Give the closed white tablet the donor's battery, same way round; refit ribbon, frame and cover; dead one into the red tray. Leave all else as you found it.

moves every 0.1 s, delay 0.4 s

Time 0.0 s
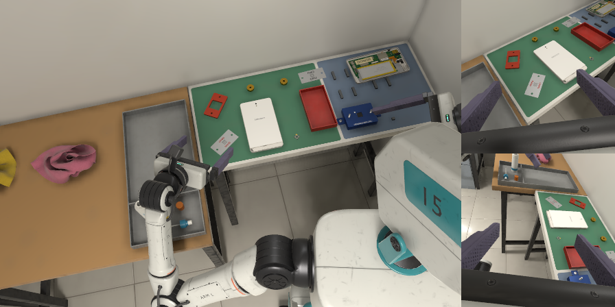C562 R570717370415552510506490599128e643754346 L462731377531559575594494466128e438749279

hold
R500498500 L500498500
R500493500e500493500 L500493500e500493500
R500486500e500486499 L500486500e501486499
R500480500e500480500 L500480500e500480500
R500476500e500477502 L500476500e498477502
R500475500e500475503 L500475500e498477502
R500478500e500478501 L500478500e499479501
R500480500e500480500 L500480500e500480500
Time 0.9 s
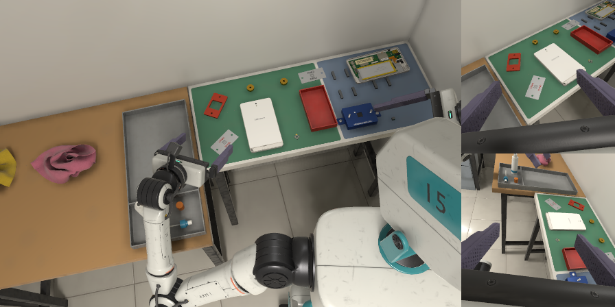C562 R570711370415552510506490599128e643748346 L462725377531559575594494466128e438744279

R500481500e500481499 L500481500e500480499
R500479500e500480500 L500479500e500480500
R500480500e500480500 L500480500e500480500
R500480500e500480500 L500480500e500480500
R500481500e500481499 L500481500e501481500
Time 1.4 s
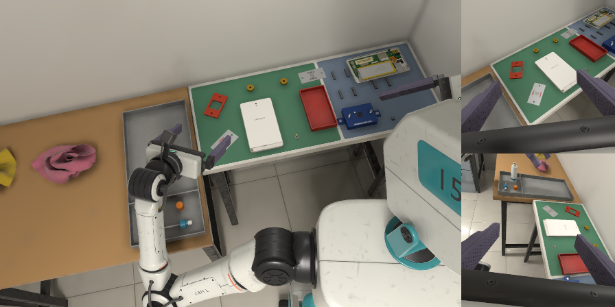C562 R570699370415552510506490599128e643735347 L461712377531559575594494466128e438731279

R500480500e500480499 L500480500e501480500
R500481500e500481499 L500481500e501480499
R500485500e500484497 L500485500e503483497
R500492500e500491497 L500492500e503490497
hold
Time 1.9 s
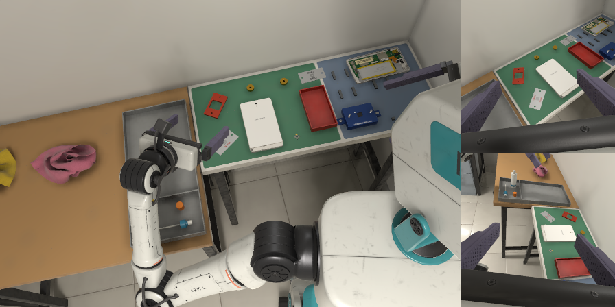C562 R570687370415552510506490599128e643724347 L461701377531559575594494466128e438720280

hold
hold
hold
hold
B499500503
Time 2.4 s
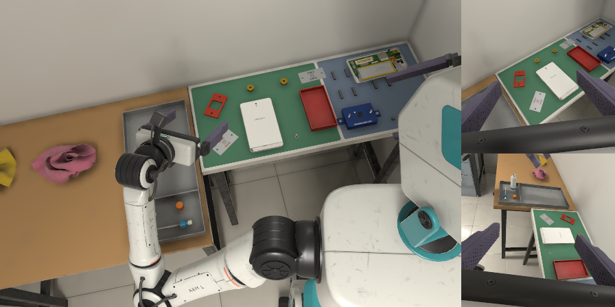C562 R570684370415552510506490599128e643720346 L462697377531559575594494466128e439715279

B497500512
B495500526
R499499499 B492500541
L499500499 B489499553
L499500498 B487499561
B486499567
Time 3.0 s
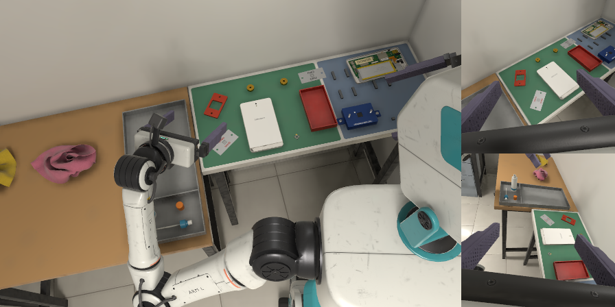C562 R567683369415552508503490599128e640720348 L459697373529559575595494468128e438715273

R499500500 B486499570
B486499570
B486499566
B488500559
B490500549
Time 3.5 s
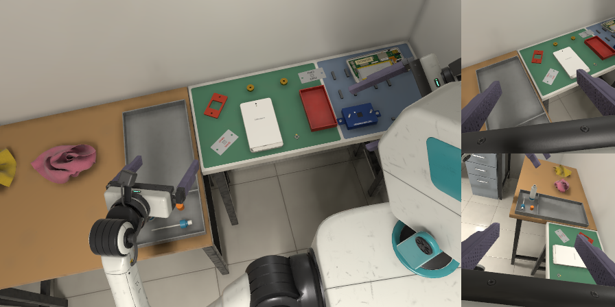C562 R547683361415552488481490598128e621720357 L440697341512559580599494490128e444716236

B493500537
R501500501 B495499524
L501500502 B499500511
R502500501 B505500511
B515500524
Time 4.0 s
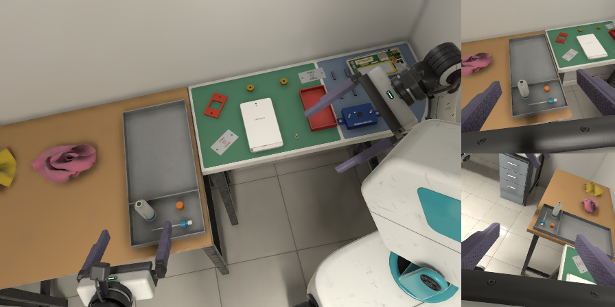C562 R528683348420552470459490591128e603720362 L429697305493558581599494513128e455716206

R498501501 B524501542
L498501500 B531502555
R498500500 B534502561
B533502560
B529501553
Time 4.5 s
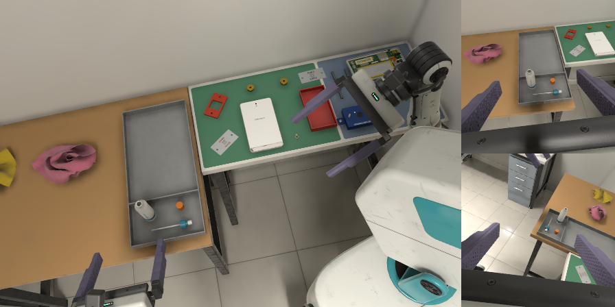C562 R521683348423552463452490587128e592720370 L425697297487559580598494521128e458715201

B522501541
L501499500 B513501525
L501499500
R502499500 L501499501
hold
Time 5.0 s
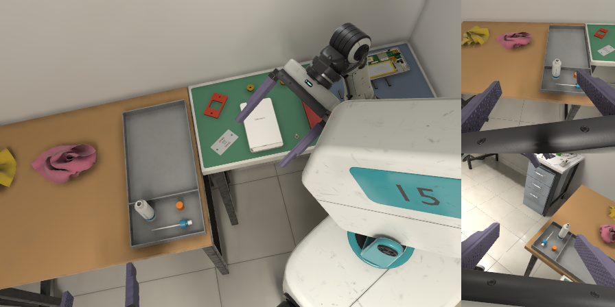C562 R493683352433552447434491575128e560720387 L411697281470559575591494541128e465716194

L500500500
hold
hold
hold
R499504505498501499500e510501504 L501502509499504499494
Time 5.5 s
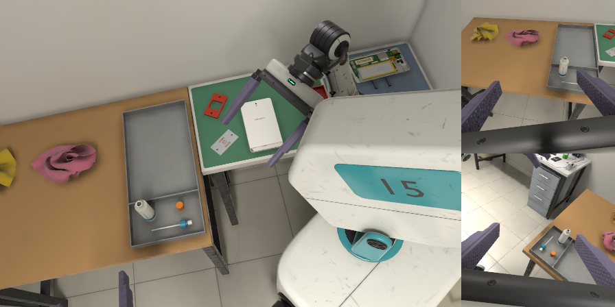C562 R490683351434552446432490573128e558719388 L410697278468559574590494544128e465715194

R499509512496502498500e521502509 L504504520499509498500
R500515523494504497500e533504511 L512501532500516497500
R502520531492506496500e543504511 L520497541501521495500
R505527535490508495500e546508506 L529488542504523494500
R508532536489509495500 L536479540508523493500
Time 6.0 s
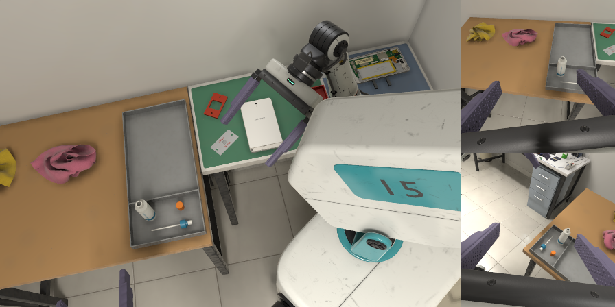C562 R490685354434551445433493574128e562720390 L411698282474560576592493538128e462713194

R512535534491509495500 L535476542513519491500
R515536532493510495500 L529478546517513487500
R517535531494512496500 L522481548518509482500
R518532531495513498500 L516483547518505480500
R518526528497512499500e528512481 L509486541516502483500e489487507
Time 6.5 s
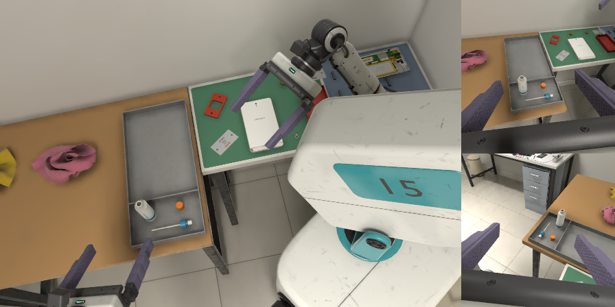C562 R493700372431548446445513582128e585726390 L427690305514552585598479496122e449701197

R516519524499511500500 L504490534513501487500e489484506
R515516521500510500500 L502492531512500489500
R516515521501511500500 L501493532511499491500
R518513522502512500500 L502495533509499494500e487514523
R519511522502513501500 L505496533508499495500e489523527
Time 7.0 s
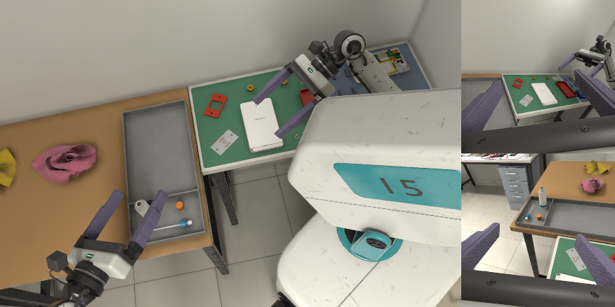C562 R503716388421545459465522591128e602734380 L435682329535518592586454477122e442692201

R523511525503515501500 L506497536509499495500e491530532
R531512530506519500500 L507497545510497494500e493535540
R537512532508523499500e523509460 L509498552510495492500
R540513529509524498500e520510455 L509503554510493491500
R538518523509524496500e516509453 L510508552509491492500
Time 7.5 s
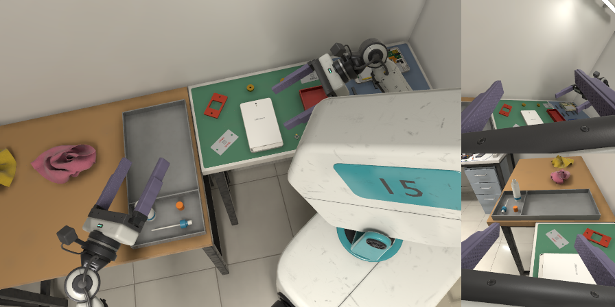C562 R514723401413545481488518598128e614737369 L437680347535497594579448469122e435701214

R533529515507523493500e510508451 L515512550507491493500
R525534510504519492500e503506456 L518516547505491495500
R514527511501513495500 L518522545501489497500
R505518510499508498500 L516529541497488499500
R501509506498504499500 L510537535493487502500e485478529
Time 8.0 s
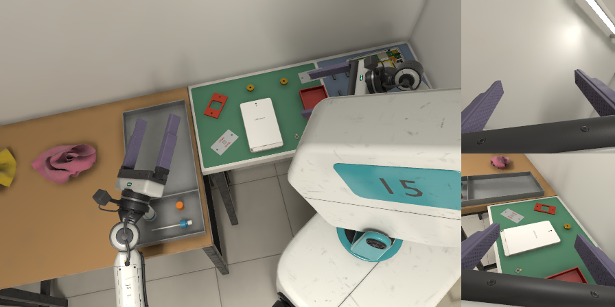C562 R535734414418550528533502594128e624742344 L443683375521478595575441470122e436719239

L508544531488487505500e486475531
L514547527485489507500e489474535
L521547524484491509500
L529544521483494511500
L535541519483497511500
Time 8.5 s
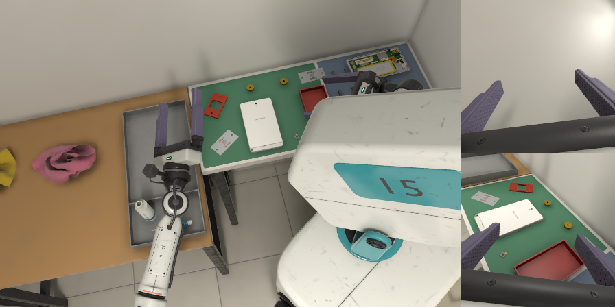C562 R539742418426554539546500589128e623744337 L450701397499486599581441492122e433714257

L539537517484499511500
L541535514484499512500
L540535510482499515500
L537534507480499518500
L534531503479498520500
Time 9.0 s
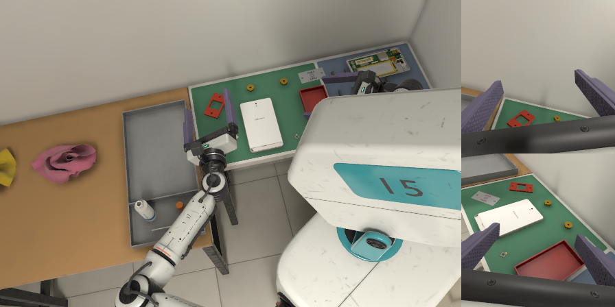C562 R539742418426555539546500589128e623743337 L466725408488514598591461516122e434705279

L534524501479499517500
L535513503483500507500
L534504505488500499500
L525498505493501495500
L514496504497501495500
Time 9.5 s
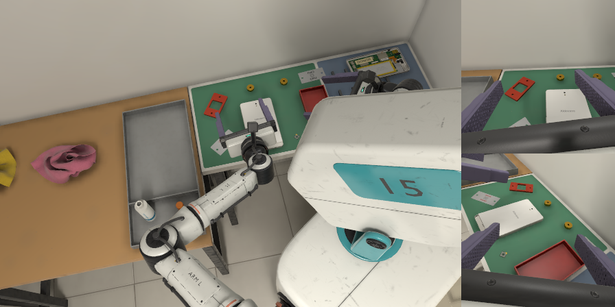C562 R539742418426555539546500589128e623743337 L486742412476542587597501526122e448698304

L505497503
hold
hold
hold
L501507493500499499500
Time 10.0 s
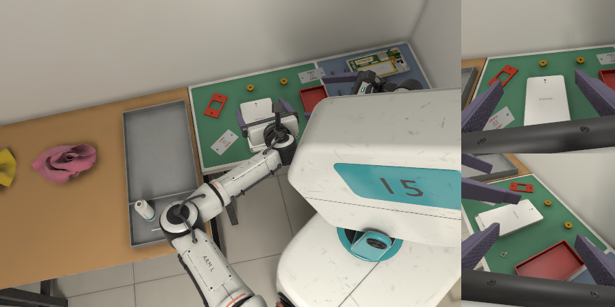C562 R539742418426555539546500589128e623743337 L498742414478553582597501525122e455695311

L503516486500497498500
L504524479499494498500
L505530474499493497500
L506534474499494497500
L504534478499495497500
L503529488
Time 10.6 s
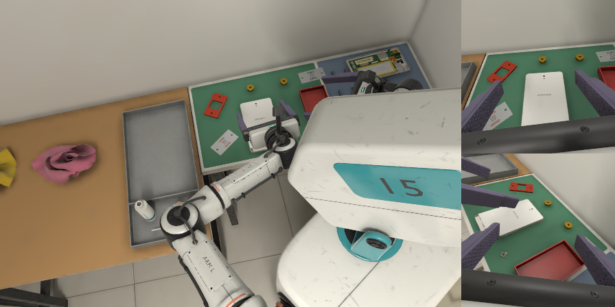C562 R539742418426555539546500589128e623743337 L498747410477554581596499529122e456700309

L501522496500499500500
L501512499e504503502
L501504500
hold
hold
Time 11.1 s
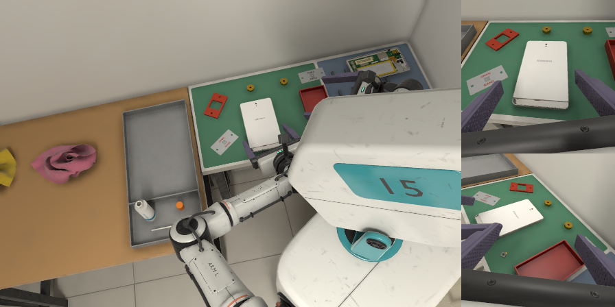C562 R539742418426555539546500589128e623743337 L500764399472556578593495537122e458710306

L499505500
L499510499
L500513498
L500512498499499499500
L500507499
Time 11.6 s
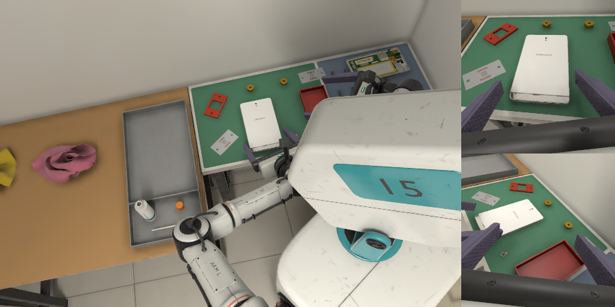C562 R539742418426555539546500589128e623744337 L501766399472556578593495537122e459710306

L500502500500500500500
hold
hold
L500498502
L500496503
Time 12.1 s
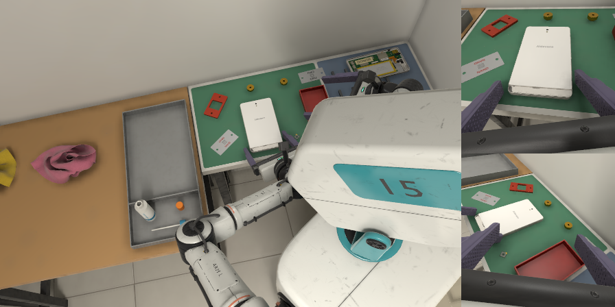C562 R539742418426555539546500589128e623744337 L500771398472557577592495538122e460712306

L499497503
hold
hold
L500500500500500500496
hold
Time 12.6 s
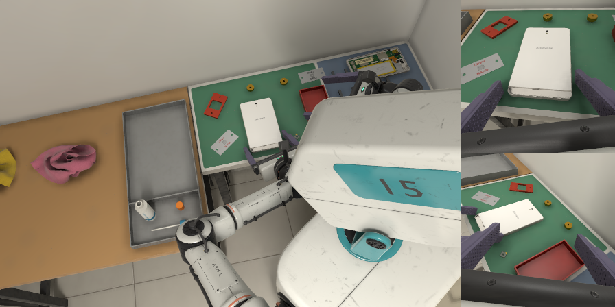C562 R539742418426555539546500589128e623744337 L500770399472557577593495538122e460712306

hold
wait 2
L500500500500500500496
hold
L500500500500500500496
hold
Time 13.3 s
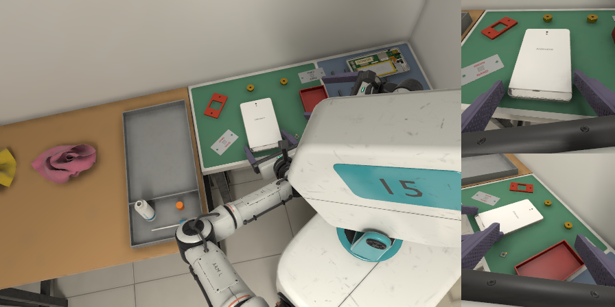C562 R539742418426555539546500589128e623744337 L500770399472557577593495538118e460712306

L500500500500500500496
hold
L500500500500500500496
hold
L500500500500500500496
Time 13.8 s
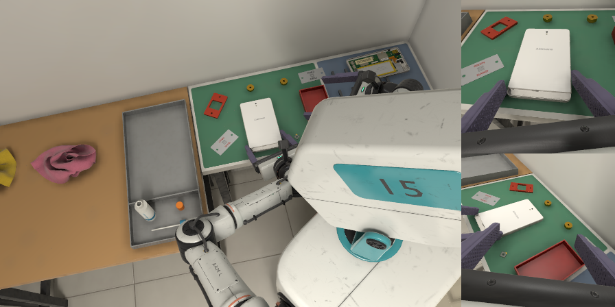C562 R539742418426555539546500589128e623744337 L500770399472557577593495538109e460712306

hold
hold
L500500500500500500511
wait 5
L499500506500502501500
L497499518501505502500
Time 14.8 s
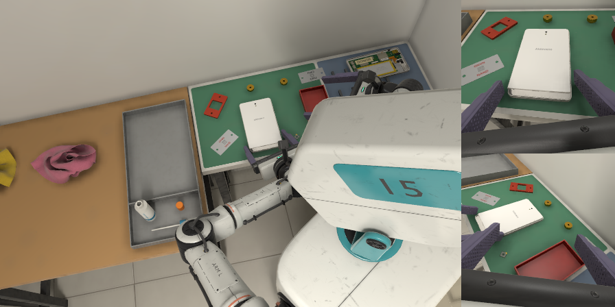C562 R539742418426555539546500589128e623744337 L500770399472557577593495538119e460712306

L496498529501509502500
L495498536501511503500
L494499535501511503500
L496500528501509502500
L498499517501506501500
L499499507
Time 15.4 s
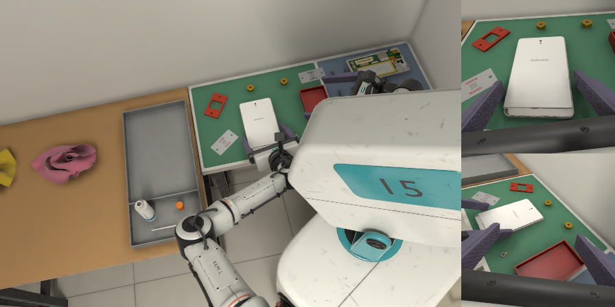C562 R539742418426555539546500589128e623744337 L498770411479555581596498526119e460708308

hold
hold
L500500499500500500484
hold
hold
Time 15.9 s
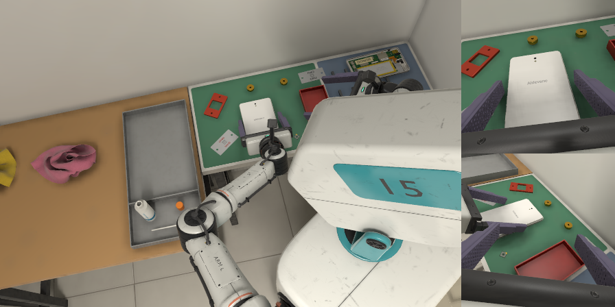C562 R539742418426555539546500589128e623744337 L497769419485553583598500517119e461706310

hold
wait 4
L500488500
L497476500
L481475499500499500500
L465481497500498500500
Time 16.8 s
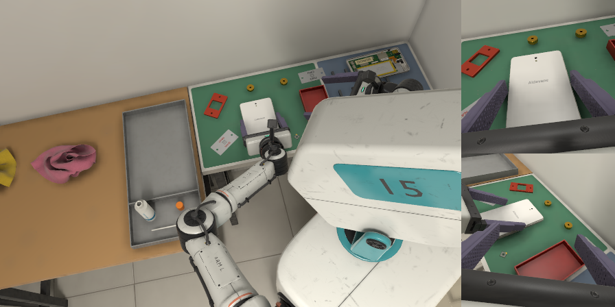C562 R539742418426555539546500589128e623744337 L497769419485553583598500517107e461706310

R500500500 L454490495500498500500
L449497494500497500500
L447500494500497500500
L446500494500497500500
L446500494500497500500
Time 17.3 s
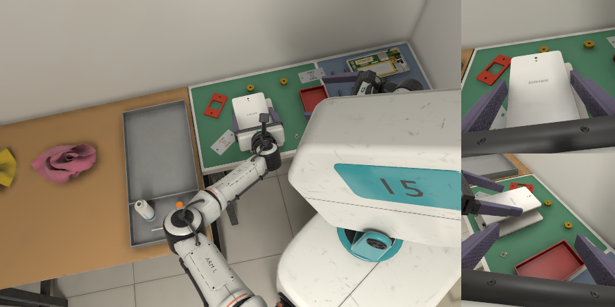C562 R539742418426554539546500589128e623744337 L487759418484553583598500519107e451699306

L446500494500497500500
L446500494500497501500
L447501494500497501500
L447501494500497500500
L446500493500497500500
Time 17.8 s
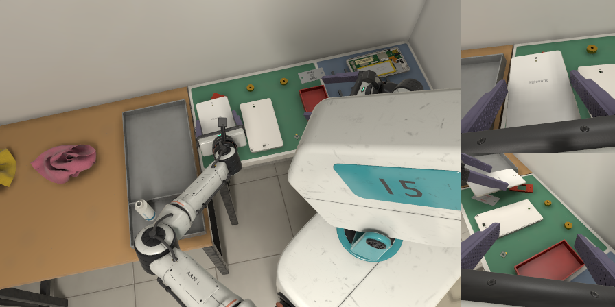C562 R539742418426555539546500589128e623744337 L457759415479553582597500525107e440695296

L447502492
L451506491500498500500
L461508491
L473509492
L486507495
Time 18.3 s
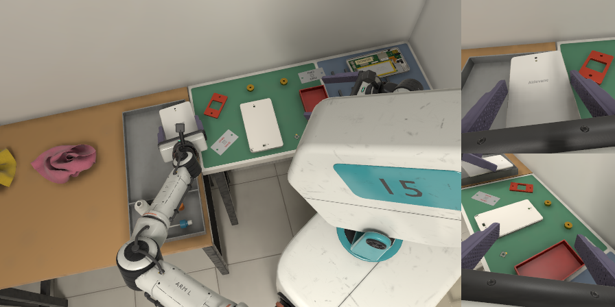C562 R539742418426555539546500589128e623744337 L427759412475553581596500530107e434692289

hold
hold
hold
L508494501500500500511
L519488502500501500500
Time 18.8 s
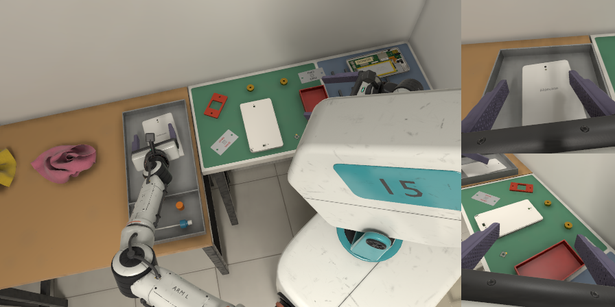C562 R539742418426555539546500589128e623744337 L411763408474553581595500531103e433693287

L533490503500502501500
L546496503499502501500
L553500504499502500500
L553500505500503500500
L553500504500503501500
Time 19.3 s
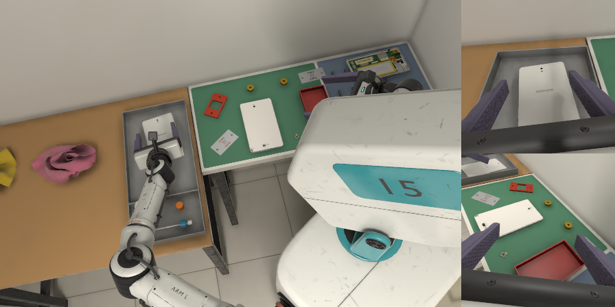C562 R539742418426555539546500589128e623744337 L417760409474553581595500530114e433691287

L553499504500503500500
L553500505500503500500
L553500505499502501500
L553500504499502501500
L552500504500503500500
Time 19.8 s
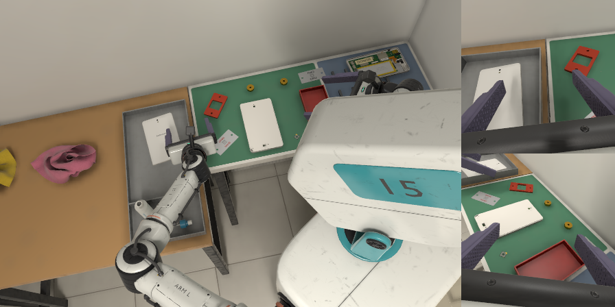C562 R539742418426555539546500589128e623744337 L446759410478554581597502525114e437694292

L553500504500503500500
L553500504
L552502504499502501500
L547506504499503501500
L530514502500502500500
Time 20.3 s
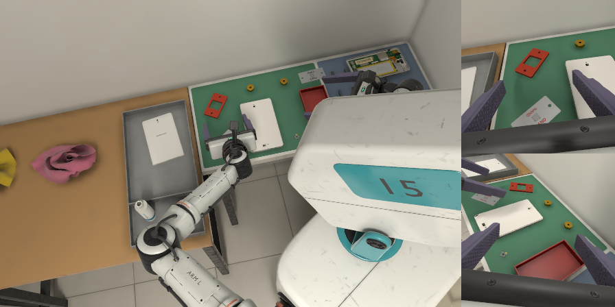C562 R539742418426555539546500589128e623744337 L475759413481554582598503521114e446698302

L513520501
L503514500
L501505500
hold
hold
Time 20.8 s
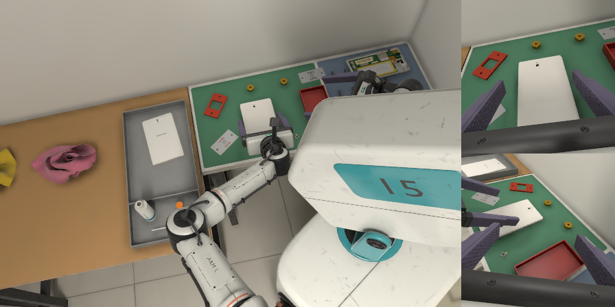C562 R539742418426555539546500589128e623744337 L498764414483555582598504518114e458704309

L499504499
L499508499
L499509499
L500508499
L500506500
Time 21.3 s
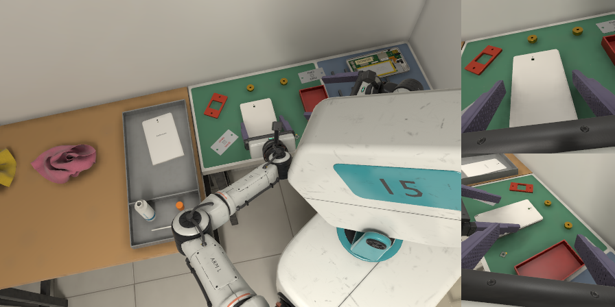C562 R539742418426555539546500589128e623744337 L499766414484554582598504517114e459705309

hold
hold
L500499500500500500496
hold
hold
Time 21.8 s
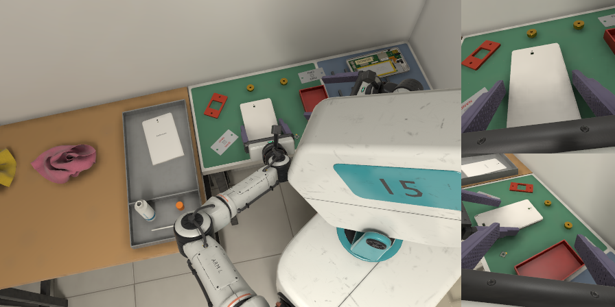C562 R539742418426555539546500589128e623744337 L498770414484554582598504517114e460707309

hold
hold
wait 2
L500500500500500500496
hold
L500501500500500500496
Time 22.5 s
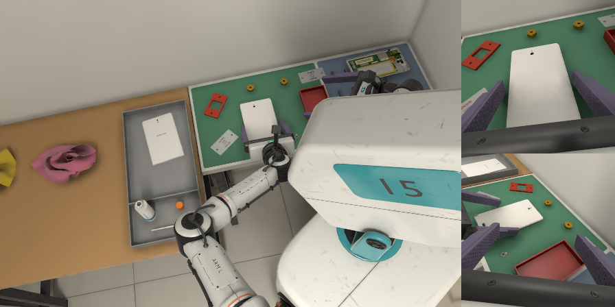C562 R539742418426555539546500589128e623744337 L498770414484554582598504517110e460707309

hold
L500501499500500500496
hold
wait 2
L500501500
hold
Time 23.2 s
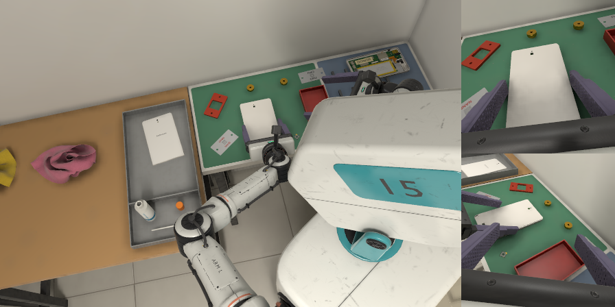C562 R539742418426555539546500589128e623744337 L498770414484554583598504517105e460707308

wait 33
L500500500499500500500
L500500500499500502500
L499499500499500503500
L499498500499500503500
L499498500500500503496
hold
L501499500500500500500
hold
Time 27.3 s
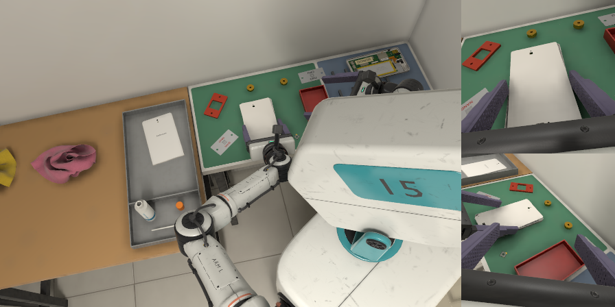C562 R539742418426555539546500589128e623744337 L498770414482555582598506517104e460706309

hold
L500499501
hold
hold
hold
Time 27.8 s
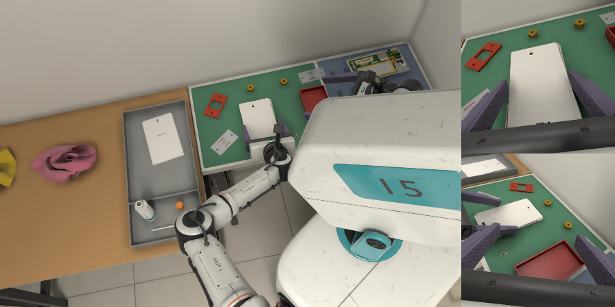C562 R539742418426555539546500589128e623744337 L498770414481555582598508517104e460706309

hold
L500499500500500500511
hold
hold
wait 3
L500501500
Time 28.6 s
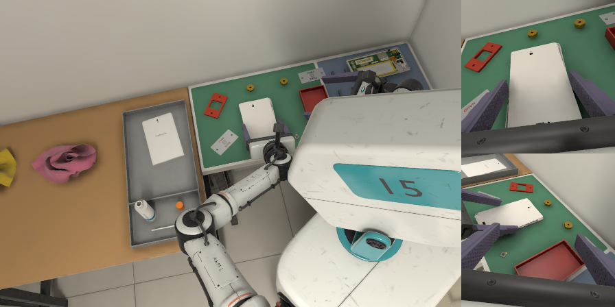C562 R539742418426555539546500589128e623744337 L498770414481555581598508517105e460706310

L499501506502500496500
L498501511504500493500
L498501508502500495500
hold
hold
L500500500501500500484
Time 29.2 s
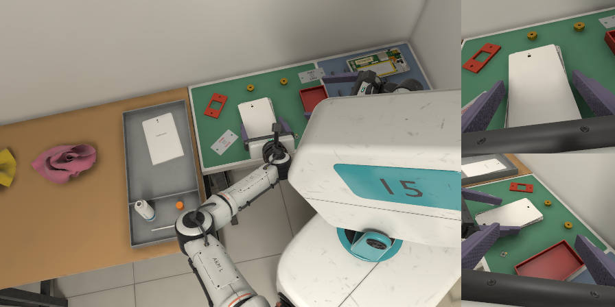C562 R539742418426555539546500589128e623744337 L498770416484553583598502517115e460707309

hold
L500500500500500500500
hold
hold
hold
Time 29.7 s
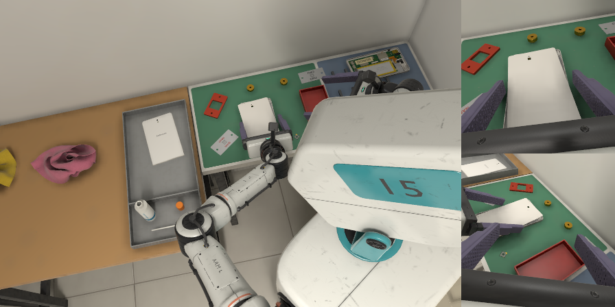C562 R539742418426555539546500589128e623744337 L498770417485553584598500517113e460708309

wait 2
L500488500
L497477500
L484476498
L470481495500499500500
L460489492
L453496491500499500500
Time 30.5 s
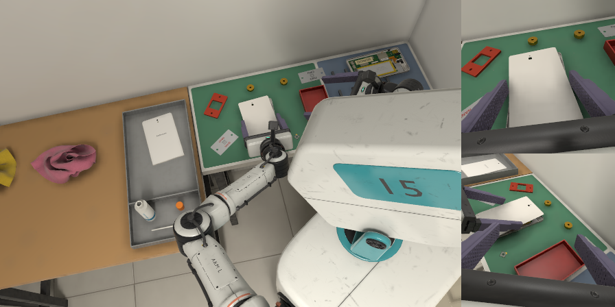C562 R539742418426555539546500589128e623744337 L497764417485553584598500517104e458705309

L451499491500499500500
R498501500500499500460 L451500491500499500500
R488505498500495499460 L450500491500498500500
R475509497500490499460 L450500490
R465512496499486499500 L451500490
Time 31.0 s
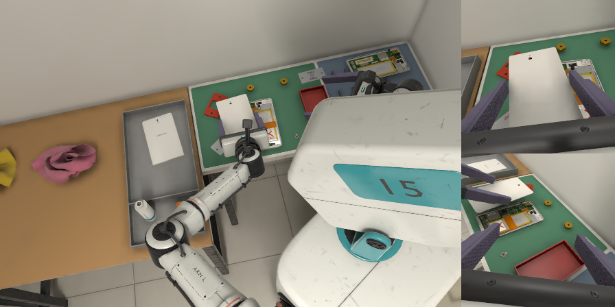C562 R539742418426554539546500589128e623744337 L475759413484553583598500519104e444698299

R460514494499483499460 L450500491500499500500
R458515494500482498460 L450500491500498500500
R458516494500482498460e477499533 L451500490
R458516493500482498463e472499531 L451500490500499500500
R458516493500482499500e470498530 L450502490
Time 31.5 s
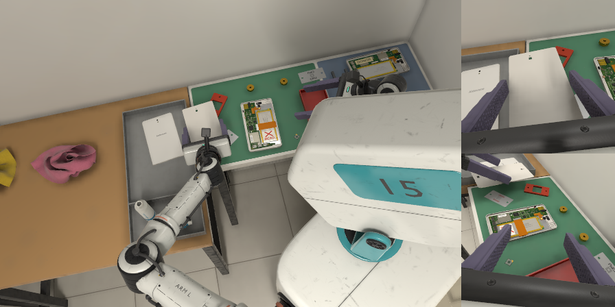C562 R524747416420556522527500596088e619744349 L447759408482553583598500521104e434694288

R460518494500482499500e468496528 L452506488500499501500
R463521495500484499500e467496523 L456509487
R476523496500490499500 L465510489500499500500
R491523498 L475508492
R499515499 L487504495
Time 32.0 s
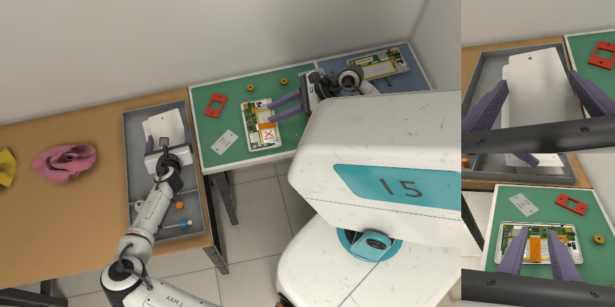C562 R501757413419559493492500600034e604742367 L420760403481553583597500523104e429690280

R500505499500500500500
R500500500
hold
hold
hold
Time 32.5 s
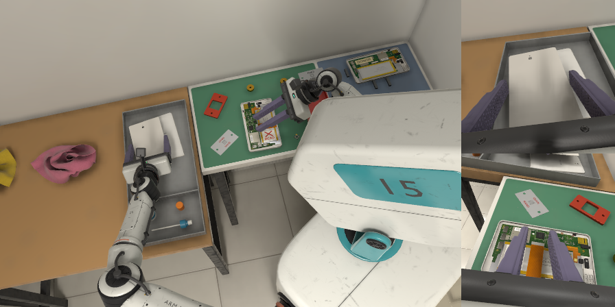C562 R494766412421560486482500598034e598742369 L408763399480553583597500524104e428691278

L502505509
L503510517
L504513520499500500500
L503512518
R500500500 L502509510
L500508502500500501510
L499504500500500500507
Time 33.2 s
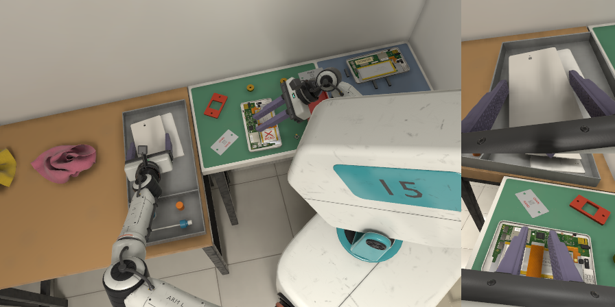C562 R494766412421560486483500598034e598742369 L409766404480553582597500524104e432694285

L500503500500500500500
hold
hold
hold
hold
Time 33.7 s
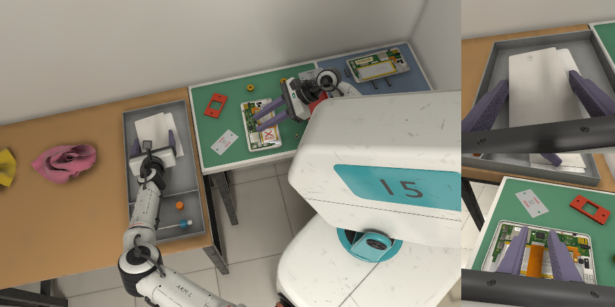C562 R494766412421560486482500598034e598742369 L410770408480553582597500523111e435696288

hold
L499489499
L503477499499501501460
L519474500500507501460
L537480500500513500460
L548489500499516500460
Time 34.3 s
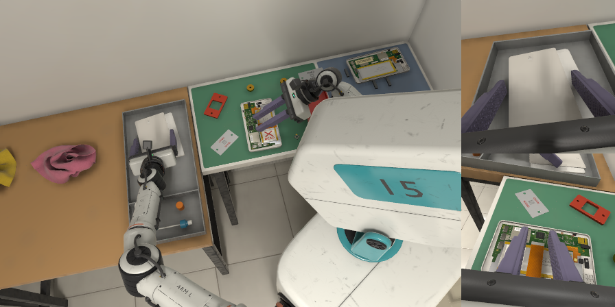C562 R494766412421560486482500598034e598742369 L410768408480553582597500523111e434695288

L554496499499517500460
L555499499500518499460
L554500499500519499460
L555500499500519500460
L556500498499518500468
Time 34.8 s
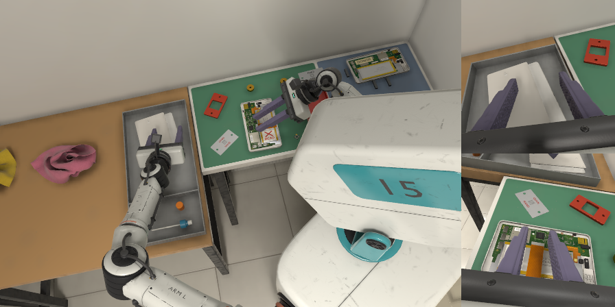C562 R494766412421560486482500598034e598742369 L430759407499554584600501501071e431685286

L555499498499518500500
R500501500 L554499498500519500500
R498506501500502500500 L554502497500518499500
R497512502500504500500 L550505497500516500500
R498511502 L532513498500511500500
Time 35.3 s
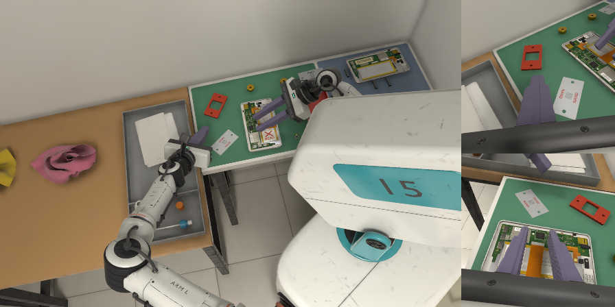C562 R494766412421560486482500598034e598742369 L461759406528554579594501466000e433681290

R499508501 L514519499500505500500
L504514500500502500500
hold
R501501500
hold
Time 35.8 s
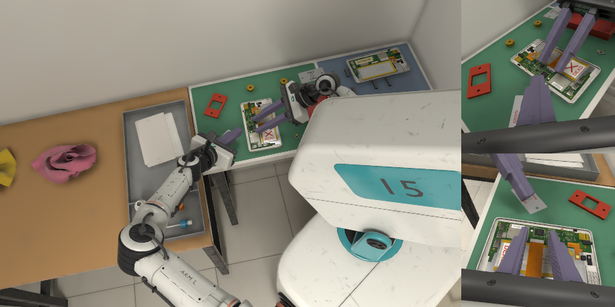C562 R493770413421560488486500599034e598743367 L482764405546554570583501444000e438685297

R500501500500500500497 L500500500
hold
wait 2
R500501500500500500497
hold
R500501500500500500497
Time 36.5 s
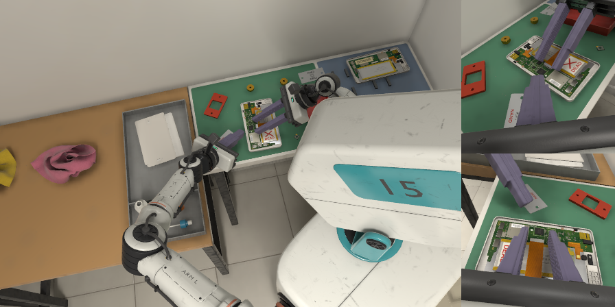C562 R493770413420559489486500599031e598743367 L482766405547554570583501444000e438686297

hold
R500501500500500499497
hold
R500501500500500500497
hold
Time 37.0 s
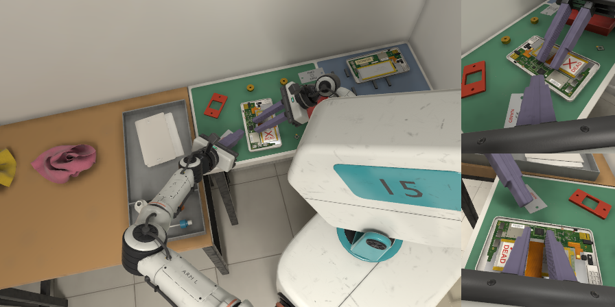C562 R493770413420559489486500599025e598743367 L482766405547554570583501444000e438686297

hold
hold
R501495500
R502489501
R502485501
R503485501e500498502
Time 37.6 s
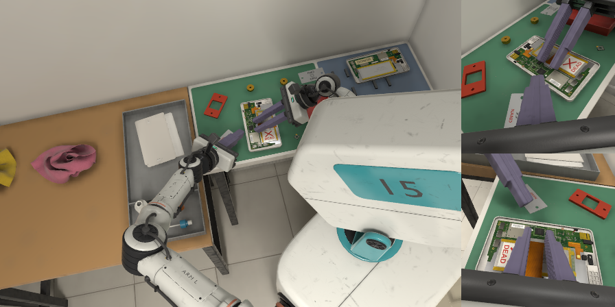C562 R493770413420559489486500599023e598743367 L482766405547554570583501444000e438686297

R505486501e501499501
R505487501500500500520
R504493500
hold
hold
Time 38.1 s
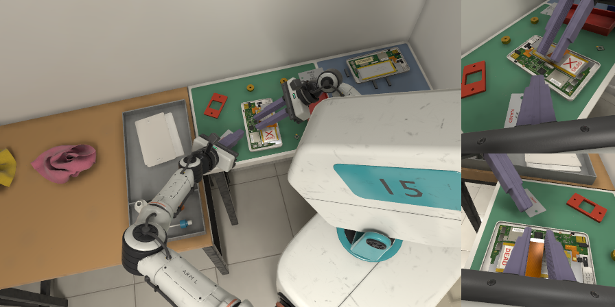C562 R495764413420559489486500599024e599742368 L482765405547554570583501444000e438686297

hold
hold
R502500501500500500540
R513500503500500501540
R527499505500500501540 L501500501
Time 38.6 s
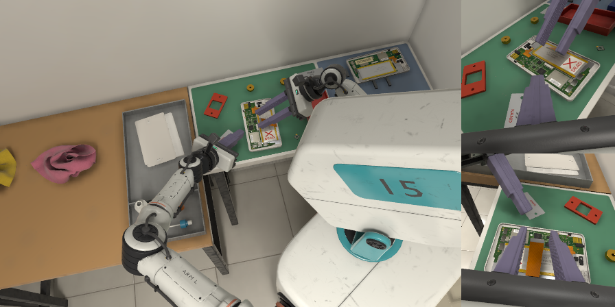C562 R496762413420560489486500599044e600742369 L482766405547554570583501444000e438686297

R540499506500500501540 L509503506
R547500507500500501524e530496490 L518506512e513504515
R542500507e524496491 L527508516
R530500506500499501500 L532507517500500500500
R516500503 L532503513
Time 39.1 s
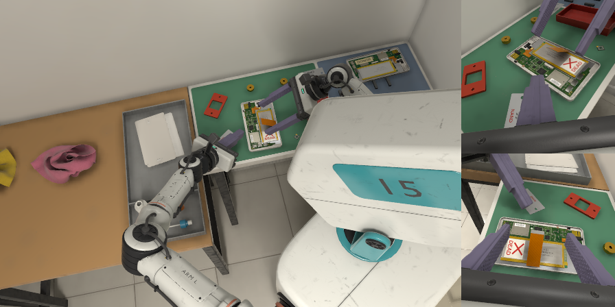C562 R505761415420559489486500599114e608741367 L482766405547554570583501444000e439687298

R505500501499500500500 L531498507
L528493504
L524490503
L521491503
L517494503
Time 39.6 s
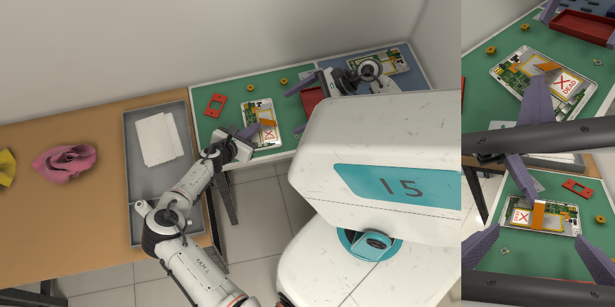C562 R521761418419557489486500599128e616739364 L498769413547554570583500444000e448690307

L498497499500499500500
L479500493500497500500
L470502481500492500500
L471505472500486500500
L475504472500485500500
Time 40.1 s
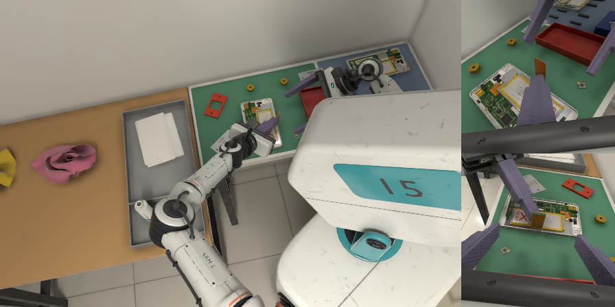C562 R521761418419558488486500599128e616739364 L510765414547554570583500444000e451687309

L481503477500488500500
L490502488500493500500e491513482
hold
R500500500
hold
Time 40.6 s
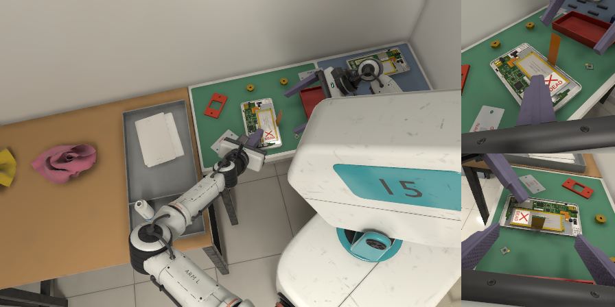C562 R521761418419557488486500599128e616739364 L495766402531555578593501462000e438693294

R499501499 L500501499
R491505498 L500504499
R481509498 L500508500
R473512497 L500510501
R470513496 L500509501
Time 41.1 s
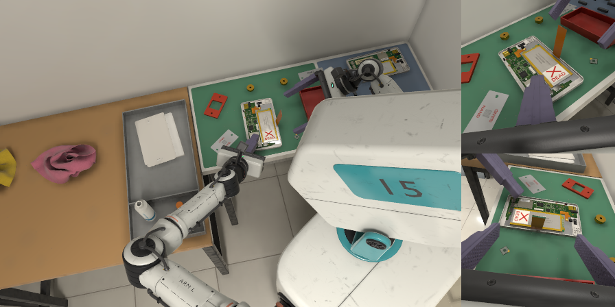C562 R521761418419558488486500599128e616740364 L493767400528554579594501466000e437695292

R475513496 L500509500
R483512497 L499510499
R490510499
R496508501 L498511498
R499505501
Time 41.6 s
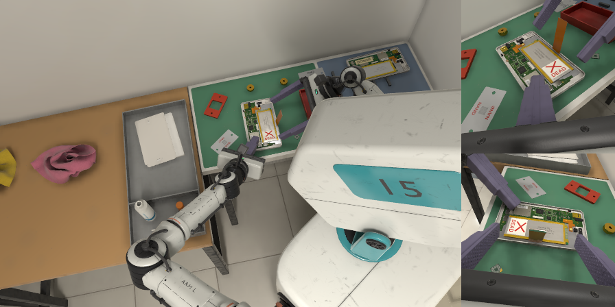C562 R508768416419558488486500599128e608742366 L494770401529554579594501465000e438699292

R500502500
hold
R500501500500500500490
hold
hold
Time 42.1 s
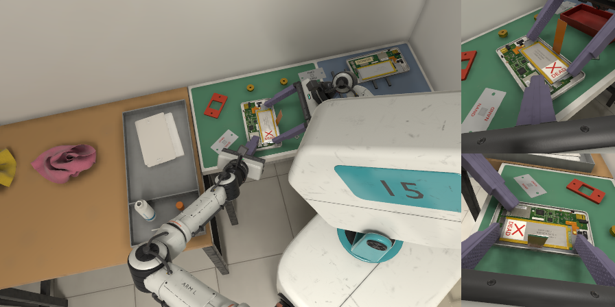C562 R505771415419557488486500599128e606743365 L494770401529552580594501465000e438701291

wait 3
R499501501500500500494
hold
hold
R499498501
R499494501e498500499
R499485501e499499501
R500478501e501497505
R500466501e502494510
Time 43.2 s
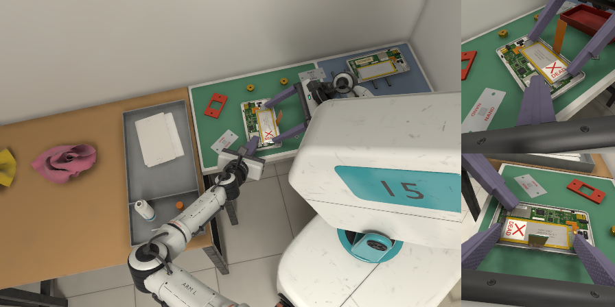C562 R505771415419557489486500599123e606743365 L494770401529552580594501465000e438701291

R503458502e503492513 L499509498
R517465507e510491512 L499497498
R533479512e519490507 L496484499498499500540
R543491515500498501500e523490501 L485472503499497500540
R547499515e523491499 L470472503499493500540
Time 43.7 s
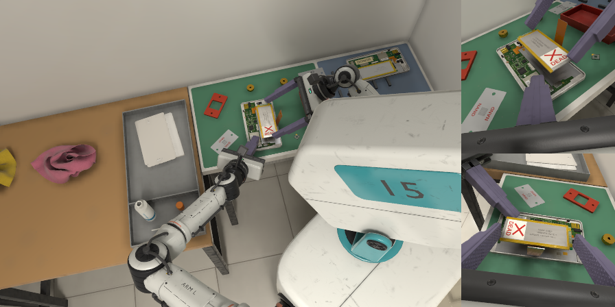C562 R505758415419557489486500599123e607740369 L493770401529552580594501465000e438700291

R548503516500498500500e522491498 L455483504500490500540
R548504516e519490499 L447495505500488500540
R546510515500499499500e516492499 L443499505500487500540
R540516513500499499500 L443500505500487499540
R524522508 L444500505500487499521
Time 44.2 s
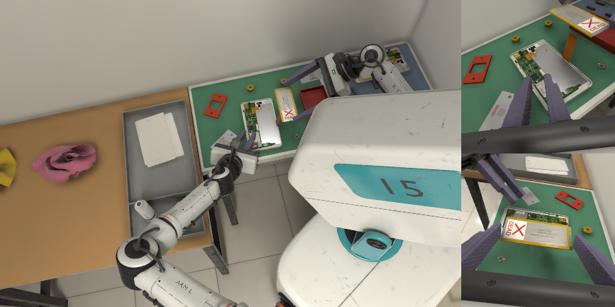C562 R526750422419557487484499599123e618735370 L484760402523554581596500473043e433689289

R508524503 L444499505500487500500
R500516500 L444499505500487500500
R499506500500500500500 L443500504501487500500
L444500503501487501500
L444501503500487501500
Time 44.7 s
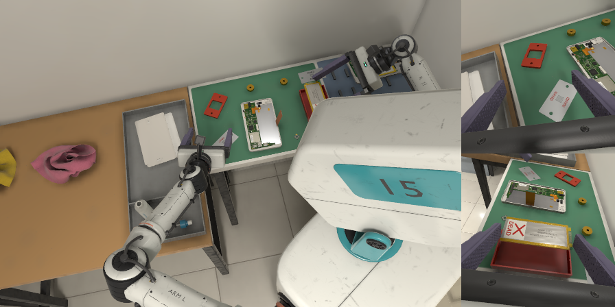C562 R546758429419557486482500598123e624733368 L452759405503554584600499497112e431688284

L445502504500488500500
L450506504500489500500
L468515502500492500500
L488522501
L498516500
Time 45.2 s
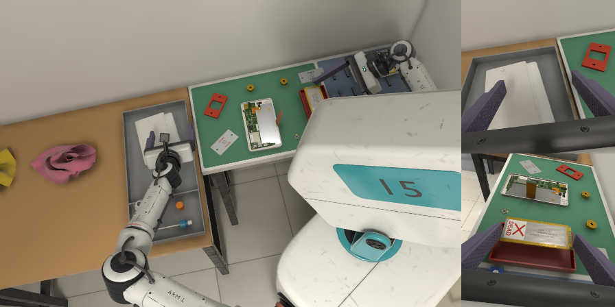C562 R546760429419557486482500598123e623734368 L421759407482553583598499521112e431688286

hold
hold
hold
R500509500 L500500500
R501518500
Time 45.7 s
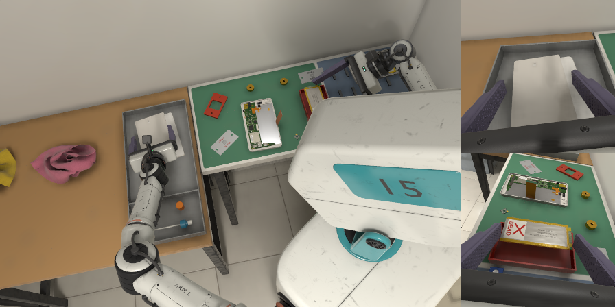C562 R545760429419557486482500598123e623734368 L409766409475553581595499530112e434694289

R501520500
R500518500
R500515500
R500511500500500499510
R500505500500500499504
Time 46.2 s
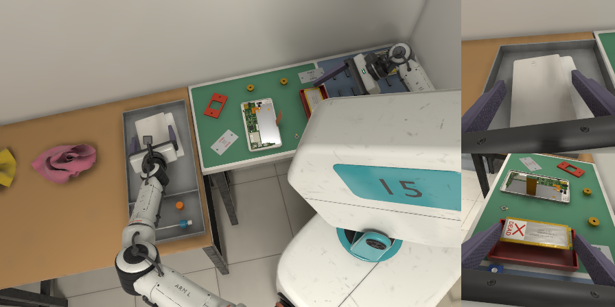C562 R546765429419557486482500598123e623735367 L409766408475553581595499530112e434694289

R500501500500500500500
hold
hold
hold
hold
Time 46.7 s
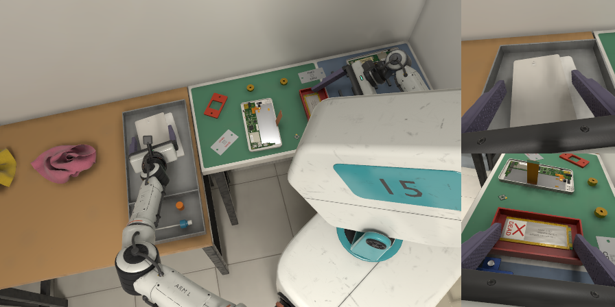C562 R546771429419557485482500598128e622735367 L409766408475553581595499530112e434694289

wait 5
R500487500e500499501
R501473501e503497502
R503464503500503500500e507494502
R506464504500506500500e510494499
R511477509500511500500e510499491
R517493513500516500500
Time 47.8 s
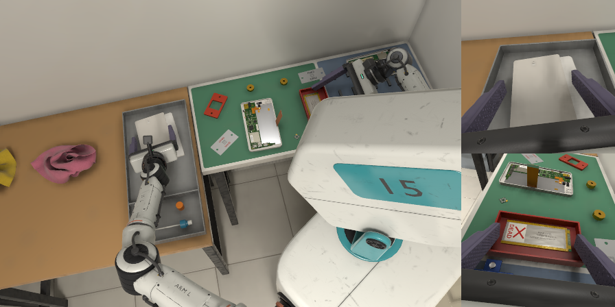C562 R546765429419557486482500598127e622735367 L409766408475553581595499530112e434694289

R519500515500519501500
R520501515500519501500
R520502515500519500500
R520502515500519500500
R521502515500519500500
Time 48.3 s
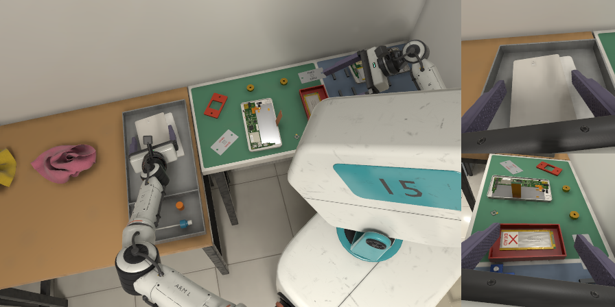C562 R553755434418558506507500600127e628735360 L409766408475553581595499530112e434694289

R521502515500519500500e497508480
R521502514500519500500e495508482
R522501514500519500500e495507483
R523501514500518500500
R522502514500518500500
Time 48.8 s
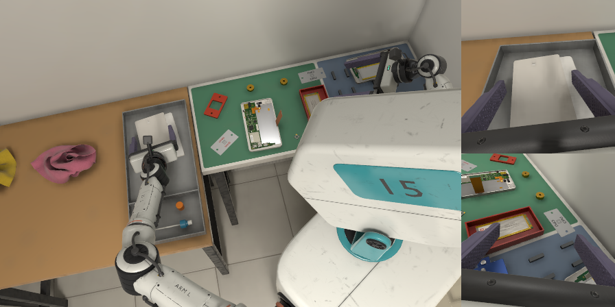C562 R565756443426557535543500590127e629739348 L409766408475553581595499530112e434694289

R522502514500519500500
R522501514500519500500
R523502513500519500500
R523502513500519500500
R524501513501519499500e480509495
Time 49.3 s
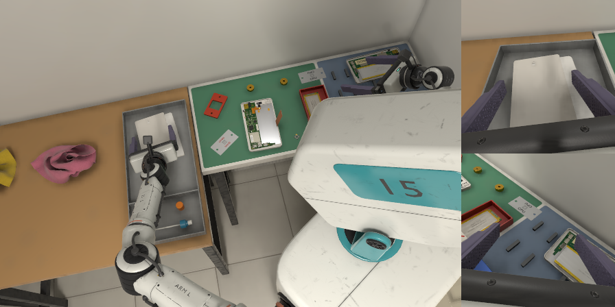C562 R577757450443557559572500569127e626742340 L409766408475553581595499530112e434694289

R524501513500519499500
R523505512500519500500
R522510511500518500500
R514518507500512500500
R505523503
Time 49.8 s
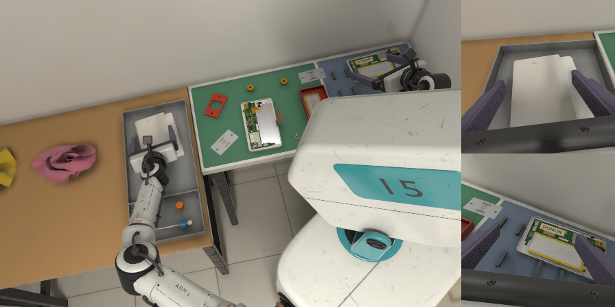C562 R591758457468558575592500539127e617746337 L409766408475553581595499530112e434694289

R502516500
R501505499500501499500
hold
R499499500500500500500
hold
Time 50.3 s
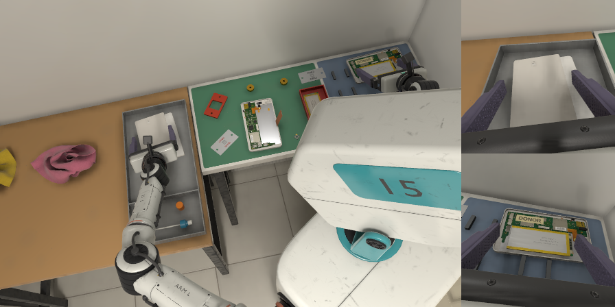C562 R597766461482557580598500522127e610749335 L409766408475553581595499530112e434694289

hold
R503504502500499500500
R505507503
R505508502
R503508501
R502507500
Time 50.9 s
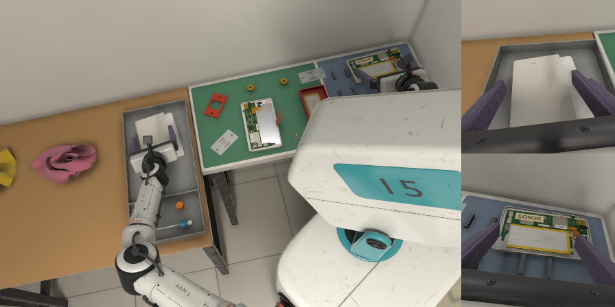C562 R597766461483557580598500521127e610749335 L409766408475553581595499530112e434694289

R500506500500499500500
R500504500
R500501500
hold
R500500500500500500490
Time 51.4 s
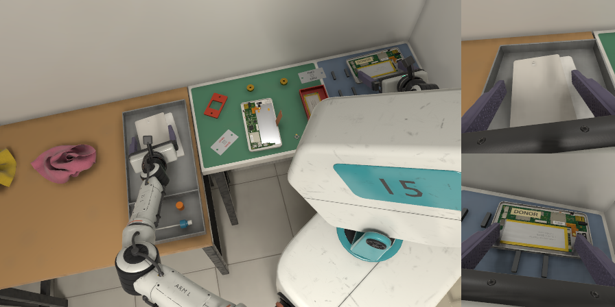C562 R599770461482558580598500522127e611749334 L409766408475553581595499530112e434694289

hold
hold
hold
hold
hold
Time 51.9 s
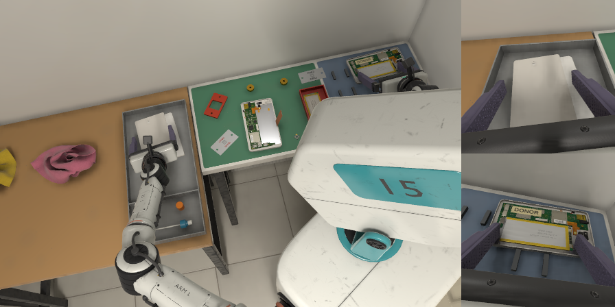C562 R599771461481557580597500523123e611749334 L409766408475553581595499530112e434694289

R500497500
R500491500
R500481501
R499473500
R494464498500498500500
R486460495500495500500
R473472489500489500500
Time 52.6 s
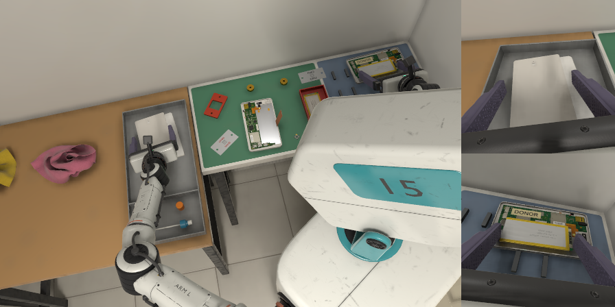C562 R599767461481557580597500523123e612748335 L409766408475553581595499530112e434694289

R462488484500484500500e508497501
R457497482500482500500e505498498
R456499482500482500500
R457500481500482500500
R457500481500482501500
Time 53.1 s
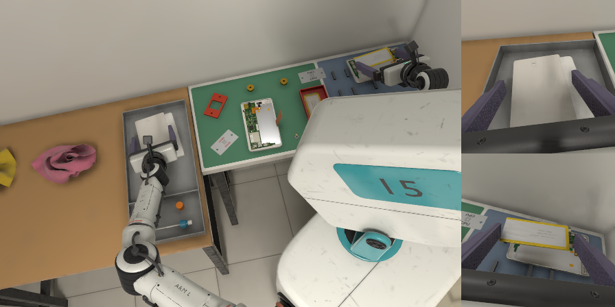C562 R588751457470558576593500537123e616747339 L409766408475553581595499530112e434694289

R457500481500482501500
R458500480500482500500
R458500480500481500500e501499511
R458500480500481501500
R459500480500482501500
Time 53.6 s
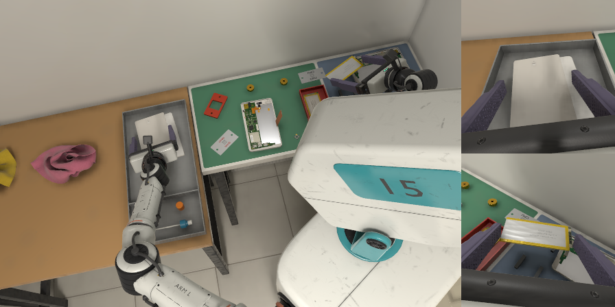C562 R563751447446557561575500566123e619745340 L409766408475553581595499530112e434694289

R459500480500483500500
R459500480500482500500
R459500479499482500500e490499520
R460500479499482501500
R460499479500482501500
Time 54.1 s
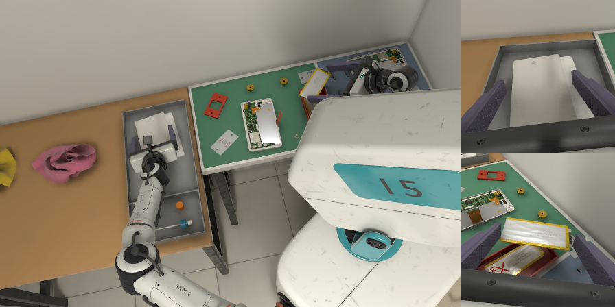C562 R540751436428557539547499588123e619744348 L409766408475553581595499530112e434694289

R460499480500483500500
R460500479500483500500e479498522
R461500479500482500500e476498521
R463503480500483501500e475497519
R471518484500486501500e480500510
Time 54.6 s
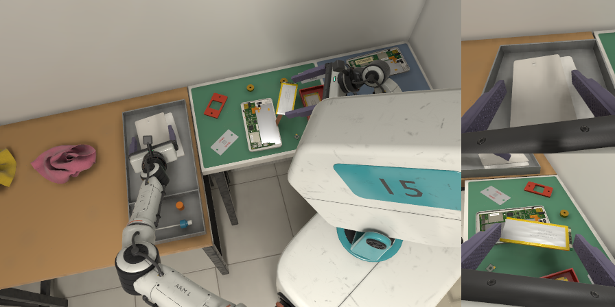C562 R517751424419557512514500599123e612743361 L409766408475553581595499530112e434694289

R479532489500491500500e485504500
R489533494500496500500e492505494
R497527498e498504493
R501515500e500502495
R501504500
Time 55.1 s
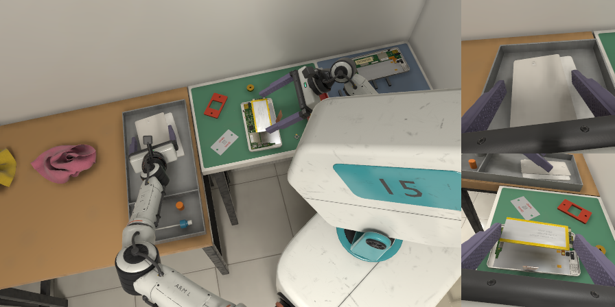C562 R499759415419557488486500599123e600742368 L409766408475553581595499530112e434694289

hold
hold
R508503502
R516505503
R516506502
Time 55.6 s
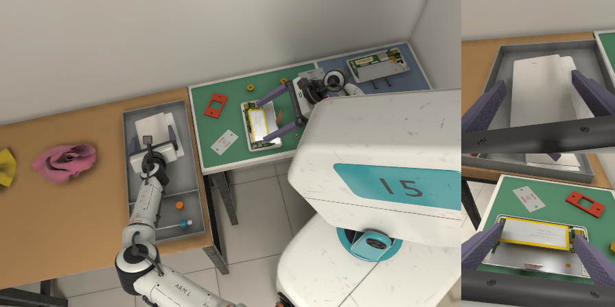C562 R498766414419557488485500599123e600744366 L409766408475553581595499530112e434694289

R512507502
R507507501
R502505501500500500510
R500503500
hold
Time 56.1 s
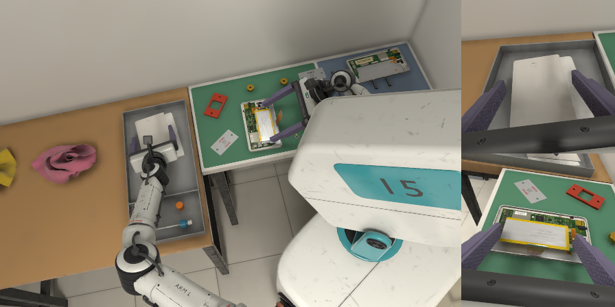C562 R505769415419557488485500599123e604743364 L409766408475553581595499530112e434694289

hold
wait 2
R500495500
R499490500500500500460
R492492499500500500460
R486497498500501500460
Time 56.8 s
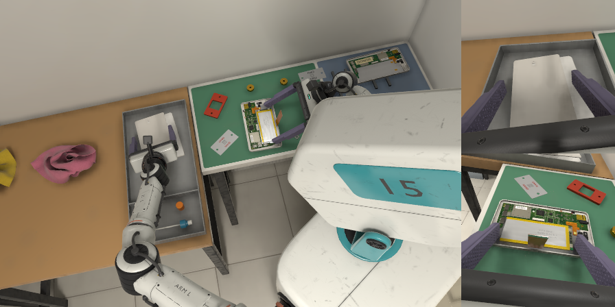C562 R505771415419557488485500599128e604743364 L409766408475553581595499530112e434694289

R489499499
R496500499501500500460
R500500500500500500480
R500501500500500500500
R500505500
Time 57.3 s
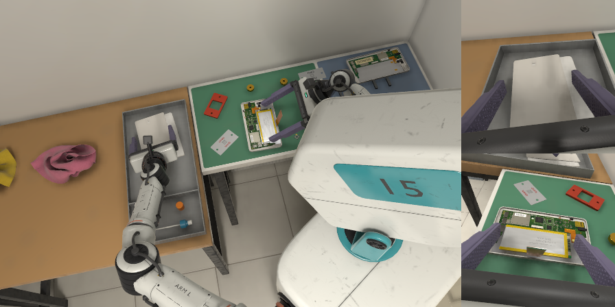C562 R501768415419557488486500599103e602743365 L409766408475553581595499530112e434694289

R500510500
R500510500
R501509500e497503496
R502510499
hold
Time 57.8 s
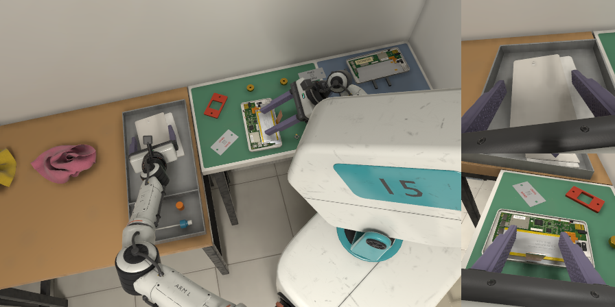C562 R501769415419557489486500599072e602744365 L409766408475553581595499530112e434694289

hold
R501498499500500498504
R503487499
R514478502
R529479504501500498500
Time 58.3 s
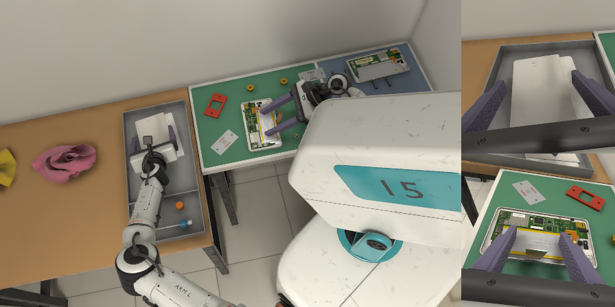C562 R501770415418556489486500599072e601744364 L409766408475553581595499530112e434694289

R539488505e524493499
R542497505500499499500e524494495
R536500504499499499500e520495495
R525500504500500499460
R509503501500500499460
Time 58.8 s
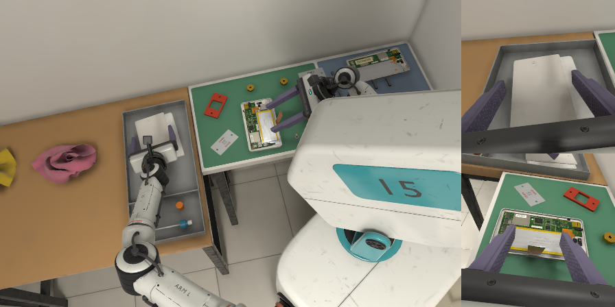C562 R510762416420558490487499599076e610742365 L409766408475553581595499530112e434694289

R497506499500500500460
R491507499
R491507499500500500460
R495504500500500500460
R499501500500500500465
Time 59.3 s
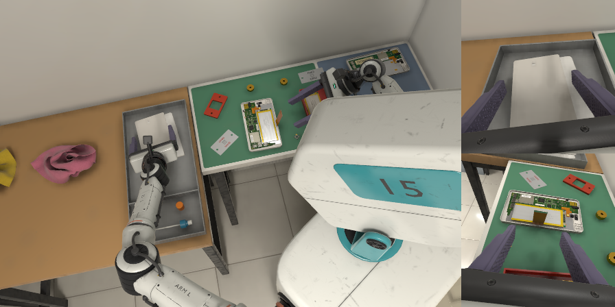C562 R523763417420560489486500599076e616740363 L409766408475553581595499530112e434694289

hold
hold
hold
R487497498
R474493496
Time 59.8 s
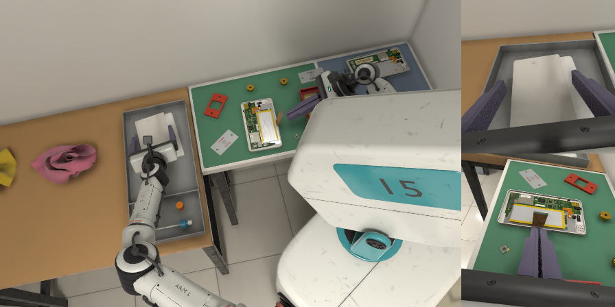C562 R520765417420559489486500599000e614741363 L409766408475553581595499530112e434694289

R467495495
R464499495
R465505495e474505504
R468509495e475505500
R474513495500500500500
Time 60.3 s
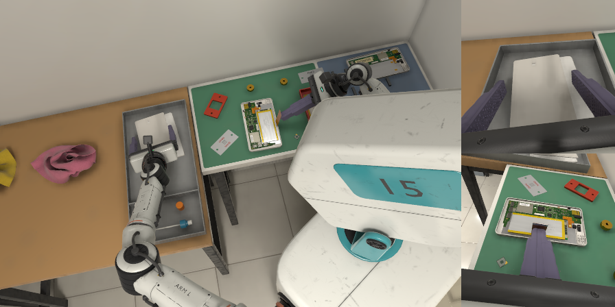C562 R511763415420559489486500599000e609741365 L409766408475553581595499530112e434694289

R481514497
R490509499
hold
R500500500
hold
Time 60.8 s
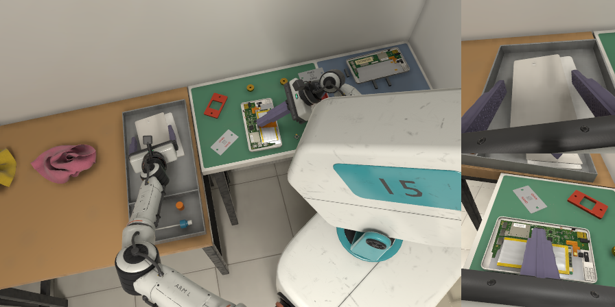C562 R495769413421560488486500599000e597743366 L409766408475553581595499530112e434694289

R500501500
R500502500
hold
R500501500
R500501500
hold
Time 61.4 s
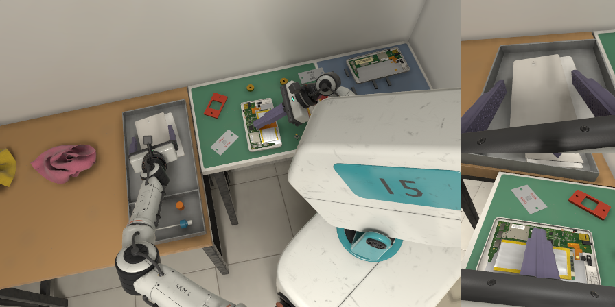C562 R494770413420559489486500599000e597744366 L409766408475553581595499530112e434694289

R500502500
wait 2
R503491500 L500506500
R509479501500502499500 L500511500
R524475503500505500500 L500510500
R539479504500508500500e530500487 L500506500500499500487
R546480505500509500500e533500483 L500503500
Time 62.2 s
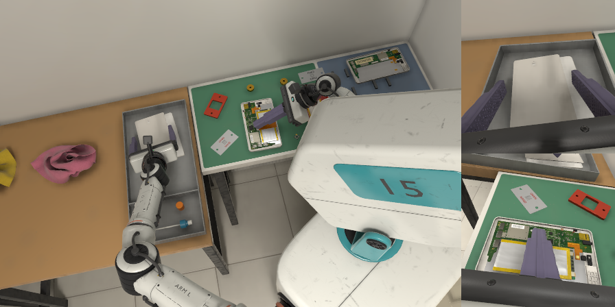C562 R494769413420559488486500599000e597744366 L409767408475553581595499530112e435694289

R548480506500510500500e534497482
R548481505500510500500e533496481
R548481505500509500500e530495481
R547481506499509501500e526494481
R545482506499509500500e523494481
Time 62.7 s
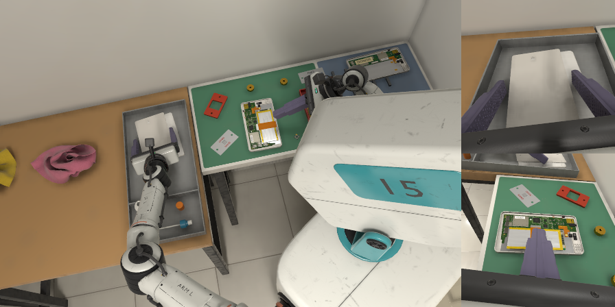C562 R515756415420560501501500600000e613743360 L409770409475553581595499531108e436697289

R537485504500507500500
R527489503500505500500
R515495502500503500500
hold
hold
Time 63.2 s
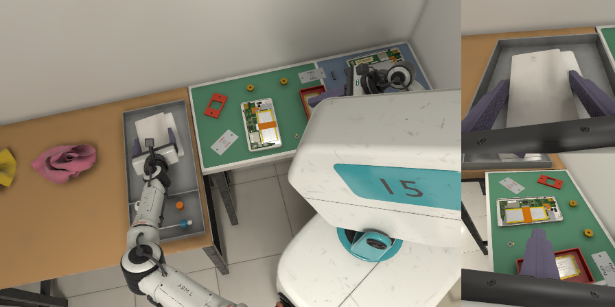C562 R539746418421559515518500598000e627739350 L409770408475553581595499531103e436697289

hold
L500497500
L500491500
L501481501
L505475500500501500500
L521479499500502500500
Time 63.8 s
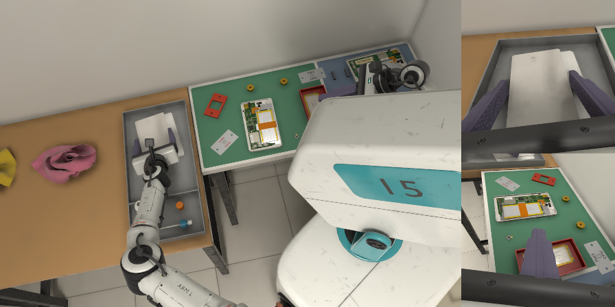C562 R543745418421559517521500598000e628739348 L409770408475553581595499531103e436697289

L539487500500503500500
L548493501500503501500e498504494
L550497501500503500500
L550500500500503500500
L550500500500504500500
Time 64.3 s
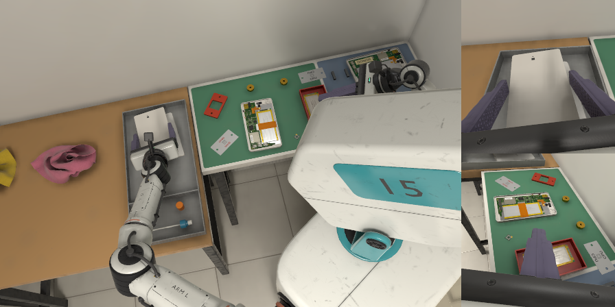C562 R543745418421559517521500598000e628739348 L416760408476553581596499529103e432689287

L551500500500504500500
L551501500500503500500
L550500500500503500500
L550500500500504500500
L550500500500504500500
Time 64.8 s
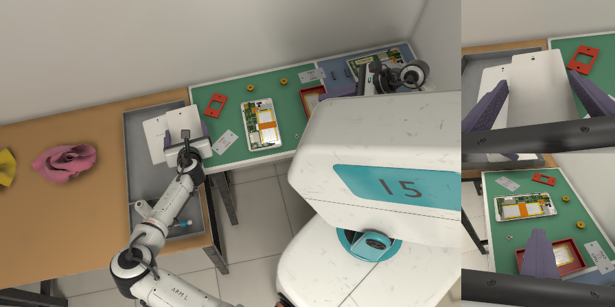C562 R543745418421559517521500598000e628739348 L444759408481554582597500523103e434693288

L550501500500503500500
L548505500500503500500
L544510500
L533515501500501500500
L521517502
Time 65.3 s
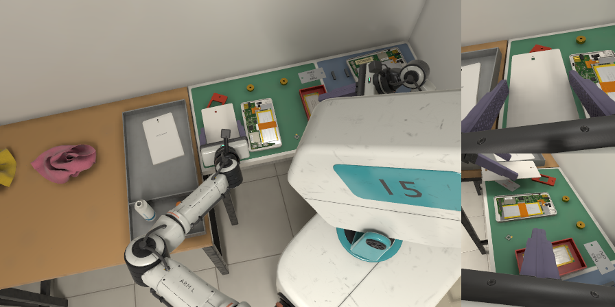C562 R543745418421559517521500598000e628739348 L472759407486554583599500517103e440698296

L509510502
L502503500
hold
hold
L504501507
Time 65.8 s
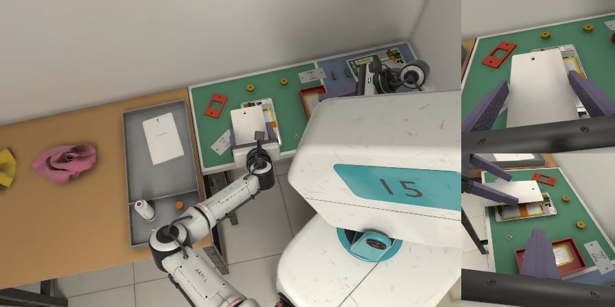C562 R543745418421559517521500598000e628739348 L490766408488554583599500515103e449705301

L509502513
L511502515
L511502514
L511502514
L510502513501501500500
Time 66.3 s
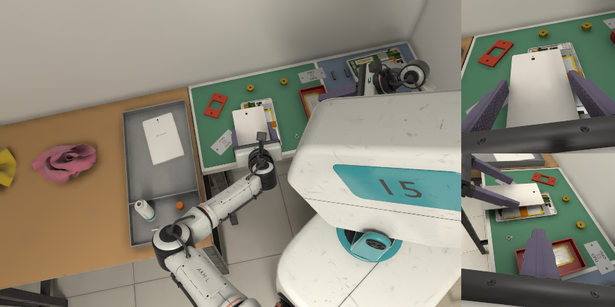C562 R543745418421559517521500598000e628739348 L491766410488554584599500514103e451705304

L506503508
L502504503500500500500
L501503501
hold
hold
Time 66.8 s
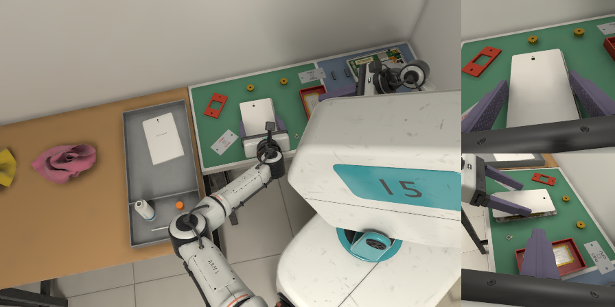C562 R543745418421559517521500598000e628739348 L497768417488553584599500514103e458706308

hold
L499501499
hold
L500502500
L500502500500500500511
hold
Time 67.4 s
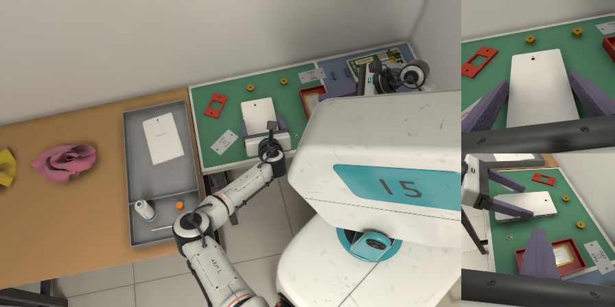C562 R543745418421559517521500598000e628739348 L497769418488553584599500514103e459707308

hold
hold
hold
hold
L500495500
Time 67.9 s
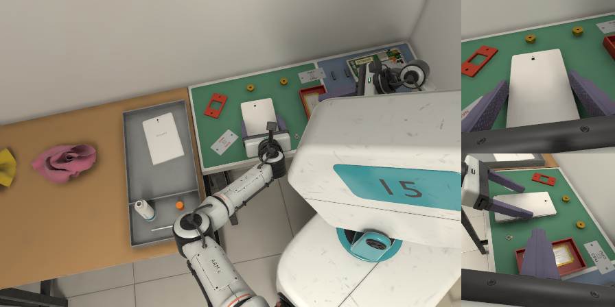C562 R543745418421559517521500598000e628739348 L497770418488553584599500514114e459707308

L500490500500500500460
L500493500500500500460
L501498500500500500460
hold
L501500500500501500460
L500500500500501500480
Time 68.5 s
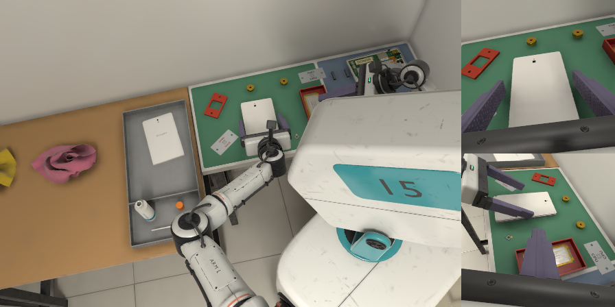C562 R543745418421559517521500598000e628739348 L497767418488553584599500514114e458706308

L499501500
L500505500
L500509500
L501509500
L500509500
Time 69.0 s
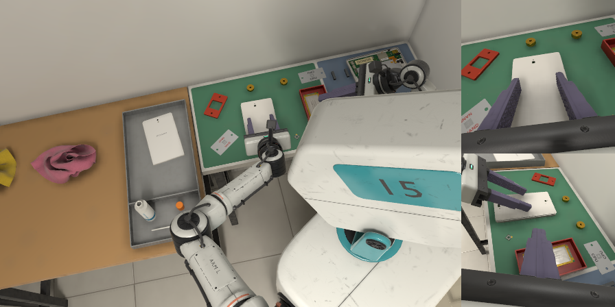C562 R543745418421559517521500598000e628739348 L497767418489553584599500513060e458706308

L499512499
L499515498
L499516497
hold
L498515497
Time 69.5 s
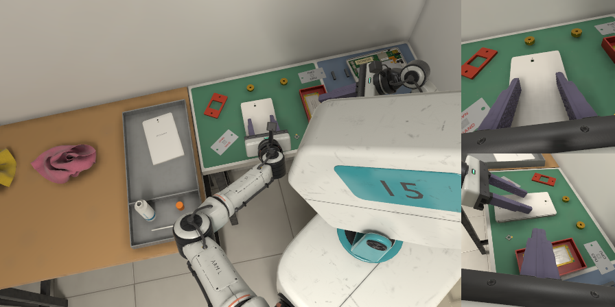C562 R543745418421559517521500598000e628739348 L498769418489552585599500513060e459708308

hold
L498513497
L498501497
L496488497496499500540
L484475499498499500540
L470471497499498500540
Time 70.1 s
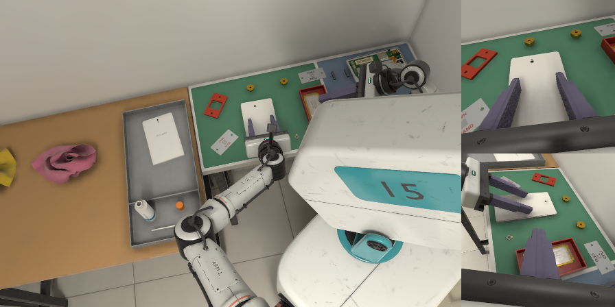C562 R543745418421559517521500598000e628739348 L498769418489551586599500513060e459709308

L456483496500497500540
L449495496500497500540
L445499495500497500540
R500500500 L445500494500496500500
L445500495500496500500
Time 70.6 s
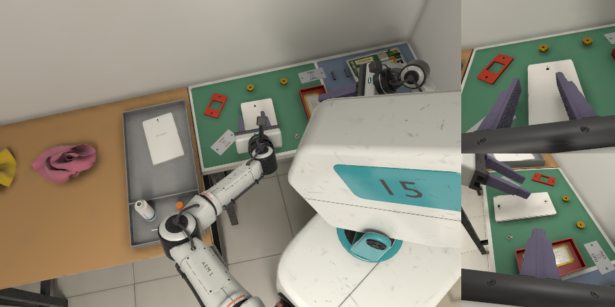C562 R543745418421559517521500598000e628739348 L485760416486553584599500516077e450700305

L445500495500497500500
L445500494500497500500
L445500494500497500500
L445500495500496500500
L446501495500496501500
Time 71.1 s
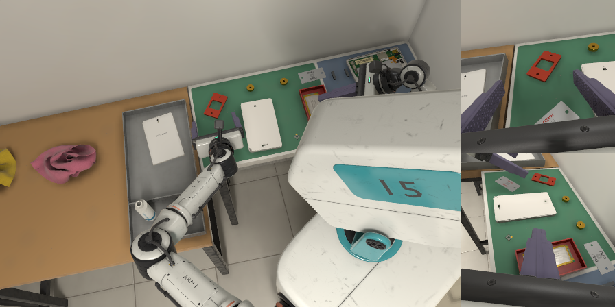C562 R543745418421559517521500598000e628739348 L455759414481553583597500523117e439696294

L447503494500497500500
L450506495500497500500
L468515497
L488523499
L498516499500499500500
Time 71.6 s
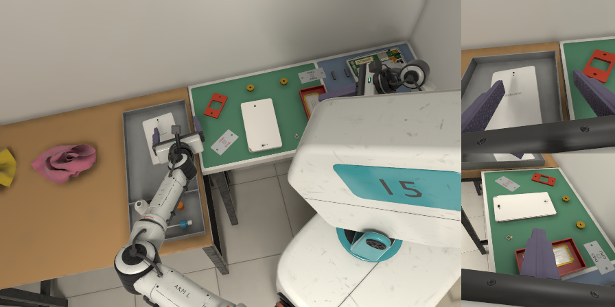C562 R543745418421559517521500598000e628739348 L424760411476553581596500529117e434693288

L500505499
hold
hold
L501506499
L501510498
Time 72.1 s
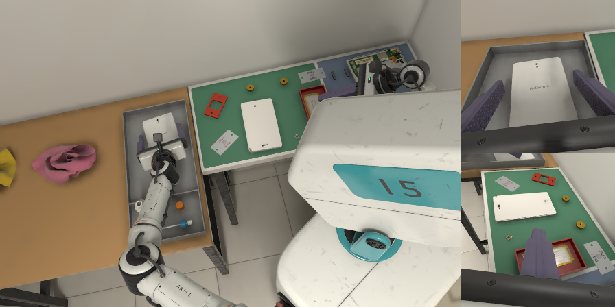C562 R543745418421559517521500598000e628739348 L415767410474553581595500531117e435697289

L501509499
L501506500
L500504500
hold
L500500500
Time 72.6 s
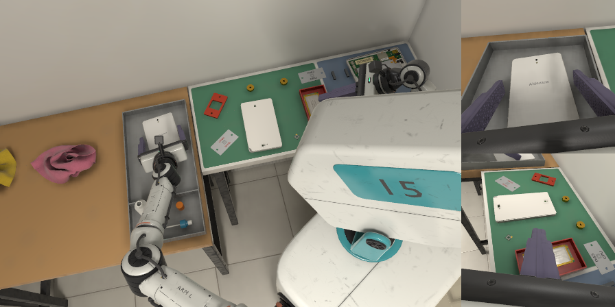C562 R543745418421559517521500598000e628739348 L415770410474553581595500531117e436699289

L501500500500500501486
L500500500
hold
hold
hold
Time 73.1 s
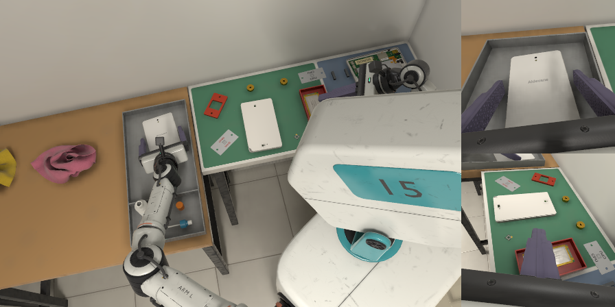C562 R543745418421559517521500598000e628739348 L416771410474553581595500531117e437700289

hold
L500500500499500500495
hold
L500500500500500500500
hold
hold
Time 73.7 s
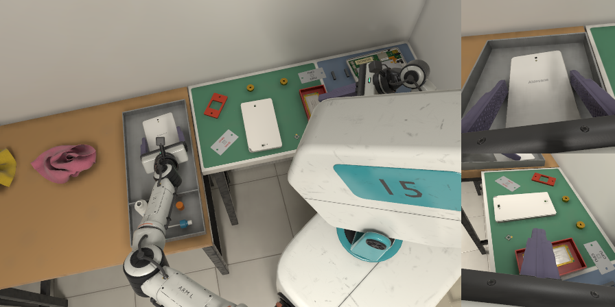C562 R543745418421559517521500598000e628739348 L416771410474553581595500531107e437700289

L500496500
L500490500
L502479500
L507473500
L524478500500502500500
L543488500500504500500
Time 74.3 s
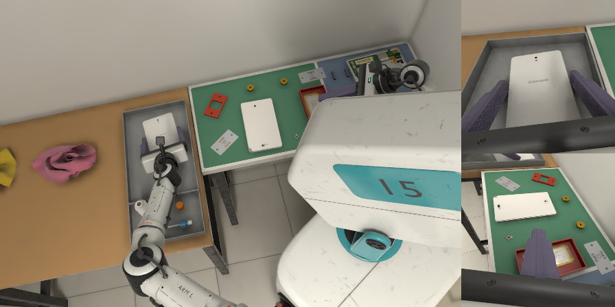C562 R543745418421559517521500598000e628739348 L416769410474553581595500531107e436698288

L551494500500504500500
L553498500500504500500
L553499500500504500500
L553500500500504500500
L554501500500504499500
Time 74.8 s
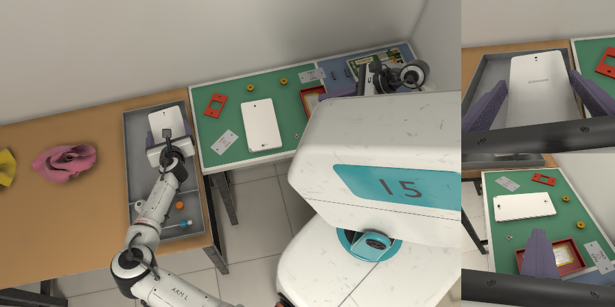C562 R543745418421559517521500598000e628739348 L429759409476553581596501528107e433693287

L553500499500504499500
L553499499500504500500
L553501500500504500500
L552505500500504500500
L548509501500503500500
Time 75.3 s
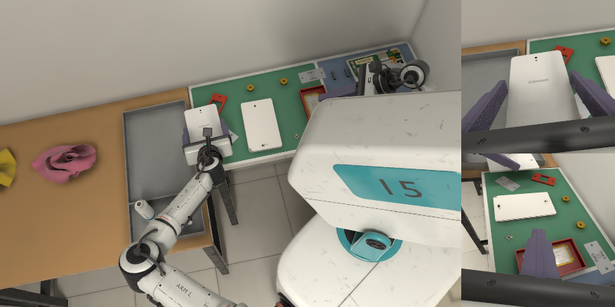C562 R543745418421559517521500598000e628739348 L459759409483553583598500520107e437697292

L536514501
L522516502501501500500
L510511501
L503504500
hold
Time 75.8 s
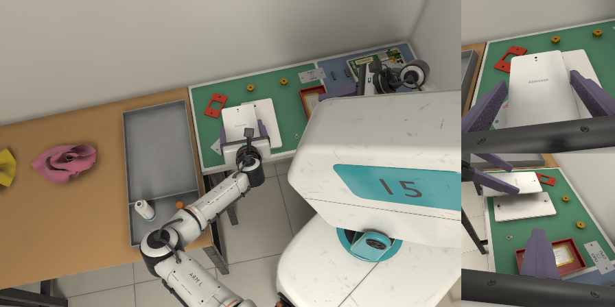C562 R543745418421559517521500598000e628739348 L487762409488553584599501514107e447704300

hold
L506502506
L512503513499500500500
L515504515
L514503514
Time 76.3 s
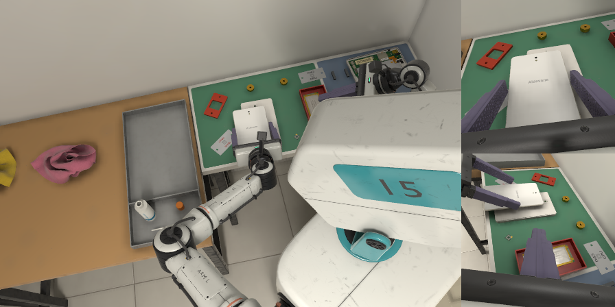C562 R543745418421559517521500598000e628739348 L491766409488553584599500513107e449706301

L509504509
L504504504
L501503501
hold
hold
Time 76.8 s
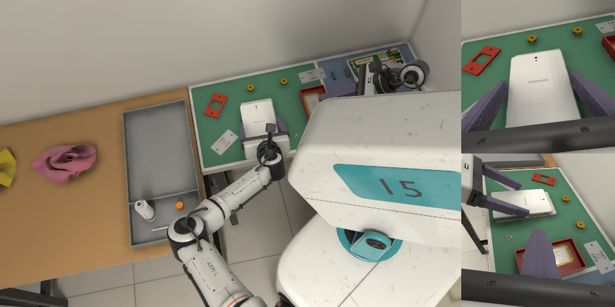C562 R543745418421559517521500598000e628739348 L498768416488554584599501514107e457708307

hold
L500501500
L500502500
L500502500
L500502500500501500511
hold
L500501500500500500500
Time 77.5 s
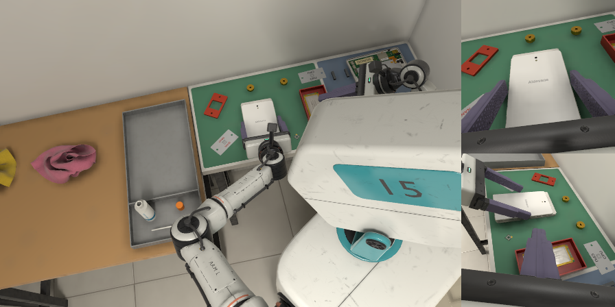C562 R543745418421559517521500598000e628739348 L498769416488554584599501513107e458708307

hold
hold
hold
hold
hold
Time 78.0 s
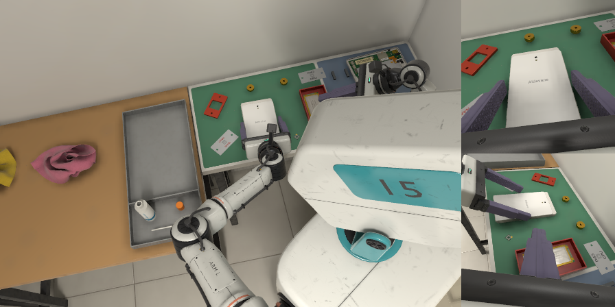C562 R543745418421559517521500598000e628739348 L498770416489553584599500513118e458709307

L500500502
L499500503
L499500503
L500500504
L500500504
L500500503
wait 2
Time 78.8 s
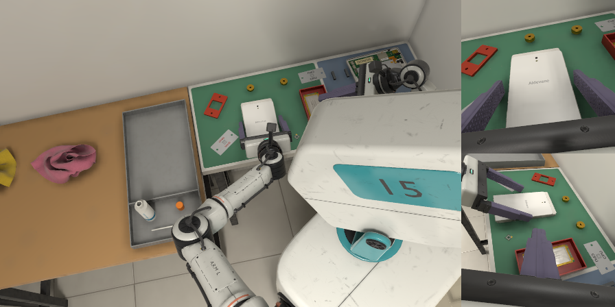C562 R543745418421559517521500598000e628739348 L498770417489553584599501513118e459708307

L500500500500500500485
hold
hold
hold
hold
L500500500
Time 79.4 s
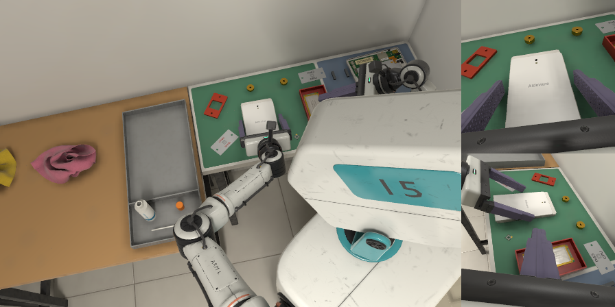C562 R543745418421559517521500598000e628739348 L498770418489553584599501513118e459708308

L500500500500500500495
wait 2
L500496500
L498492498
L492493490
L486495482
L484496480
L487498483
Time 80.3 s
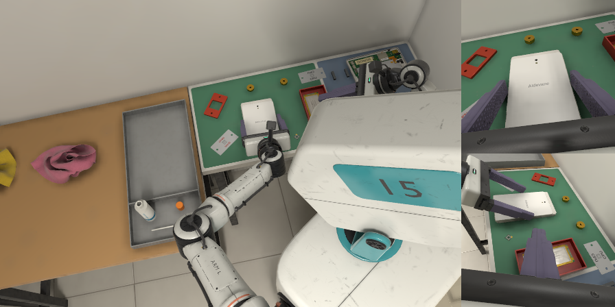C562 R543745418421559517521500598000e628739348 L498769418489553584599500513107e458707308

L493499491
hold
L499500500
hold
hold
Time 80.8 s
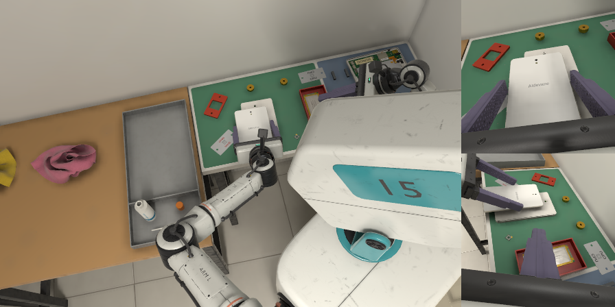C562 R543745418421559517521500598000e628739348 L491766409489553584599500513107e449706301

hold
L507502506
L513503512
L515503514500499500500
L514503513
L509504508
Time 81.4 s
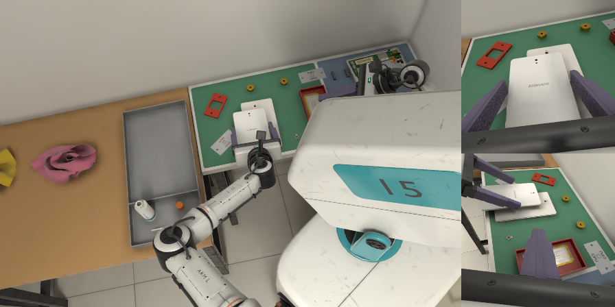C562 R543745418421559517521500598000e628739348 L492767410489553584599500513107e450706302

L504504503
L501503501
hold
hold
hold
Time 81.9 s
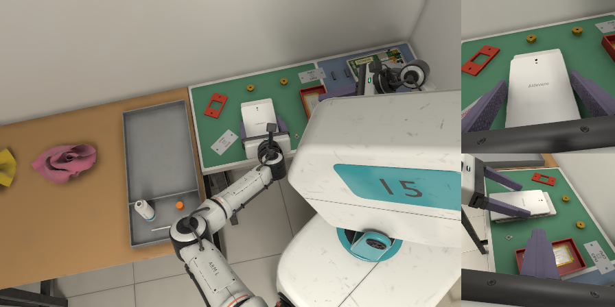C562 R543745418421559517521500598000e628739348 L498769416488553584599500514107e458708307

L500501500499500501500
L500502500
L500502500
L500502500500500500511
hold
hold
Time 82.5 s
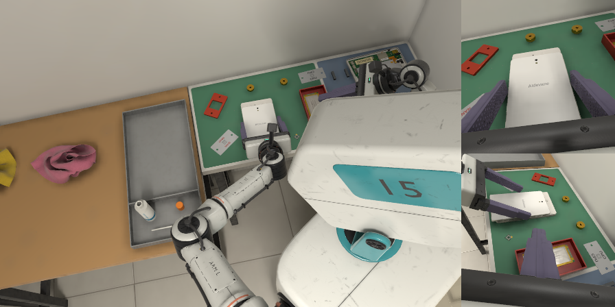C562 R543745418421559517521500598000e628739348 L498769416488554583599501514107e458708307

hold
hold
hold
L500500501
L500500503
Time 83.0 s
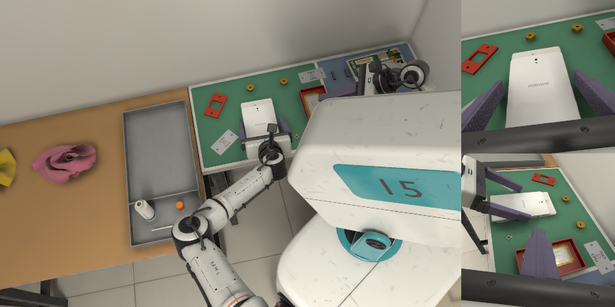C562 R543745418421559517521500598000e628739348 L498770416488554583599501514118e458709307

L500500504
L500499504500500499500
L500499503
L499499503
hold
L500500501
L500500500500500500484
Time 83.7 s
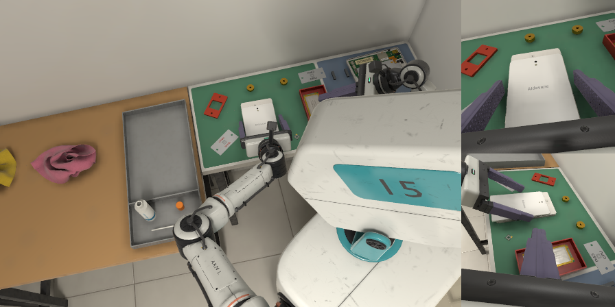C562 R543745418421559517521500598000e628739348 L498770418488554583599501514118e459708308

hold
L500500500
hold
hold
hold
hold
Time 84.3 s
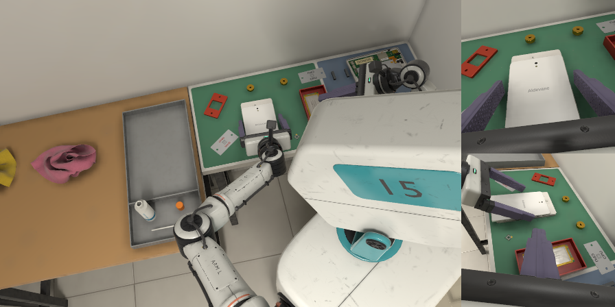C562 R543745418421559517521500598000e628739348 L497770418488554583599501514112e459708308

hold
L500496500
L498493498
L492493490
L486494482
L485496480
L487498482
L493499490
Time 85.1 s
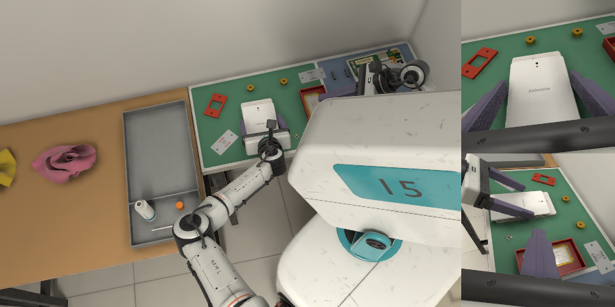C562 R543745418421559517521500598000e628739348 L497768417488554583599501514107e457707307

hold
L500500500
hold
L501500501
L506502506
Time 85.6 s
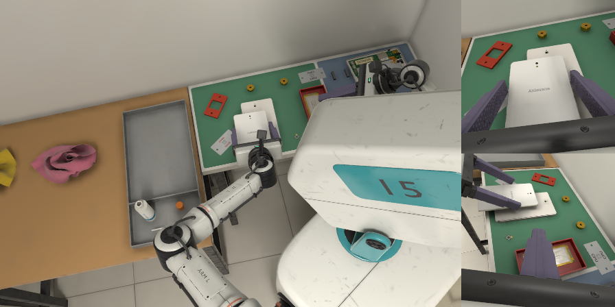C562 R543745418421559517521500598000e628739348 L491766409488554583599501514107e450706301

L512503512499500500500
L515503514499499500500
L515503513
L510504509
L504505504
hold
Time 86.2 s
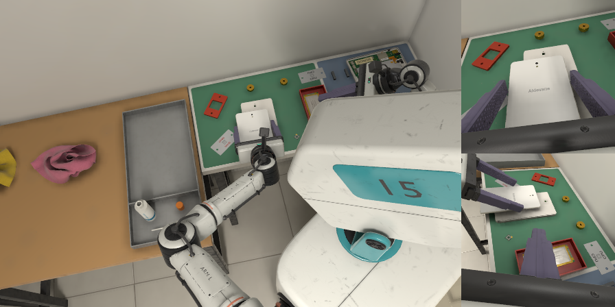C562 R543745418421559517521500598000e628739348 L494767413488555583599501514107e455707305

hold
hold
L500501500500500501500
L500502500
L500502500
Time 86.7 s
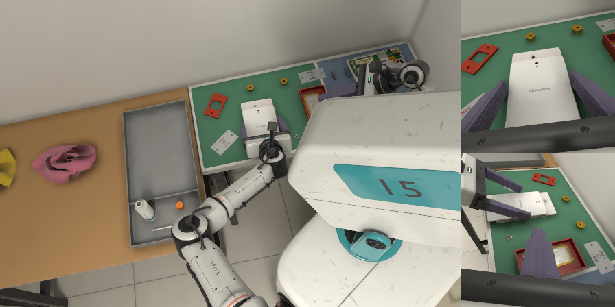C562 R543745418421559517521500598000e628739348 L498769416488555583599501514107e458708307

L500502500500500500511
hold
hold
hold
hold
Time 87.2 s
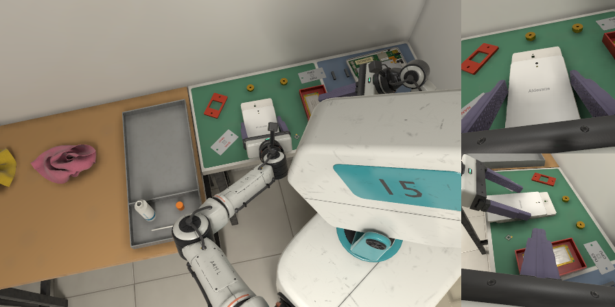C562 R543745418421559517521500598000e628739348 L498770416487555583599502515107e459708307

hold
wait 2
L501499496
L502499492501500499500
L501500490502500499500
L501500490
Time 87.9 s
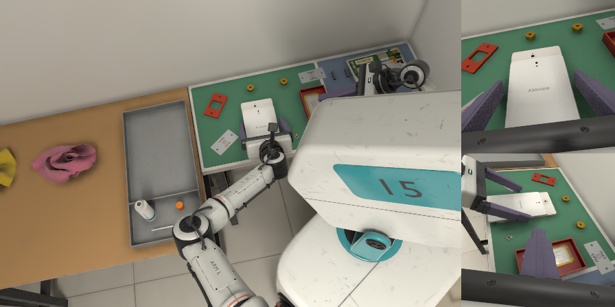C562 R543745418421559517521500598000e628739348 L498770416487555583599502515118e459709307

L501500494
hold
hold
L500500500500500500485
hold
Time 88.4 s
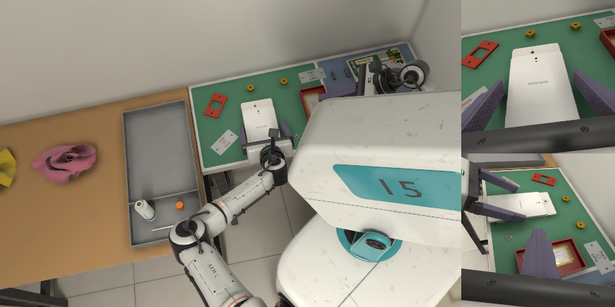C562 R543745418421559517521500598000e628739348 L499770411488553584599500514118e456710305

hold
hold
hold
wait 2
L500500500500500500495
hold
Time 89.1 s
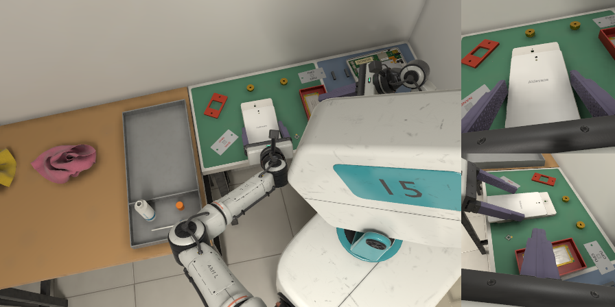C562 R543745418421559517521500598000e628739348 L499770411487553584599501514107e456710305

hold
L499497504
L499495508
L498497513
L497499516499499500500
L498500514
L499501509
L499500504
hold
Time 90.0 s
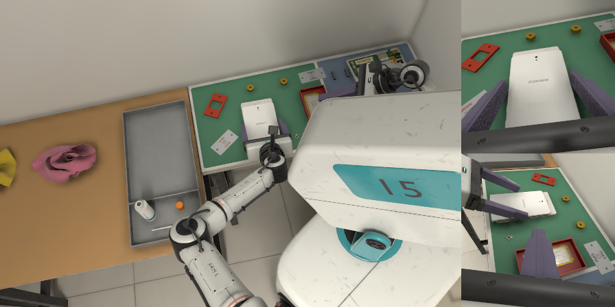C562 R543745418421559517521500598000e628739348 L498768416487554583599501515107e459708308

L500500500
hold
hold
L500501500
L500502500499500499500
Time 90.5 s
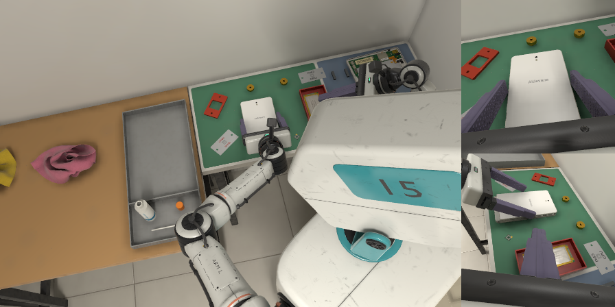C562 R543745418421559517521500598000e628739348 L497769419487554583599501515107e460708309

L500503500
L500503500500500500511
hold
hold
hold
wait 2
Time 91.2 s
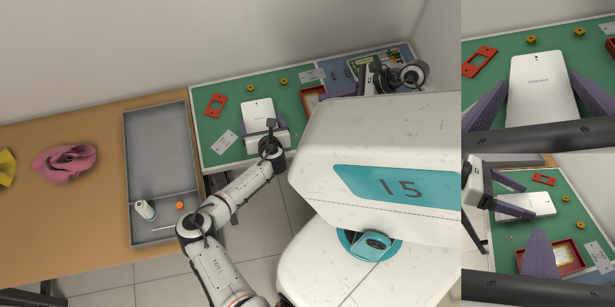C562 R543745418421559517521500598000e628739348 L497770419487555583599500515118e461708309

L500495500
L500490500500501500460
L500492500500501500460
L500496501500501500460
hold
L499500500500500500460
L500501499500500500478
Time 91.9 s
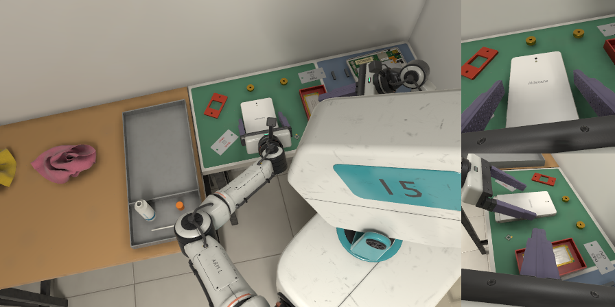C562 R543745418421559517521500598000e628739348 L497767419488555583599500514118e459707309

hold
L500506500
L500511500
L500513500
L500515499
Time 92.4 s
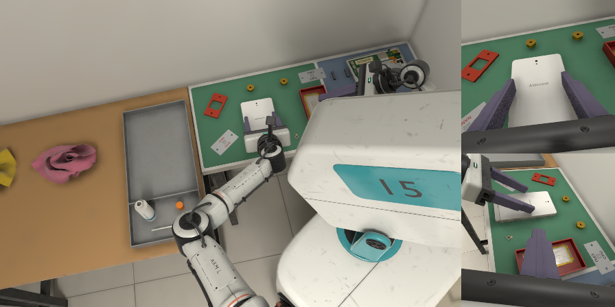C562 R543745418421559517521500598000e628739348 L498767419488555583599500514078e459707309

L499520498
L499524497
L498524496
hold
hold
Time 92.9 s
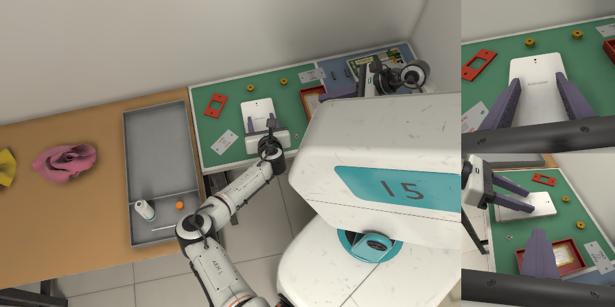C562 R543744418421559517521500598000e628739348 L498769420489552585599500513060e461709308

R499501502499500500540 L497514496
R499501502499500500540 L497503495493499499540e496488504
R499501502500500500540 L496490493495499499540e490483502
R500500501500500500540 L495477489498500500540
R500499499500500500540 L493467480499500500540
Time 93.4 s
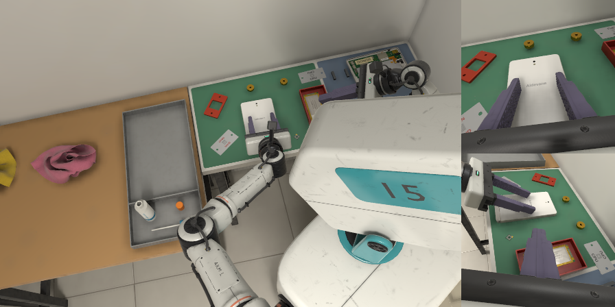C562 R543745417421559517521500598000e628739348 L498769420489550586599500513060e461710308

R500499500500500500540 L490466471499500500529
R500500500500500499540 L489467469
R500500500500500499540 L489469470
R500500500500500500531 L491475476
L494482483
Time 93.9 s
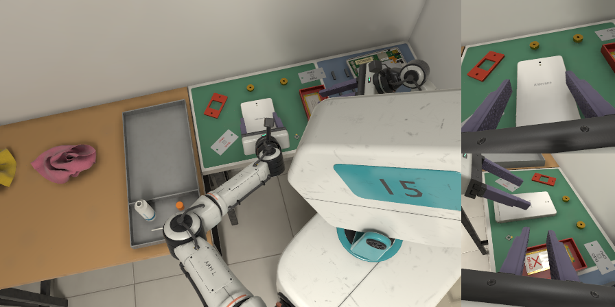C562 R543745418421559516521500598050e628739348 L495758412488555583599500514100e450700304

L497490491
hold
hold
hold
hold
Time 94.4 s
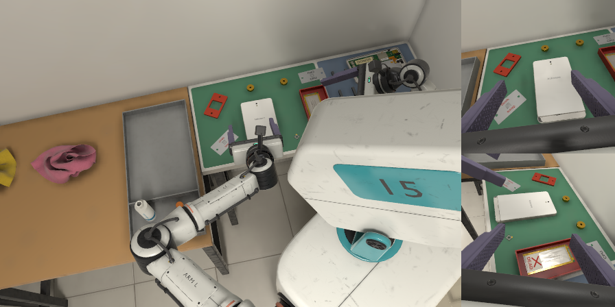C562 R543745418421560516521500598110e628739348 L490745399489555583599500514110e440693297

hold
hold
hold
hold
hold
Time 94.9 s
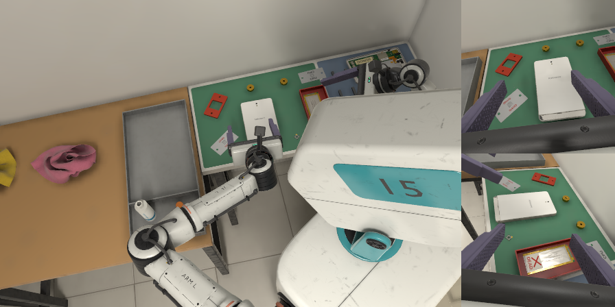C562 R543745418421560516521500598110e628739348 L490745399488555583599500514110e440693297

hold
hold
hold
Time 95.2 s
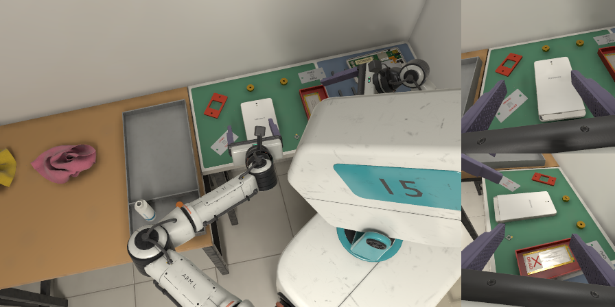C562 R543745418421560516521500598110e628739348 L490745399488555583599500514110e440693297

hold
hold
hold
hold
hold
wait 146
done
